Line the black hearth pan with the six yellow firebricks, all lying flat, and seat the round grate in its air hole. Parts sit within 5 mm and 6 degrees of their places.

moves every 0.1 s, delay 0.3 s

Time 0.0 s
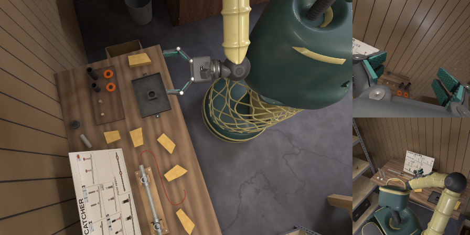C577 R489683328400507494492474596112e536605427

hold
B500500503
B500500512
B500500525
R500500498 B500500537
B500500548
R501500498 B500500557
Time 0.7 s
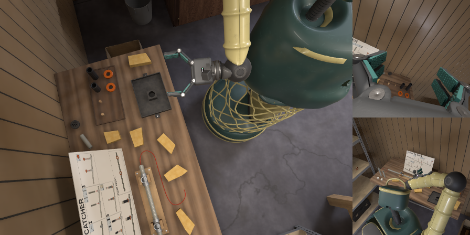C577 R490683325401507491490474596112e535605425

R501500499 B500500565
B500500571
B500500575
B500500576
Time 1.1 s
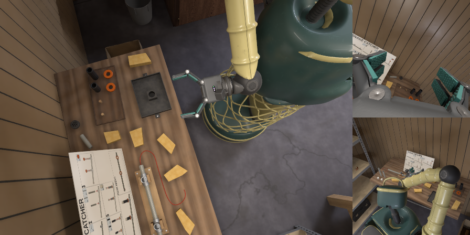C577 R500683304403508476475474593112e529605412

B500500576
B500500574
B500500570
B500500563
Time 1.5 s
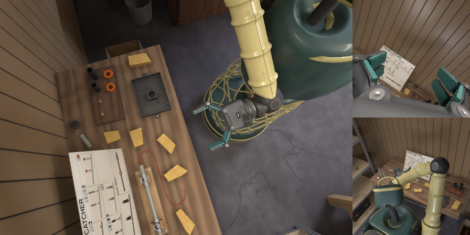C577 R520683277411508455455474585112e524605390

B500500555
B500500545
B500500533
B500500521
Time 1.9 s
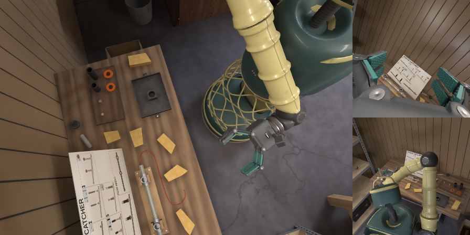C577 R543683258422508438438474574112e524605368

R499500501 B500500510
R498500501
R499500501
hold
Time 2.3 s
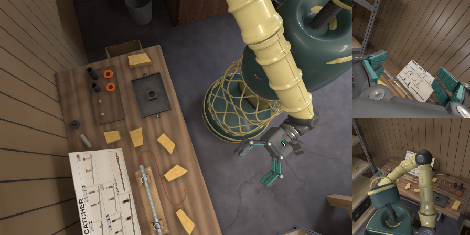C577 R554683251428508431432474568112e526605357

hold
R497505500501501498464
R492511500501502496500
R484521499502502493500
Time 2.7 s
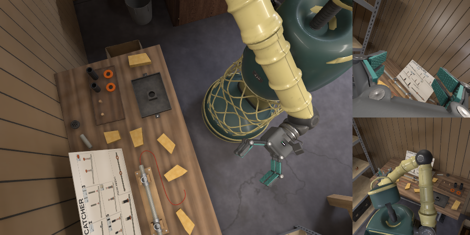C577 R554683251428507431432474568112e526605357

R478531499504503490500
R471540499505505488500
R467546499506506486500
R466549499506507484500
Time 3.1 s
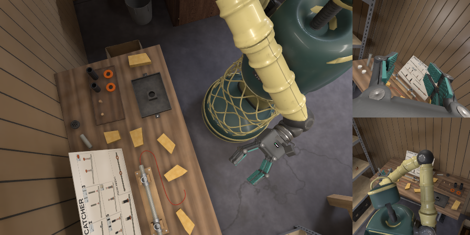C577 R549690251427515433432477569076e522608356

R466550500506507484500
R466550500506506484500e463532502
R466550500506506484500
R466550500506506484500
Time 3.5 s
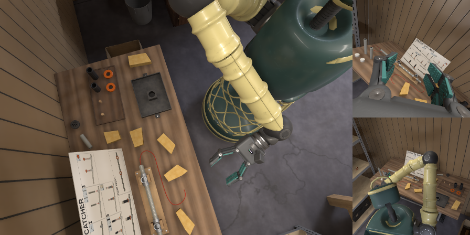C577 R535710250427537443435486574076e506621353

R467550500505505485500
R471547500505505487500
R476544500504504489500
R480542500503504490500
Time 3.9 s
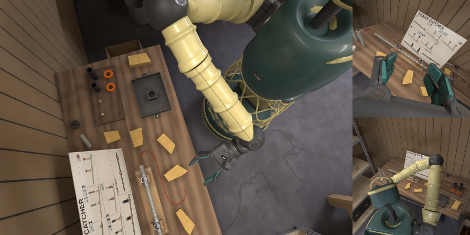C577 R520732250433558454439493579076e491636354

R481541501503503491500
R482539500503503492500
R485536500503503494500
R490527500502502496500
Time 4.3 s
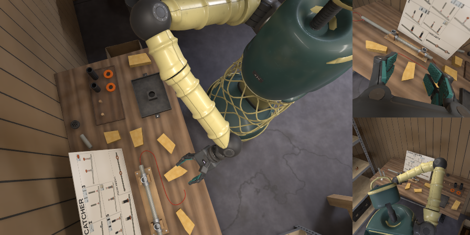C577 R510752250441571462444498583076e479650355

R494517500501501497500
R497507501500500498500
hold
hold
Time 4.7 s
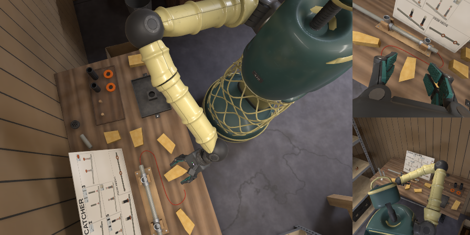C577 R504766250446577467447499585076e474661354

hold
R497506498500500500492
R492513496
R487524493500501500500
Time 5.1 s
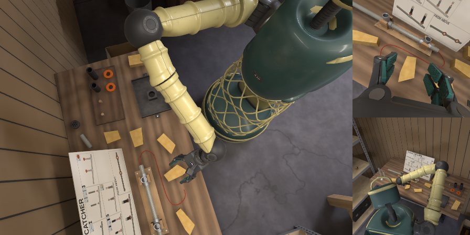C577 R503767250447578467447500585076e473662355

R484531492
R486529493
R490523496
R495517498
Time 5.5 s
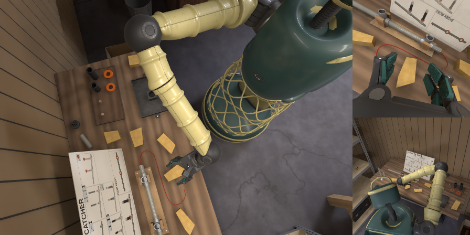C577 R499775248447578467448500585075e472667353

R498513499
R499508499500501500500
hold
hold
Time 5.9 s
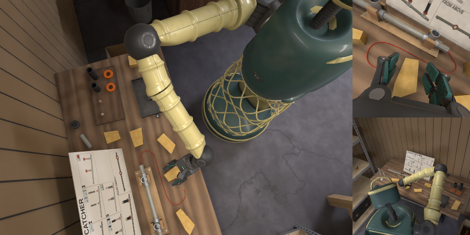C577 R495784246446578467448500585068e471674351

R501499500500499501470
hold
R500500500500500500500
hold
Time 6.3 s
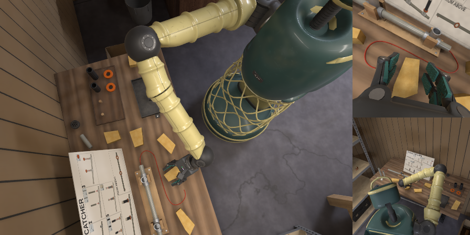C577 R495786246446578468449500586068e471676350

hold
hold
R500494500
R500486500
R500474502500499500500
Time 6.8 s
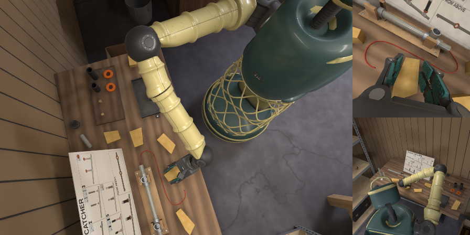C577 R495786246446577467448500586049e471675350

R499465506500498500500
R493465518500493500500
R486472531500487500500
R480483543500482500500
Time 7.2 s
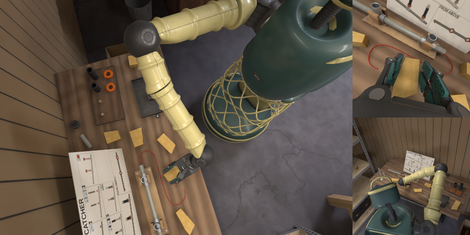C577 R495778247446577467447500585049e471672352

R477491549500478500500
R477495552500477500500
R478496553501477499500
R477496553501477499500
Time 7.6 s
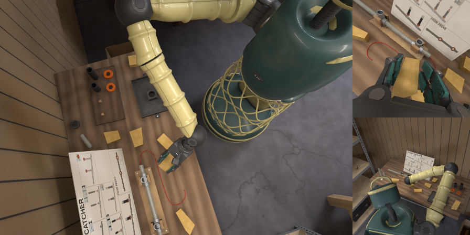C577 R488768261454577456430500572049e465662373

R477497553501477500500
R477499554501477500500
R478501552501478499500
R481502545501481499500e522468539
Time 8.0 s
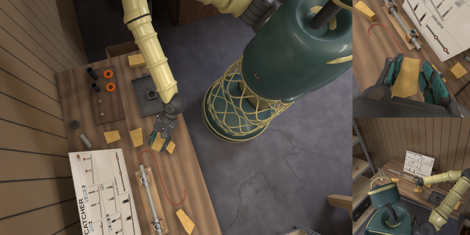C577 R478766284472577443410500543049e459661410

R485504537501484500500e526454511
R488504528501487500500e527447487
R491502519501492500500e524452475
R493502512501495501500e524454460
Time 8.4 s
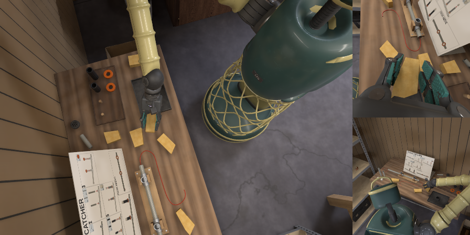C577 R469767305492577437401500513049e464654437

R494502511501496501500e528453448
R494501511501496501500e526461452
R495501511501496501500e519475465
R496502511501495500500e513485475
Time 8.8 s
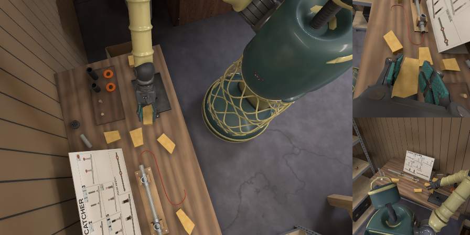C577 R465768313500577436400500501049e475634429

R493504514500493500500e509490479
R490508522500490500500
R491509524501490500500
R493507519501492500500
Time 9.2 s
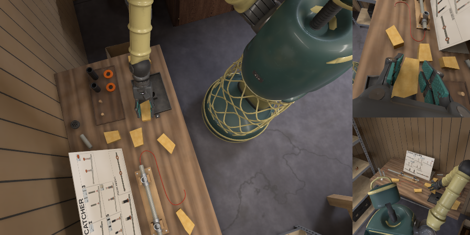C577 R463769318504577437400500494049e483623414

R496505512501495500500
hold
hold
hold
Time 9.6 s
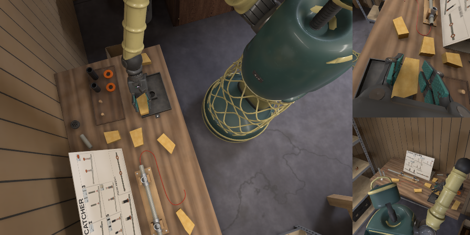C577 R459773327512578438402500480049e485621408

hold
R499505501
R499509501499501500500
R499510501
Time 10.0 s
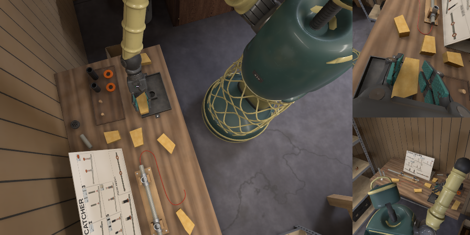C577 R459773327513578439402500480049e485621407

R500509501
R501508500
R502508500
R502508500
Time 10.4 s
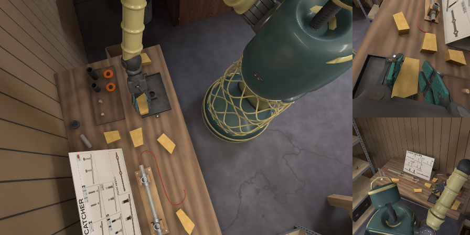C577 R458777327512577438402500480049e481625409

R502509501
R502510500
R501509499
R500508499
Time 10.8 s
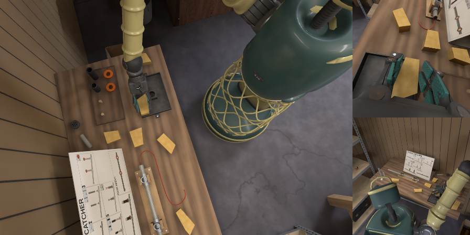C577 R459781327512577438402500481049e478628411

R500507499
R500508499
hold
hold
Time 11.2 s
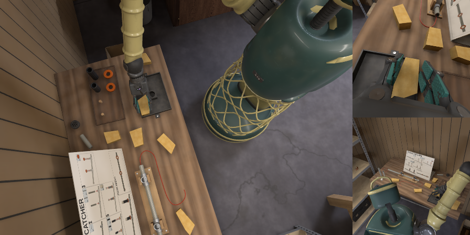C577 R459784327512577438402500481049e475632412

R500504499
R501502499500500500511
hold
R500500500
hold
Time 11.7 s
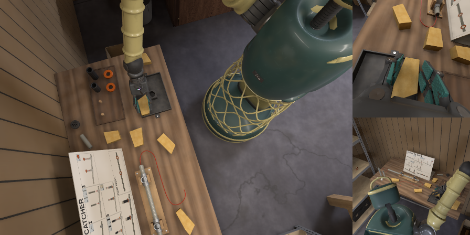C577 R459784327512578438402500481049e475632412

R501498500
R501493500
R500485503500501500521
R499474509500503500500
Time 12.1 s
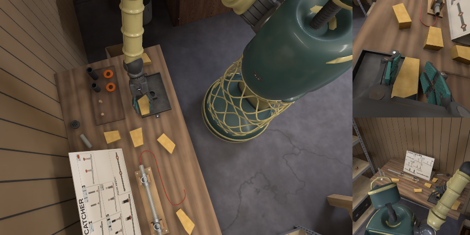C577 R459785327512578438402500481060e475632412

R499468515501506500500e527470507
R497473525502515500500e523477530
R496484534502523500500e515489554
R496492533502522500500e508501559
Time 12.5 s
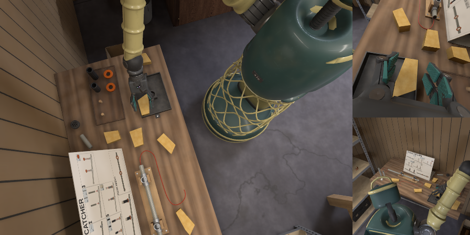C577 R459778329511577438402500483081e480626413

R499497524502516499500e506502538
R501499516502512499500e510490500
R500499513502512500500e516479471
R499498514502512500500e518477463
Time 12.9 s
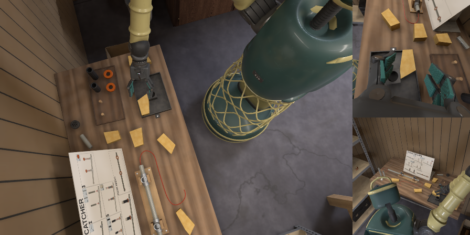C577 R457770342494579439401500510081e487621433

R499497519502514500500e519478461
R496497530502521499500e524475451
R494498539503527499500e527476444
R495498543503531499500
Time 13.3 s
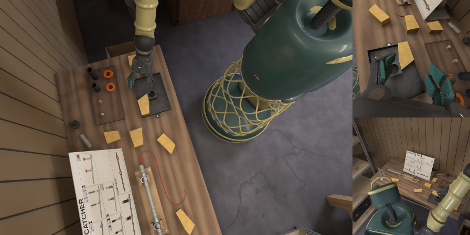C577 R457769349484581443404501529081e493614426

R496499545503533498500
R495503548503533498500e517495446
R494506548503533498500e512503436
R496509543502531497500e506511434
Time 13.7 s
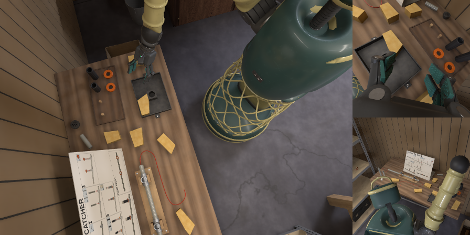C577 R454768365466583455422501562081e503605407

R497511537502527497500e500517440
R498511528502520498500e497518451
R498509518501512499500e497516463
R500505509501506499500
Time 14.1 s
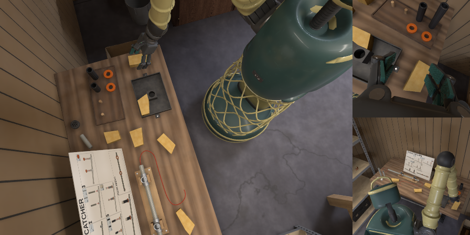C577 R452770385453585478460501591081e508605384

hold
hold
hold
R498505499500500500492
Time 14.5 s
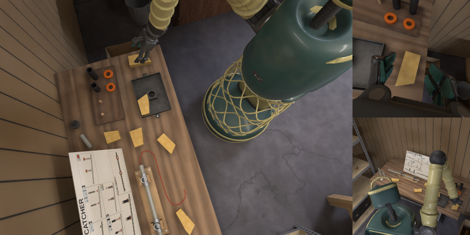C577 R451774394451587489479501598081e507611370

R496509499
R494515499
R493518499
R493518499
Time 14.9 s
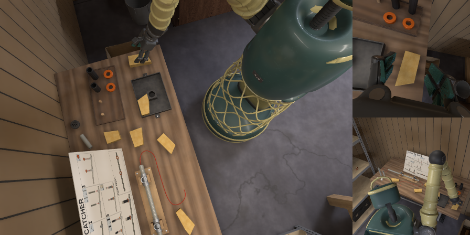C577 R451775394451587490480500598077e506612369

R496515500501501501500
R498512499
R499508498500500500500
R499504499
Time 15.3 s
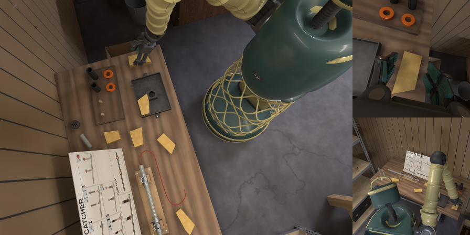C577 R448782394451587490480500598073e500619366

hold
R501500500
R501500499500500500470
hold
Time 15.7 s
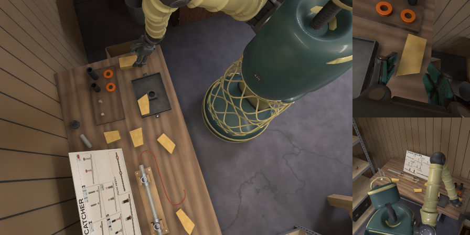C577 R447786393451587490480500598073e497623363

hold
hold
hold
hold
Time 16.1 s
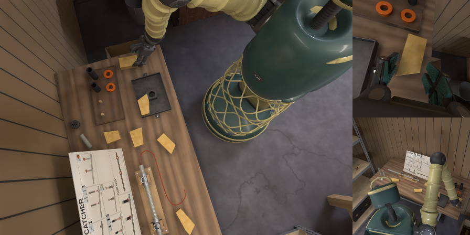C577 R447786393451587490480500598059e496623362

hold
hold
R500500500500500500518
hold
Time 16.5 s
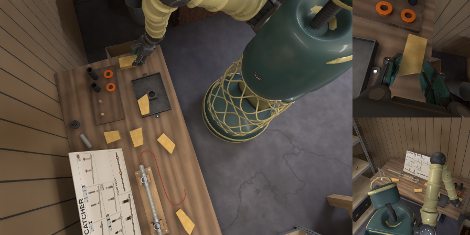C577 R447786393451587490480500598054e496623363

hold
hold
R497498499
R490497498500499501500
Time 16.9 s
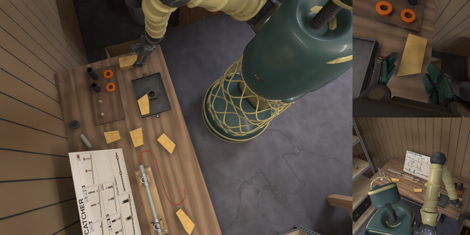C577 R447786393451587490480500598072e496623363

R483497496
R479498495500499500500
R478500495
R482501496
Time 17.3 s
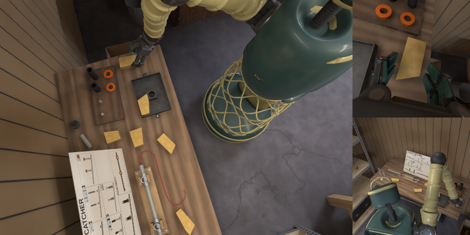C577 R444786393451586490479500598072e496623363

R488501497
R495500499
hold
R501500500500500501470
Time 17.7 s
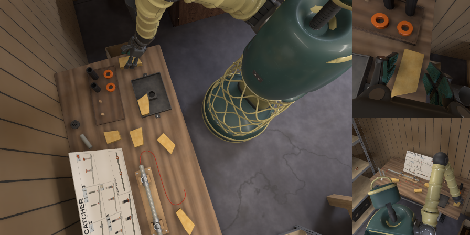C577 R435786391451586489479500598072e494623367

hold
hold
hold
hold
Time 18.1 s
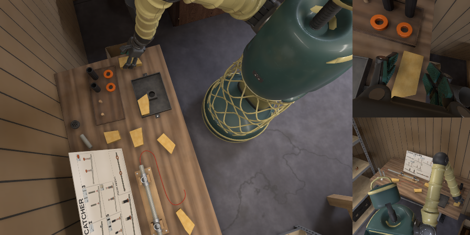C577 R435786391450586489479500598067e494624366

hold
R500493500
R500485500
R501471499
R503458497
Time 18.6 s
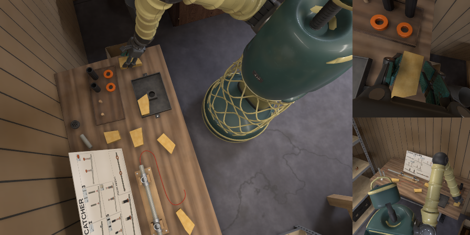C577 R435786391450586489479500598054e494624366

R504449494
R504447491
R504449490
R504455491
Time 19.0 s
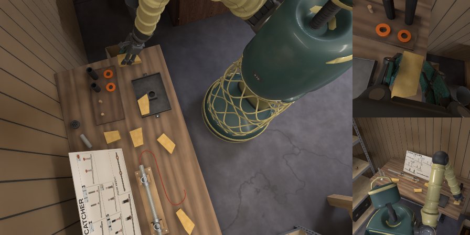C577 R435775390450586489479500598054e502613372

R503467493
R502480495
R500491497
R500497499
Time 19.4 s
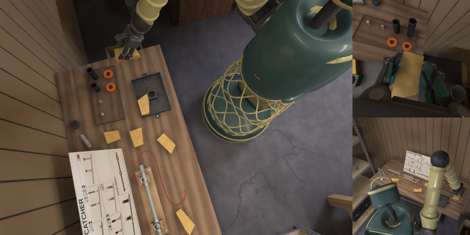C577 R437754386450586490479500598054e521597386

hold
hold
hold
hold
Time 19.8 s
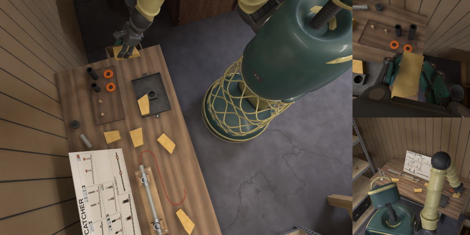C577 R437749385450586489479500598054e525594391

hold
R501499499500501500500
R501500498500502500500
R501501496500503500500
R502501496500504500500
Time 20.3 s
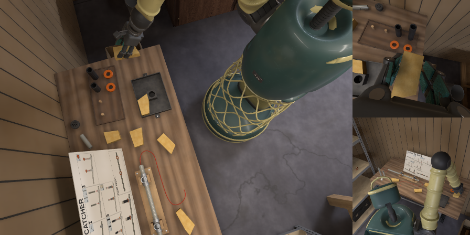C577 R437749385450586489479500598054e525594391

R502502496500505500500
R503503495500506500500
R503504494500507500500e504507469
R503504493500508500500e506508465
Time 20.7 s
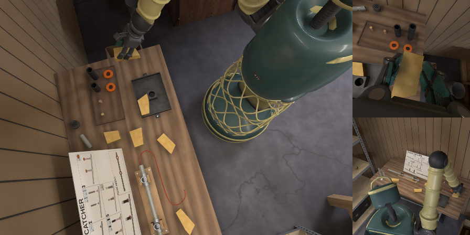C577 R437750384450586492484500599054e526595387

R503504492501509500500e507510463
R503504491501511500500e508511462
R504505490500512500500e509512462
R505505489500513500500e511512465
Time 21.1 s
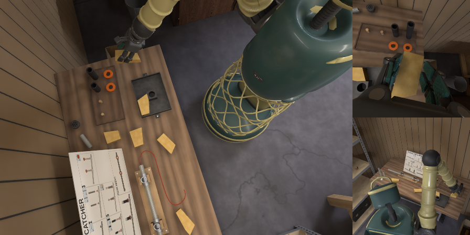C577 R438752381449586497495500600054e527597374

R506504489500515500500e511511470
R506503489500516500500e510509476
R506503489500516499500e508507484
R506502488500517499500e503503494
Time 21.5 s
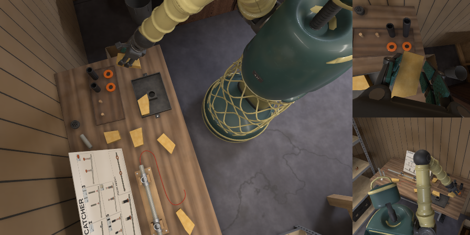C577 R440755377450586508515500599054e531603358

R506501487500518500500e498498505
R506500486500519500500e492495516
R507499486499520500500e486493525
R507497487499520500500e482492531
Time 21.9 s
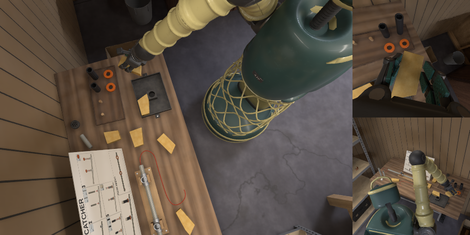C577 R443756372454587520539499592054e534606350

R506496488499519500500e478494534
R506496488499518500500e476497535
R506495488500517500500e476499533
R506494488500516499500e477501530
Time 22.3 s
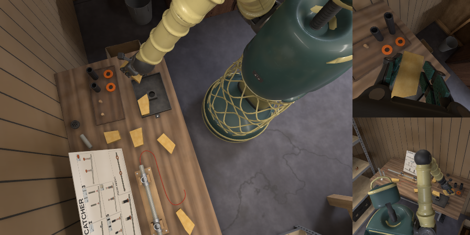C577 R446756366462586533565500576054e530603358

R506494489499515499500e478502528
R505494491499514500500e480503525
R504493492500513500500e482504522
R505493492500512500500e483504520
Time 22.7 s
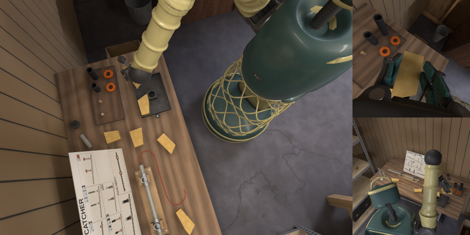C577 R448754361472586542582499557054e520602372

R504493492500510500500e485504518
R504494493500508500500e488504514
R503495495500507500500e491504511
R502496496499506500500e493503509
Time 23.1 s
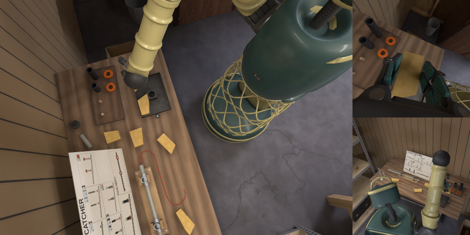C577 R450751358480586546591500540054e512603381

R502497497500504500500e495502506
Re497501503
hold
hold
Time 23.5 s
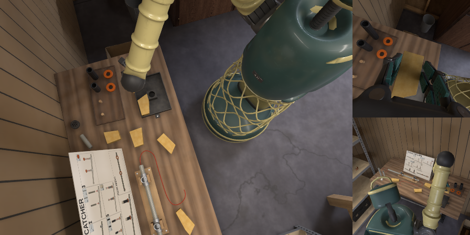C577 R451750356485587548595500531054e507605386

R500504499499500500500
R500513499
R500525500
R501536499
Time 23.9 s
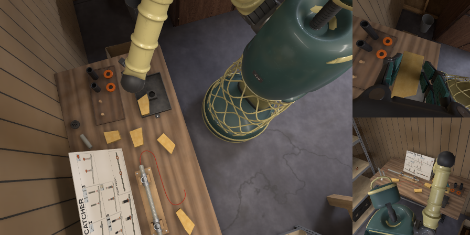C577 R451750355485586548595500531054e507605387

R501540499
R501538499
R501528499
R500517500
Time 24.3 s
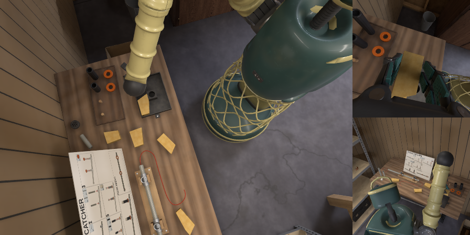C577 R451763355485587548595500530054e502610381

R501507500
hold
hold
hold
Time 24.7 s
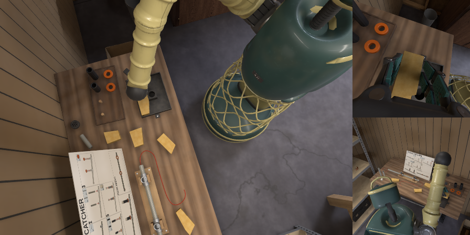C577 R451774355485587548595500530054e496618373

hold
R500498500500501500500
R499500501
R498503503
R499506503
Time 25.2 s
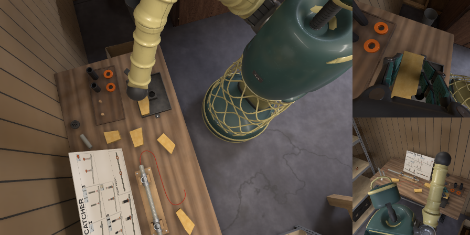C577 R451774355485587547595500530054e496618373

R500508501
R501509499
R503509498
R503509499
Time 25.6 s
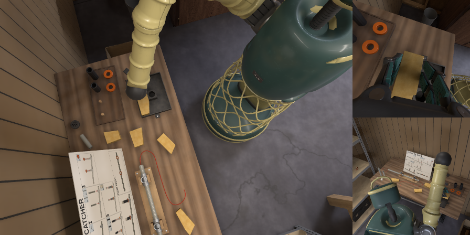C577 R450776356485587548596500530054e495619373

R501510500
R500510499
R500509499
R500506499
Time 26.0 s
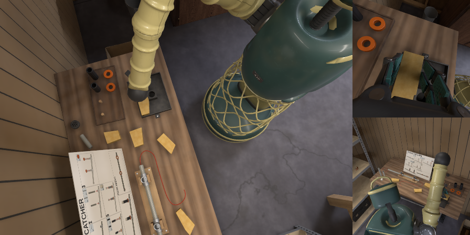C577 R451781356485587548595500530054e493622370

hold
hold
R500501500500500500511
hold
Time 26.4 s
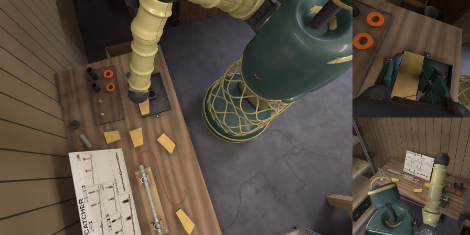C577 R451785356485586548596500530054e492625367

hold
R501499501
R501498500
R501492498
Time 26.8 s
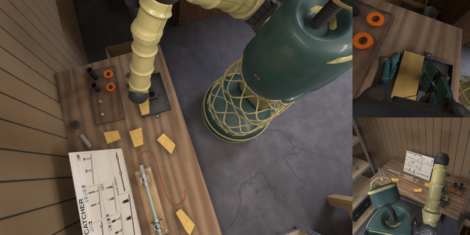C577 R451785355485586548595500530065e492626367

R501485497
R502475494500499500500
R503469488500495500509
R507474477500488500500
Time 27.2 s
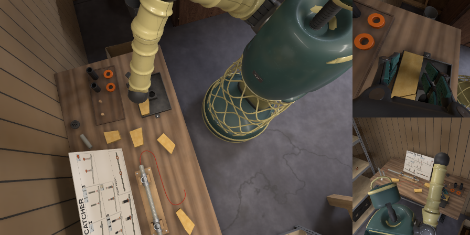C577 R451783355485586548595500530065e492624368

R510483466501480501500
R512491455502473501500
R514494450502469501500
R515495448501467501500
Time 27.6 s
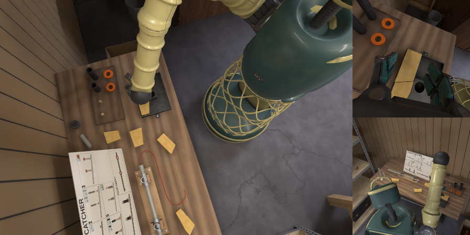C577 R453772348479587545591500542074e498617371

R516495447500466501500
R516496446500466502500
R517496444500466502500
R518495444500465502500
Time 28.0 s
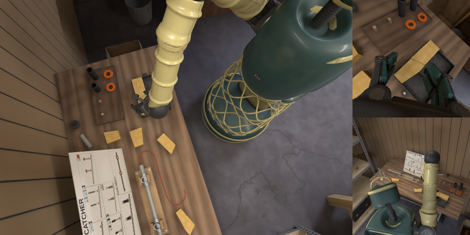C577 R459769326459585533562500579074e509614360

R517495445500465502500
R517495446499466501500e519498487
R517496445499466501500e514499490
R518496446499466502500
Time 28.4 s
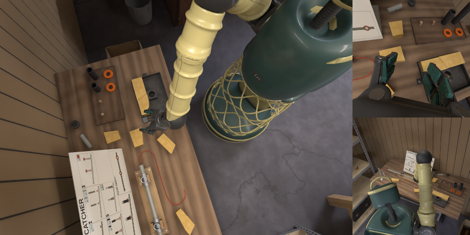C577 R467767302445583508514500599074e520613351

R518496446499465502500
R518497447498465501500
R518497447498466501500
R518498447498466501500e472513507
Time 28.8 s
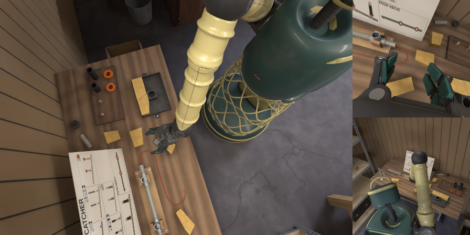C577 R475766278447582480464499593074e526612345

R519499446498465501500e468517506
R518500447498465500500e465520505
R518501449497466500500e465524502
R516503452497467500500e467527500
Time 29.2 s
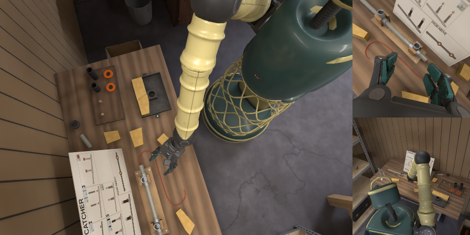C577 R484765255463581455422499563074e520616346

R516503454498469500500e470529496
R515504455498470500500e474531492
R515505455497470499500e477533488
R515507456498470499500e479538483
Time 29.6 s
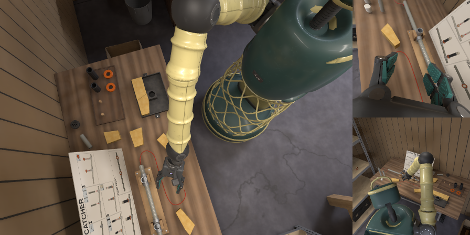C577 R492766233489580441402499518074e509625344

R515508455498470499500e483540479
R514510458498472499500e487543476
R513510463498475499500e491542476
R509508473498482500500e494534482
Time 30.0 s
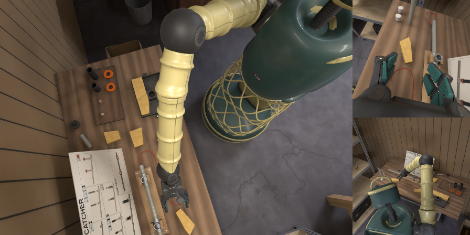C577 R500768214517578440404500473074e502638337

R505505483499489500500
R502502493499495499500
R501500498
hold
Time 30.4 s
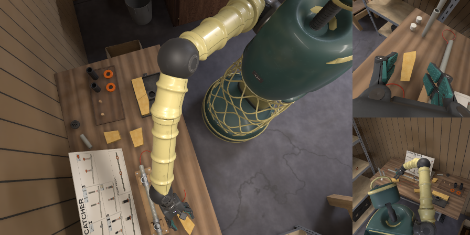C577 R505772200536577448418500443074e499654327

R500500500500500500500
hold
hold
R501503498500500500485
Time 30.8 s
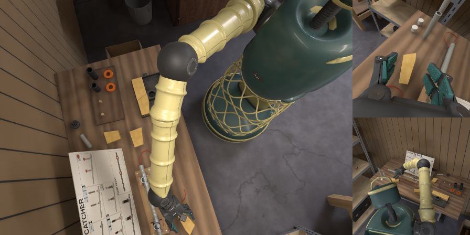C577 R506772199538577448419500441074e498657326

R504508496
R507516493
R508521492500500501500
R507521494
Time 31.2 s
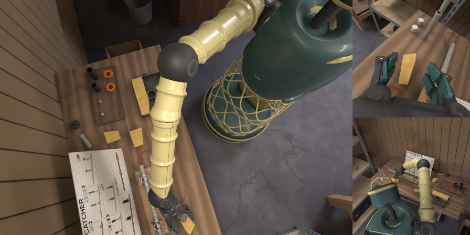C577 R506773198538577448419500441064e499658325

R505517496
R503513498
R502509498500500500500
R501505499
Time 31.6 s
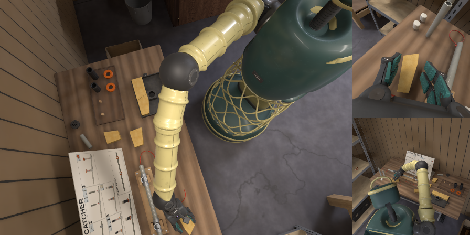C577 R509782195538577448419500441059e500664321

R501502500
R500500500
R500500500500500500470
hold
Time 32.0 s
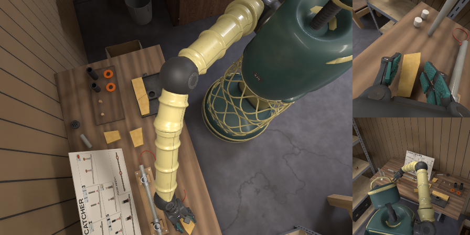C577 R510785195538577449419500441059e500667319

hold
hold
hold
hold
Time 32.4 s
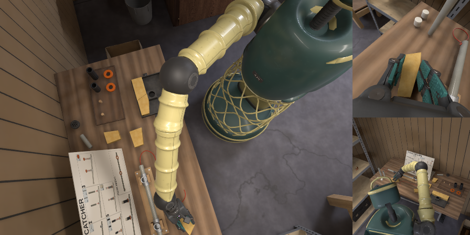C577 R510785195538577449420500441040e500667319

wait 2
R500492500
R500483500
R499470503
R499462511500501500500
R495466528500502500500
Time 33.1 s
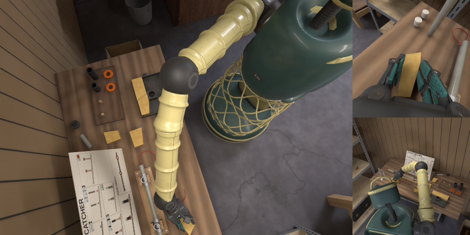C577 R510785195538577449419500441040e500666319

R492476545500503500500
R489486556500504499500
R488493561500504499500
R489496563500504499500
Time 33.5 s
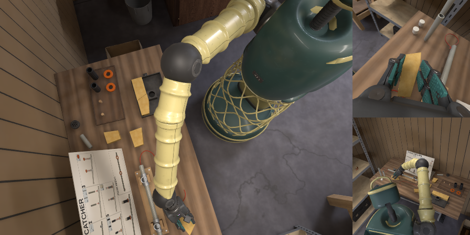C577 R509771200536577448418499442040e500654326

R489497564501504499500e476481553
R489497565501504500500
R488497564501504500500
R488497564501504499500
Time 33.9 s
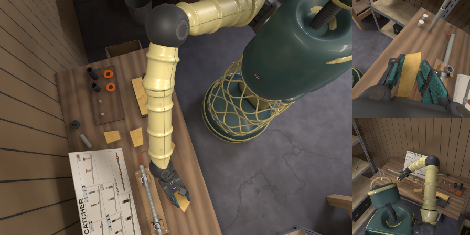C577 R503767226533577445414499448040e490642347

R488497564501504499500
R488497564500505500500
R489498564500505500500
R489499563501504500500
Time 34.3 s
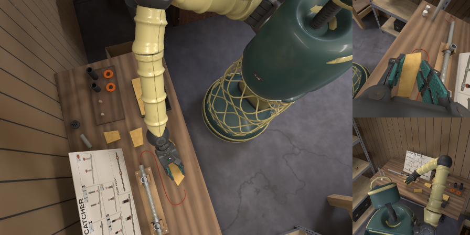C577 R498766253529577443411500454040e482635371

R489499563501504500500
R489500563501504499500
R489501564500504499500
R488503563500504500500
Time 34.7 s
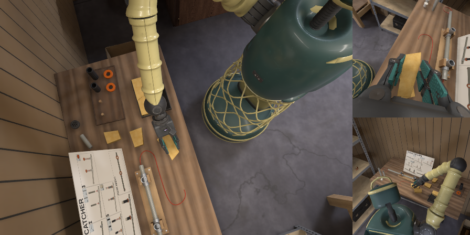C577 R492765281525577441408499461040e477631397

R489504561501504500500
R490504555501504500500
R491504549501504500500e510502546
R491506547501504500500
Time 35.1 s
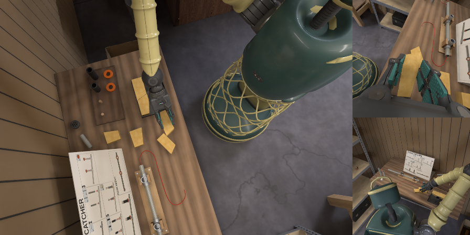C577 R487765309521576439406499467040e477631424

R491507548501504500500
R491508547501503500500
R492509546501503500500
R492510544501503500500
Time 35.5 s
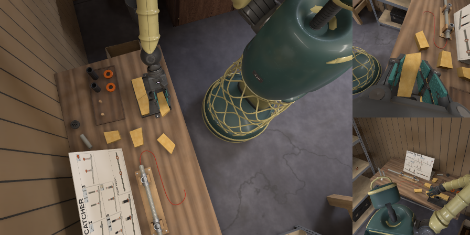C577 R482767331517576438404500473040e481632445

R492510541501503500500
R494509531501502500500
R497506519
R498503509501501500500
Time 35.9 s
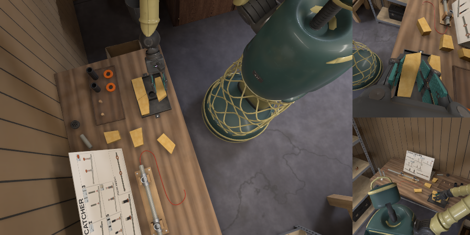C577 R478771351514576437402500478040e486634463

R499501504
hold
hold
hold
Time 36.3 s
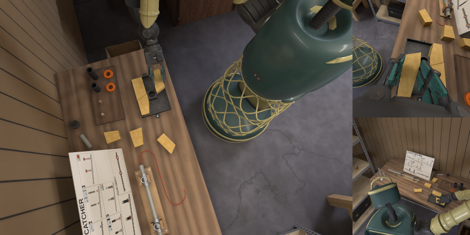C577 R476774361513577437402500480040e489635470

R501499499
R501498498
R501498498
hold
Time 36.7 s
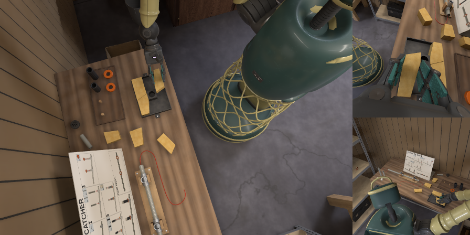C577 R476774361513577437402500481040e489635470

hold
hold
R501503500499500500500
R502507500
R501508500
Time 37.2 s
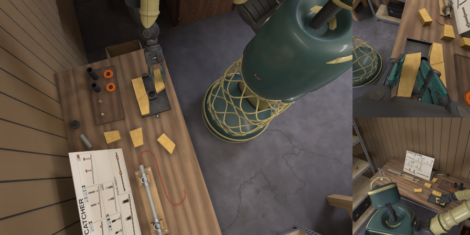C577 R476774361513577437402500481040e489635469

R499508500
R499509499
R499510499
R499509500
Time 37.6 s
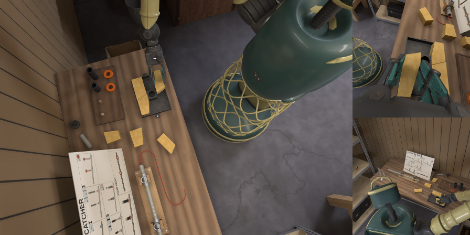C577 R477776361513576437402500480040e487638470

R500509501
R501509501
R501508501
hold
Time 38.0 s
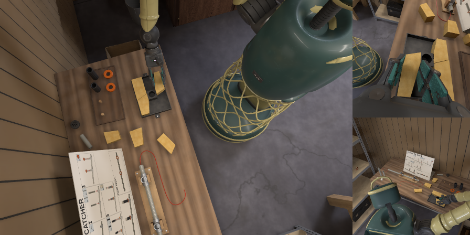C577 R476781361513577437402500480040e484642470

R500501500
hold
hold
R500499500
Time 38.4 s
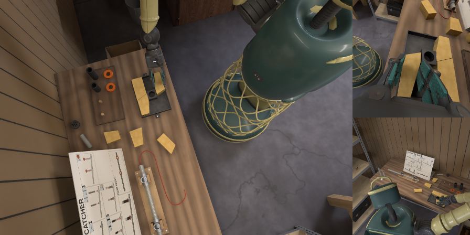C577 R476784361512576437402500480040e482645471

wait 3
R501500499500500500511
hold
hold
R500500500
R500497500
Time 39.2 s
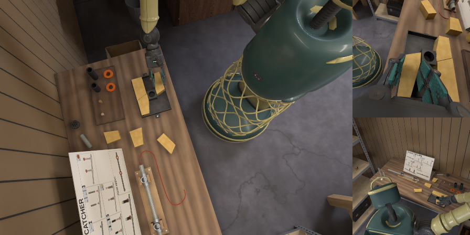C577 R476784361513576437402500480045e482645471

R501492501
R501484501
R500475501500502501500
R497471497500505501540
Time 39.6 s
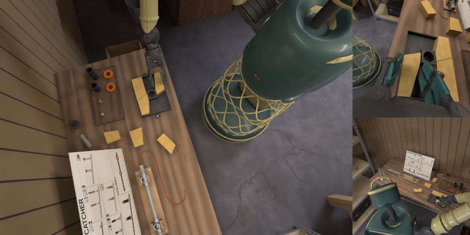C577 R476783361513576437402500480051e483645471

R495476486500509500540
R492484473500514499540
R487491462501521500535
R484494453501526500500
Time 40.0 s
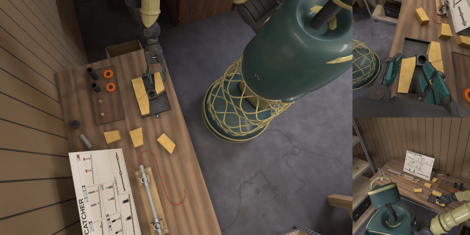C577 R475772360508576436401499486063e489636472

R484494447501529500500
R483494445500530500500e475504448
R482494444500531500500e477502438
R482495444500531500500e481500428
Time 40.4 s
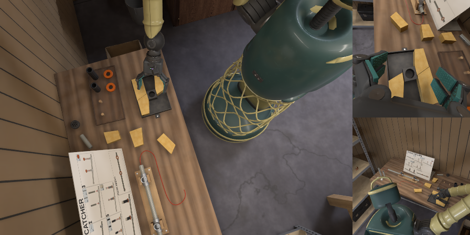C577 R470769343488578438402500519109e485633460

R483498445500531500500e486499421
R484502447500529501500e492501419
R486505452500526500500
R488507458500524500500
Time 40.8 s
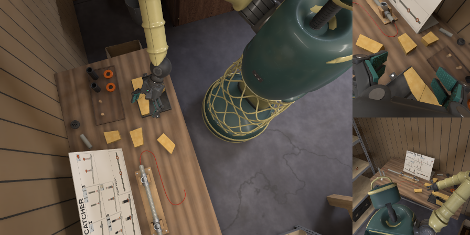C577 R462767319463579451421500561109e477632432

R489509462500521500500
R491510468500517500500
R494509478500512501500
R497506488500507501500
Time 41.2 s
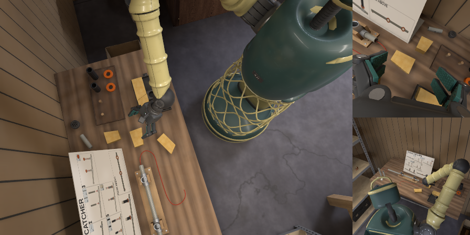C577 R456769299447579470450500587109e476633399

R499501495499503500500
hold
R500500500
hold
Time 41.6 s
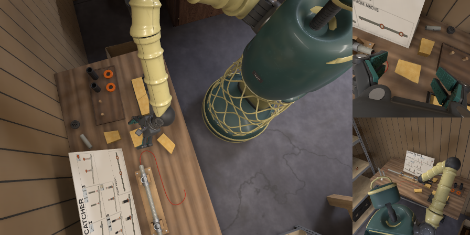C577 R454773290443579479465500594109e476636382

hold
hold
R500500501
R500500502
R500500501
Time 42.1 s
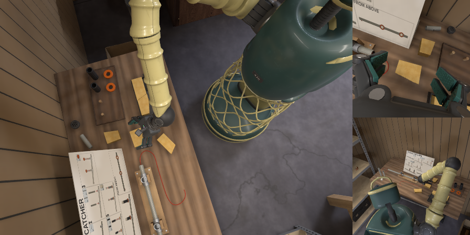C577 R454773290443579478465500594109e476637382

hold
hold
R497506499500500500492
R493513498
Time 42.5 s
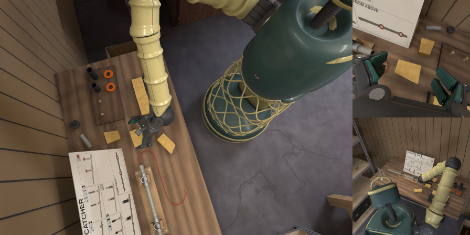C577 R454773290443579478465500594109e476637383

R490521496
R490524495
R492521497
R496514499
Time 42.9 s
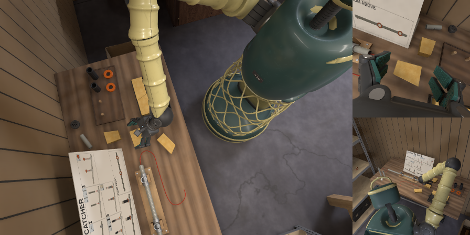C577 R452777290443579478465500594101e475639382

R499506500
R500502500
Re502498496
R500500500501500500470
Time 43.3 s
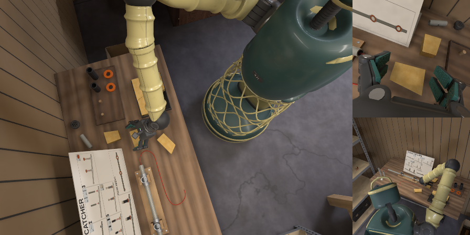C577 R449785289443579478465500594101e471646378

hold
R501500500500500500500
hold
hold
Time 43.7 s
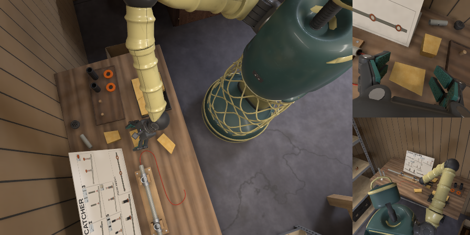C577 R449785289443579479465500594097e472646377

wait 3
R500494500
R500486500
R501473503
R503463507
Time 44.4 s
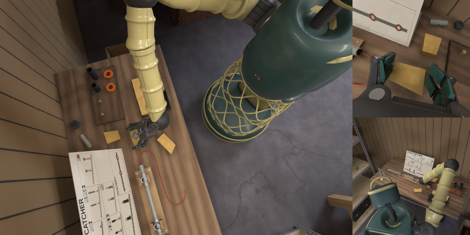C577 R449785289443579479465500594082e472646377

R506464521
R508473537500501500500
R509484550500502500500
R511493557
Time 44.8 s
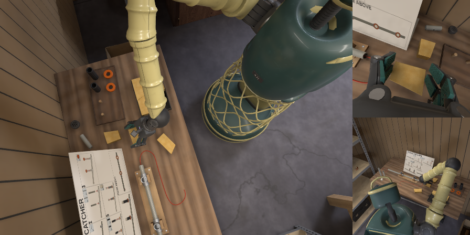C577 R449775290443579478464500593082e475638382

R512497560
R512498560501502500500e503494552
R512500560e504497551
R512502558501502500500e504501552
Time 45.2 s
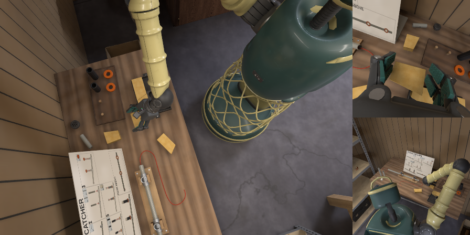C577 R453767310443579479466500594082e476631402

R511505553e503505549
R510508548e502508544
R509511543500502500500e501511539
R508512537
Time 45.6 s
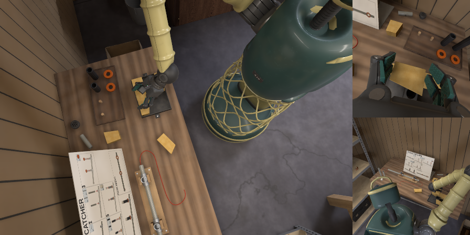C577 R457767336442579480468500595082e477631426

R506510527
R503507516
R501503507
hold
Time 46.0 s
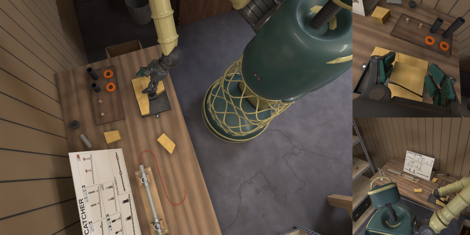C577 R461771355442579481469501595082e477636445

R501499500
hold
R501500500
R500502502
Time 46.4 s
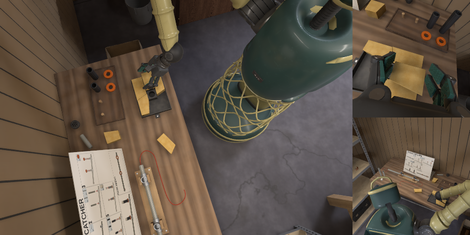C577 R461773360442579481469500595082e477638449

R499504503500501500500
R499506502
R500508500
R501508498
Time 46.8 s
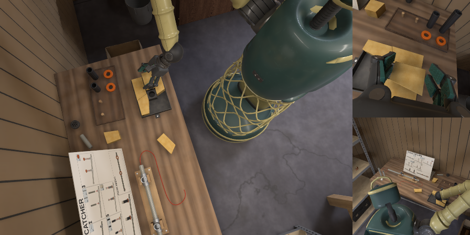C577 R461774360442579481469500595082e477638449

R502508496
R502508497
R501509499
R500508500
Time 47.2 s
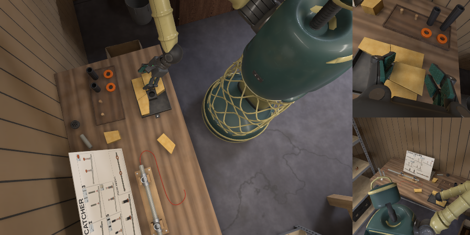C577 R461777360442579482470500595082e474642448

R500507501
R501503500
hold
R501500500
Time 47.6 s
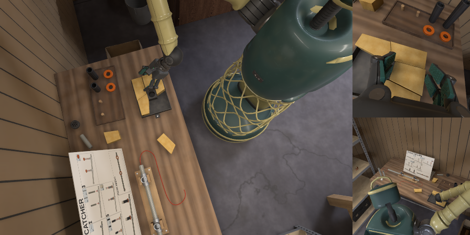C577 R461782360442579482470500595082e471645446

hold
hold
hold
R500500500500500500511
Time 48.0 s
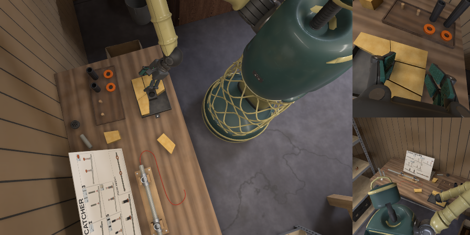C577 R461783360442579481470500595082e471646446

hold
hold
hold
R502496500
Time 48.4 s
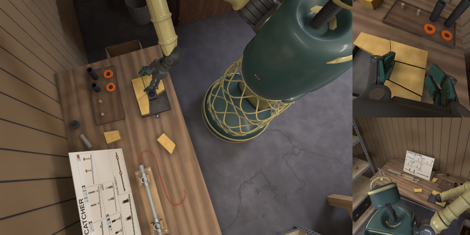C577 R461783360442579481470501595089e471647447

R503490500
R504481499500501499500
R505470496501502498500e520469498
R507468488502505494481e523460483
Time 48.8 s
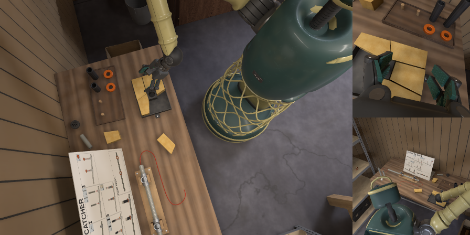C577 R462782360442579481470501595093e471646447

R509475476503509489500
R508482465503513485500
R508487458502516483500e508479453
R509489455501517482500e498494462
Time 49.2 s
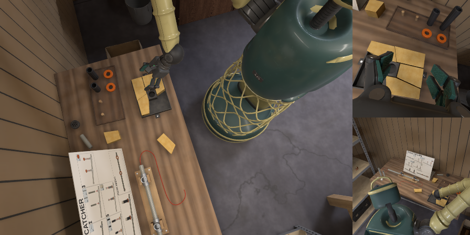C577 R464770357446583486476501597082e478634445

R513491451500519484500e494501459
R515492446499521488500
R517495446500520496500
R518497450502519505500
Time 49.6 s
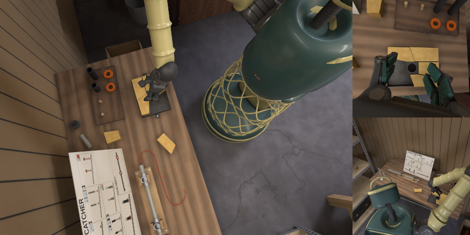C577 R468764339466594499500501600074e482625427

R518500455503517510500
R517503459504515512500
R515506462505514513500
R515508462505514512500
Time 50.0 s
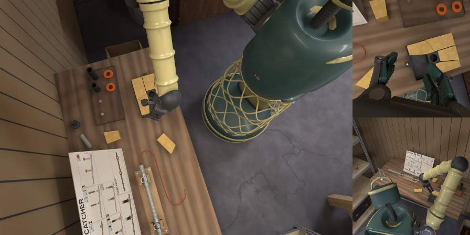C577 R476763317468594510530500595074e484623399

R516510459506515511500
R517514456506515509500
R516516458504515506500
R512516465502513504500
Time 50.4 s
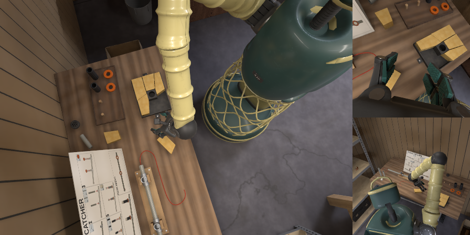C577 R483766300456586526551500586074e496622365

R508512476501509502500
R505507486500505500500
R502503494
R500500498
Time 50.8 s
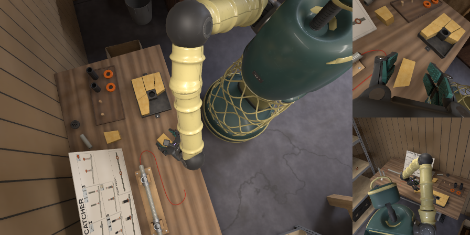C577 R489772283456580540568500574074e505633339

R500500500500500500500
hold
R500501501500500500490
R498504503
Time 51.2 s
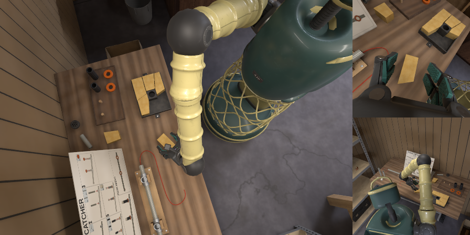C577 R490774280457580542570500571074e506636335

R496509505
R495516507
R494519508
R495518507
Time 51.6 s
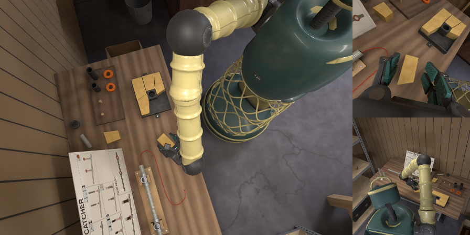C577 R490775281458580542570500571064e506636335

R497514504
R498512502
R499509501
hold
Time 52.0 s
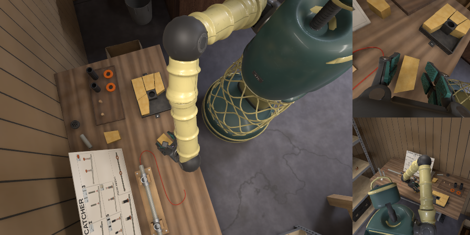C577 R487783284458580542570500571064e503640334

R500500500
R500500500500500500471
R500500500
hold
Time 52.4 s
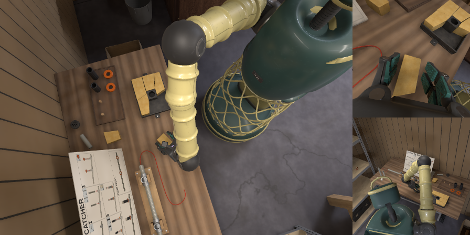C577 R487786285458580542570500571064e503643332

hold
hold
hold
R500493500
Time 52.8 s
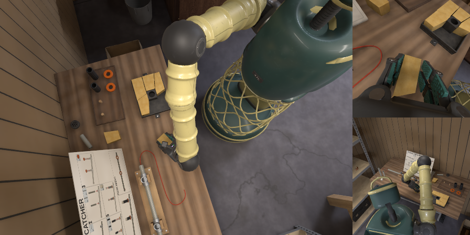C577 R487786285458580542570500571046e502643332

R500484500
R500471502500497500500
R500462505500493500500
R499466512500483500500
R499477518500473500500
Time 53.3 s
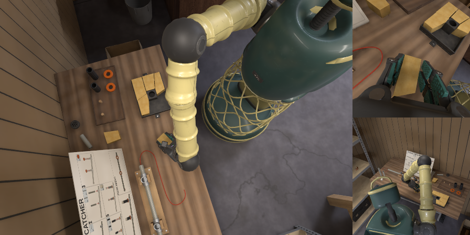C577 R487783284458580542570500571046e503641334

R498488522500468500500
R498495523500466500500
R498498522500466500500e497481532
R498498522500466500500e493484535
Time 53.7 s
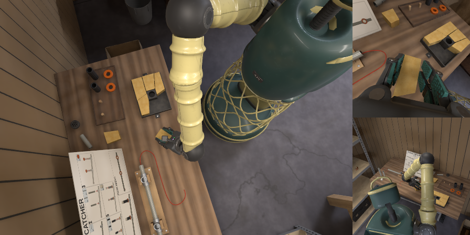C577 R486770289448580530550500587046e506627345

R499498522501466500500e489487539
R499498523500466500500e484490545
R499498523500466500500e478495552
R499498523500466500500e474499559
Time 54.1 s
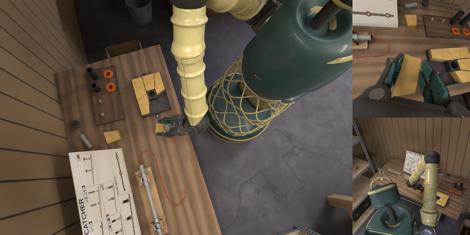C577 R485768299440580500500500600046e505618359

R499499523500467500500e473504565
R499498523500467500500e475507570
R499499523500466500500e479509572
R499500523500466500500
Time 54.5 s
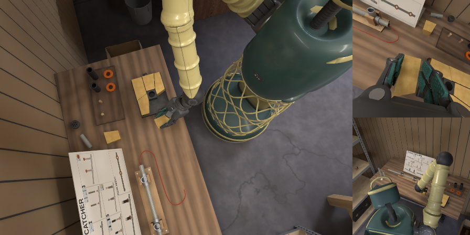C577 R484768309448580470450500587046e496616381

R499502523500466500500
R498504524501466500500
R498507524501466500500
R498508522500467500500
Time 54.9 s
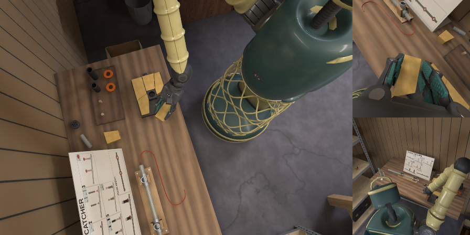C577 R484768319469580448414500551046e486620411

R498509521500469500500
R498509519501473500500
R499507513501481500500
R499504507500489500500
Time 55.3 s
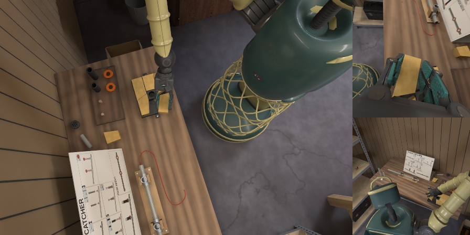C577 R484770329499580440400500501046e481628436

R498502503500495500500
hold
R500499500
hold
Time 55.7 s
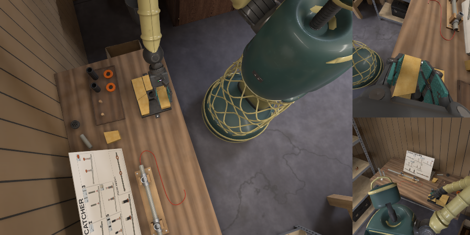C577 R484774335517580442404500471046e478634445

hold
hold
R501503499
R502506499501500500500
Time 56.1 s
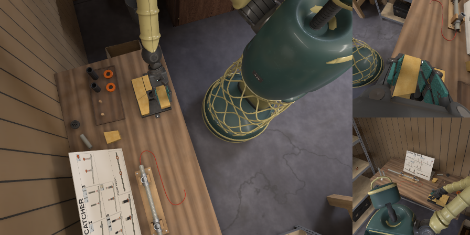C577 R483774336518580443405500470046e478634445

R501508499
R500508500
R499509501
R498509501
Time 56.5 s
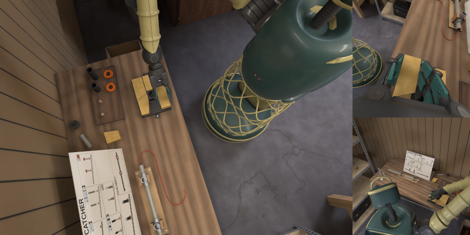C577 R484775335518580443405500470046e477635444

R499509500
R500509500
R501509500
R501507500
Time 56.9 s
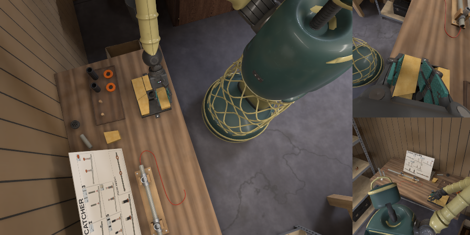C577 R483780336518580443405500470046e475638443

R501504500
hold
hold
R501500499500500500511
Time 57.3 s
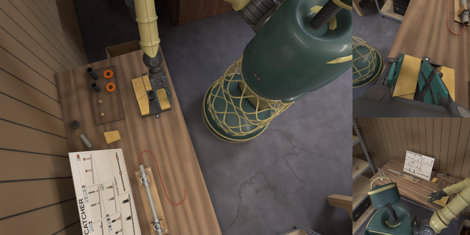C577 R483784336518580443405500470046e472642442

hold
R500500500
hold
R500497501
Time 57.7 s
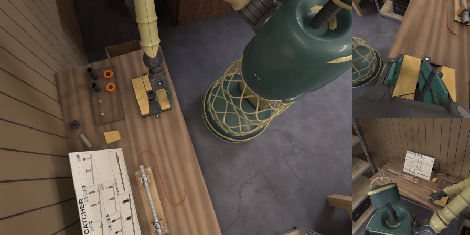C577 R483784336518580443405500470047e472642442

R500491502
R498481502500501500500
R495470501500503500500
R486469494500510500514
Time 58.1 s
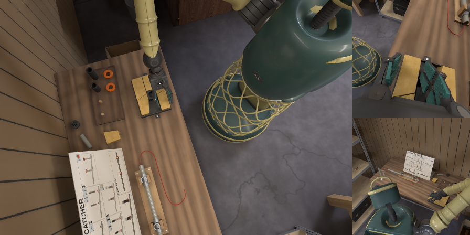C577 R483784336518580443405500470057e472642442

R474476482500521500500
R464485473499528500500
R460491468499531500500
R459493468499532500500e501486453
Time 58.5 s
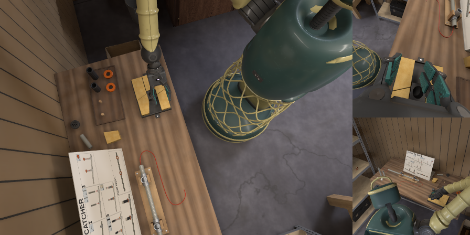C577 R480773336514580442403500477057e479633445

R460493468499532501500
R460494468499533501500
R460496468499533501500
R461498469499532502500
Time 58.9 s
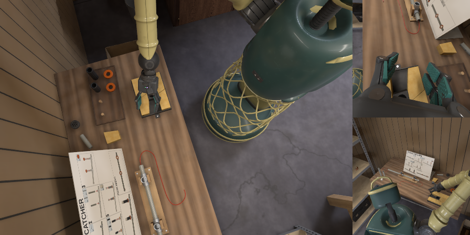C577 R463768323488580441402501521071e481626429

R463500470500531502500e519492422
R466502473500529501500e524495421
R470504475500525501500e525500425
R472507478500523502500e524505428
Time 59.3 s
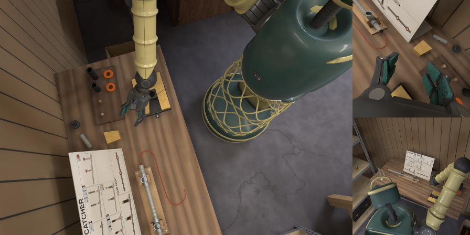C577 R446766309461579453424501565071e485621402

R473510480500522502500e525511429
R478510483500519501500
R486508486500513501500
R493505493500507501500
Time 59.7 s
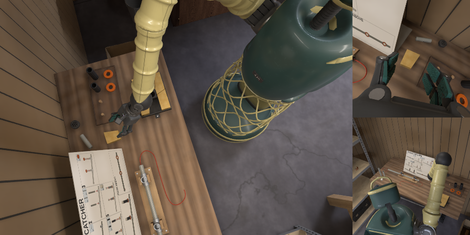C577 R432768298445578471454501589071e496620370

R497503498
hold
hold
hold
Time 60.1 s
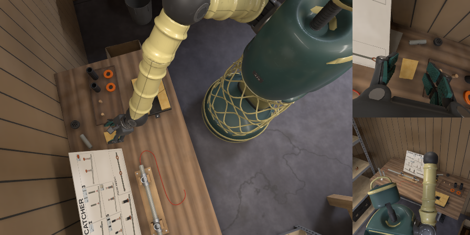C577 R425772292439578483473500596071e503625351

hold
R498503500
R496508499
R493514498e492512494
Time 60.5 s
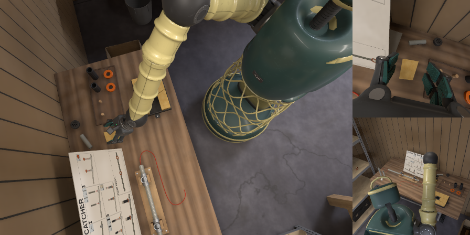C577 R425772292439578483474500596071e503625350

R491518497500501500500e489516493
R491519497e487517495
R493517499
R496513500
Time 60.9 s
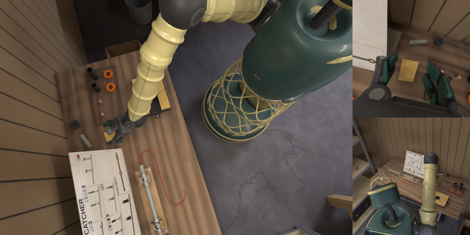C577 R423775292439578483474500596071e501628349

R498509499
hold
R500501500
hold
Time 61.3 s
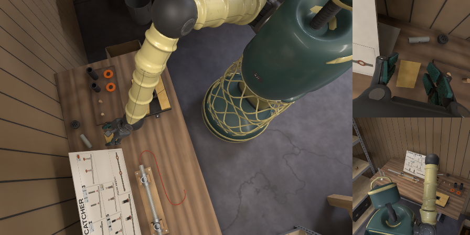C577 R420783291439578484475500597071e496634348

R500500500500500500470
R500500500
hold
hold
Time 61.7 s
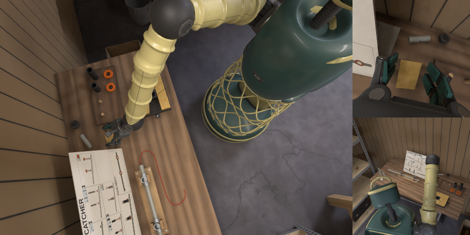C577 R420784291439578484474500597071e495636348

hold
hold
R501493500
R501486500
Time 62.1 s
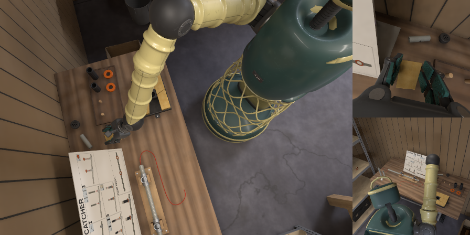C577 R420784291439578484474500597051e495636348

R501478501
R503474501500499500500e517481502
R506472503500495500500e514478511
R511475507500491500500e505478524
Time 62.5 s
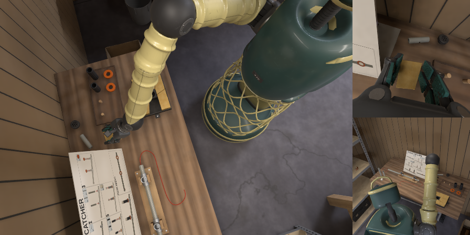C577 R420781291439578484474500597051e496634348

R518481514500485500500e490479545
R525486520500480500500e479483563
R529492522500476499500e471491575
R530496522500475499500e470499578
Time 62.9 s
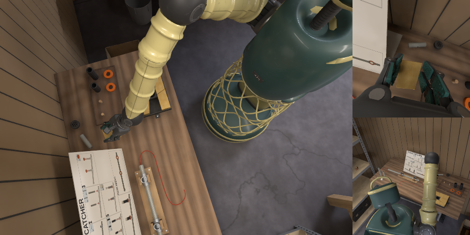C577 R422771292440578479467500595051e501625354

R532497521500473500500e472505578
R535498524500471500500e475508579
R538498526499469499500e480511579
R539500528499468499500e484516576
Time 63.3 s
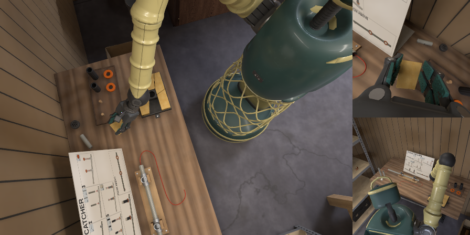C577 R434766302450578461438500579051e490620383

R539503529500467499500e488519571
R539506528501467500500
R538507527500469500500
R535510525500472499500
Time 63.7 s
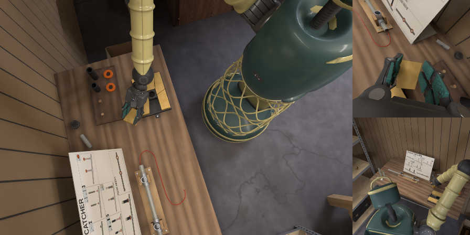C577 R450765313472577443410500544051e482624416

R530512521500476499500
R521511515500482500500
R512508509501489500500
R506503504501495499500
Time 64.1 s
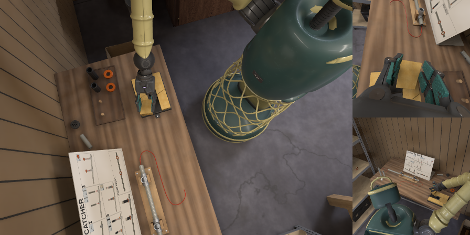C577 R466768325500577437400500500051e478633440

hold
hold
R500500499
R501503497500500501500
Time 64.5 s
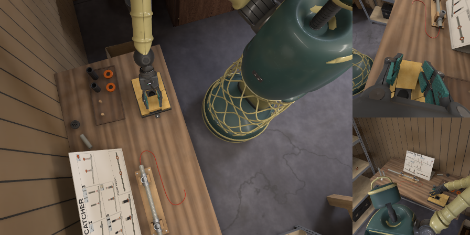C577 R472772329512578438402500481051e476638445

R501505496
R501506497501501501500
R500507500
R500508502500500500500
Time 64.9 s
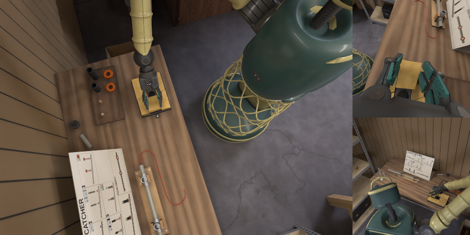C577 R472773329512578438402500481051e476638445

R500508504
R500509503
R500509501
R501508499
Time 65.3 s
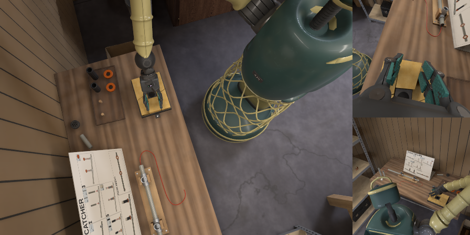C577 R472776328511578439402499482051e474640443

R501507499
hold
hold
R501499500
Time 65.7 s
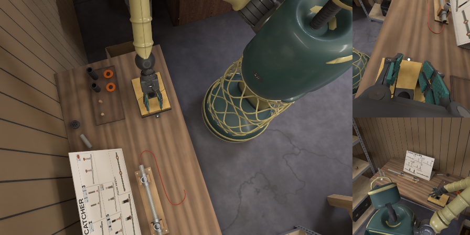C577 R472780329511578439402499482051e472643443

hold
hold
hold
R500500500500500500512
hold
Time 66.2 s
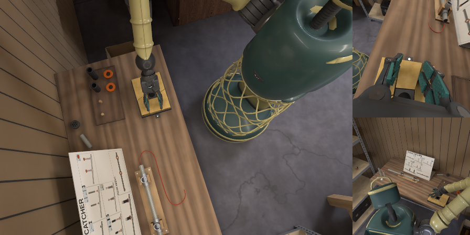C577 R472781329511578439402499482051e471644443

hold
hold
R501497500
R501491501
R499481503
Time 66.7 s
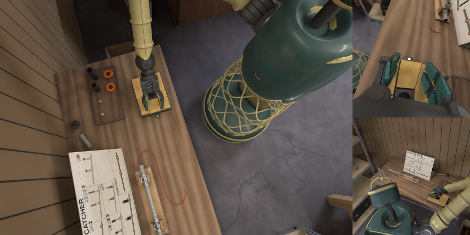C577 R472781329511578438402499482063e471644443

R495471505
R482470502500500500491
R464479496500501500500
R449490491e495506499
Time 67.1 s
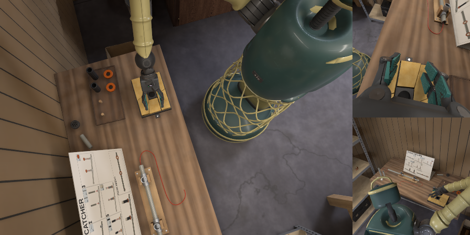C577 R472777330511578438402499482063e473641444

R443495488500502500500e489514495
R442497489499502500500e487515491
R442496488499502500500e486515488
R442497487
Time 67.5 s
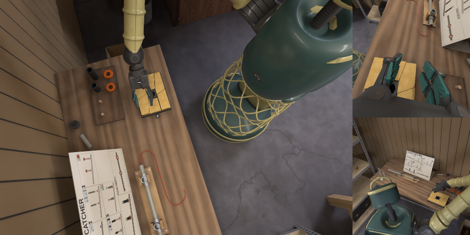C577 R458768329511578438402499482054e476638446

R442499488500502501500
R442499488499502501500
R443500488499502500500
R445502489499502500500e484524481
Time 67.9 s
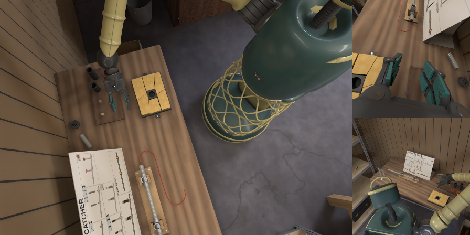C577 R432766323510578438401500484054e470644440

R448504489499502501500e485524482
R454505491e487522481
R461505492500502501500e489520482
R465506492
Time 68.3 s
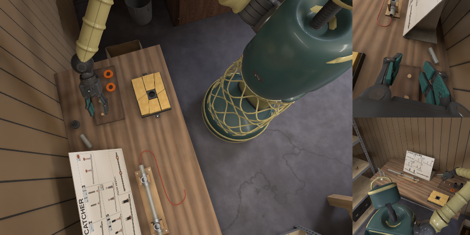C577 R407767318509577437401501487054e464653431

R467507492499502501500
R467509492
R468511493
R473510494500501501500
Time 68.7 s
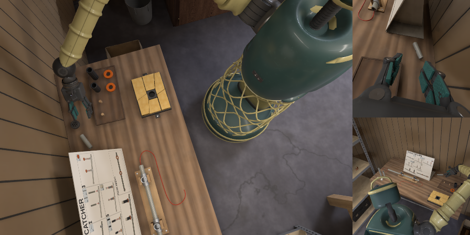C577 R388769314508577437401500488054e458663423

R482508496
R490504498
hold
R500500499500501500500
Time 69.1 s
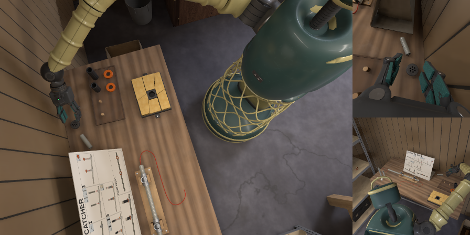C577 R375774311507577436401500489054e454672414

hold
hold
hold
R501503497
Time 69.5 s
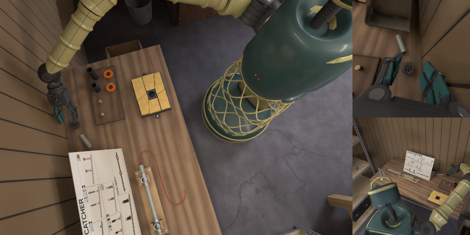C577 R372775310506577436400500490054e454675412

R501508494
R502514490
R502517488
R502517489
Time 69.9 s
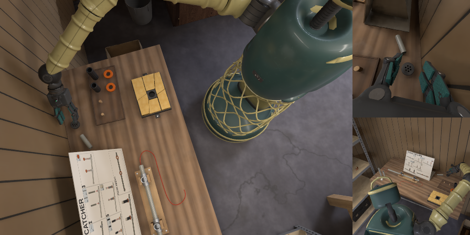C577 R372776310506577436400500491054e454675411

R502515492
R501512495
R501510497
hold
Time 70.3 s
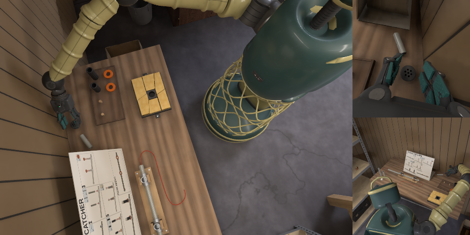C577 R373783305507577436400500490054e453680407

hold
R501499500500500501478
hold
hold
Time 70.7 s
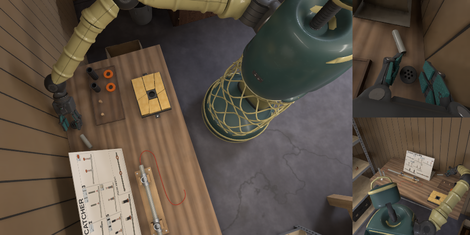C577 R373787304506577436400500491054e452683405

hold
hold
hold
R503494501
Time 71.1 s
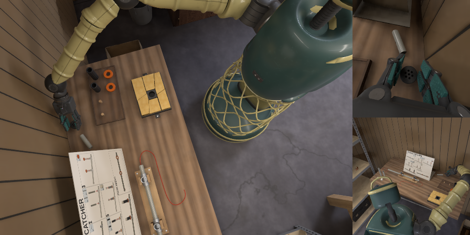C577 R373787304506577436400500491043e452683406

R506487503
R510479505e504483514
R514475506
R515475506
R518477507
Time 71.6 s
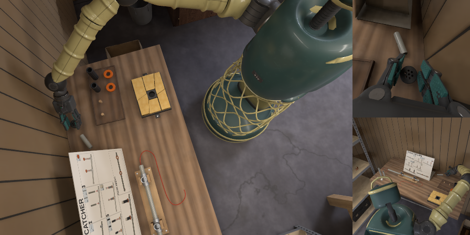C577 R374783305506577436400499491043e453680407

R523480509
R529482512500501500500
R540487516500502499500
R551491519500502499500
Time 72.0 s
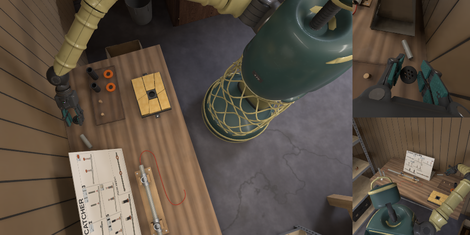C577 R381774308505577436400499491043e455670414

R557494521500502499500e517472536
R559495522500502499500e519473534
R558496522501503499500e520474531
R558496522501503499500e520476528
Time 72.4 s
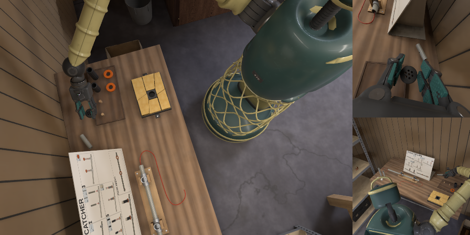C577 R400769316503576435400499494043e461657427

R559498522500502499500
R559500521500502500500
R555503520501502500500
R551504519501502499500
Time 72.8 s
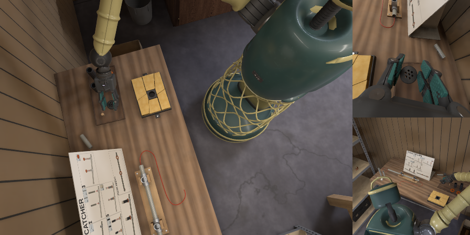C577 R425767326500576435400499499043e470646442

R547507517500502499500
R544509517500502499500
R540511516501502499500
R536512513
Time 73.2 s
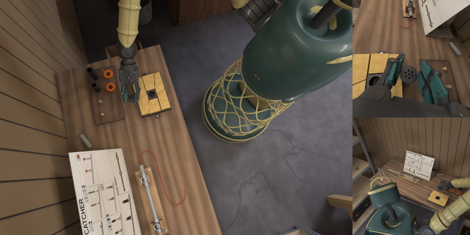C577 R449768335497576435400499503043e477638451

R527510509500501500500
R517507506
R508504503
hold
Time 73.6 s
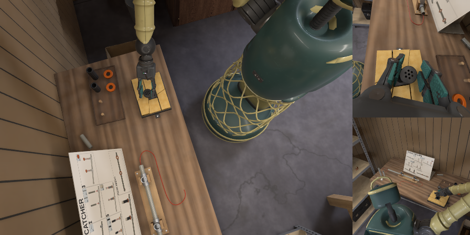C577 R465773342496576436400500506043e480638457

hold
R500499500
R500500500
R500503500
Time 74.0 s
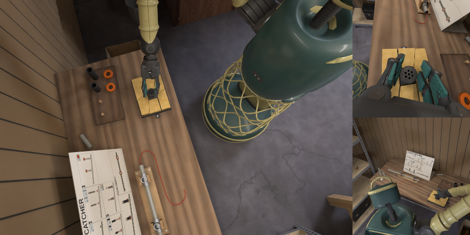C577 R468775343496576435400500506043e480640458

R500506499
R500508499
R500509500
R500508500
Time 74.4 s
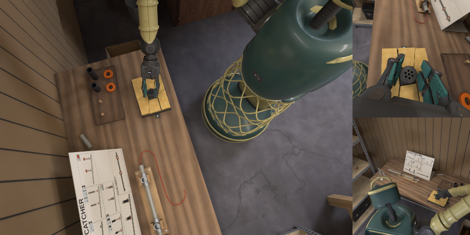C577 R468776343496576436400500506043e479640458

R501507499
hold
R501500500
hold
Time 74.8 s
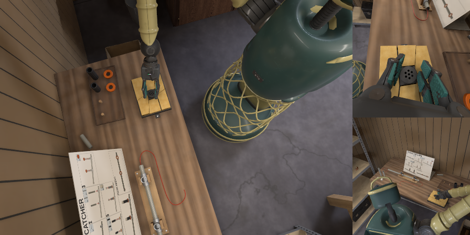C577 R468780343496576435400500506043e477643458

hold
R500501499500501500511
hold
hold
hold
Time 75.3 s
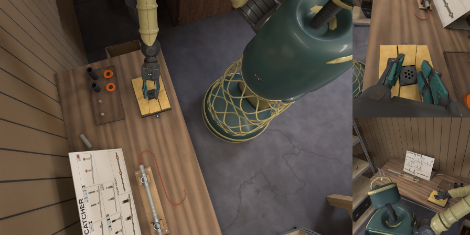C577 R468780343495576435400500506043e476644458

R501495501
R501488503500499500500
R500478505500499500536
R498467507
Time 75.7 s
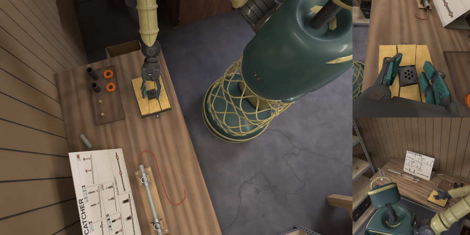C577 R468780343495576436400500507054e476645458

R492460510501500500500
R483459512502500500500
R476462512502500500500e529471504
R473466512502500500500e525477503
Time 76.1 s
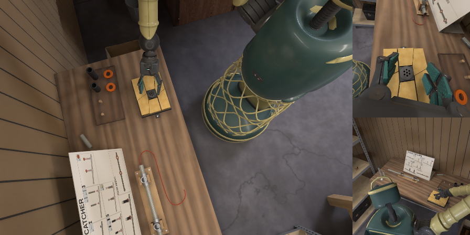C577 R467769346496576435400500506082e483637461

R476472510502500500500e520482501
R484480507502500500500e513487499
R492488503
hold
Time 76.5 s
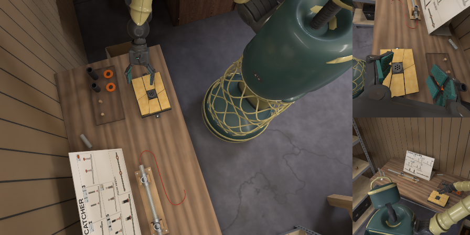C577 R457753351496578437400499506090e496624464

R499500500
hold
hold
hold
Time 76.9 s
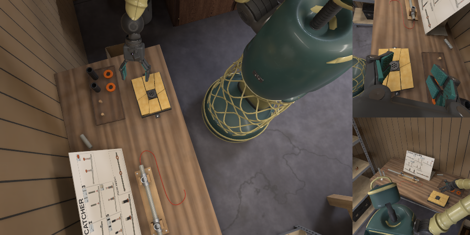C577 R454749353496579438400499506090e500620464

hold
hold
hold
hold
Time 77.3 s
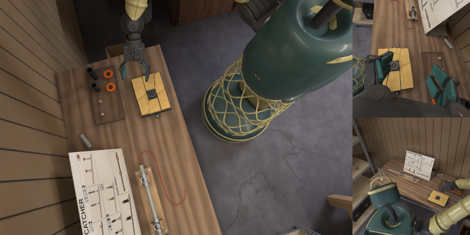C577 R453749353496579438400499506090e500620464

hold
hold
hold
hold
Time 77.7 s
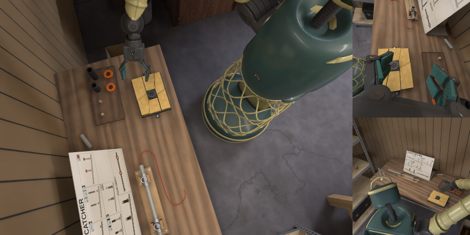C577 R453749353496579438400499506090e499620464

done
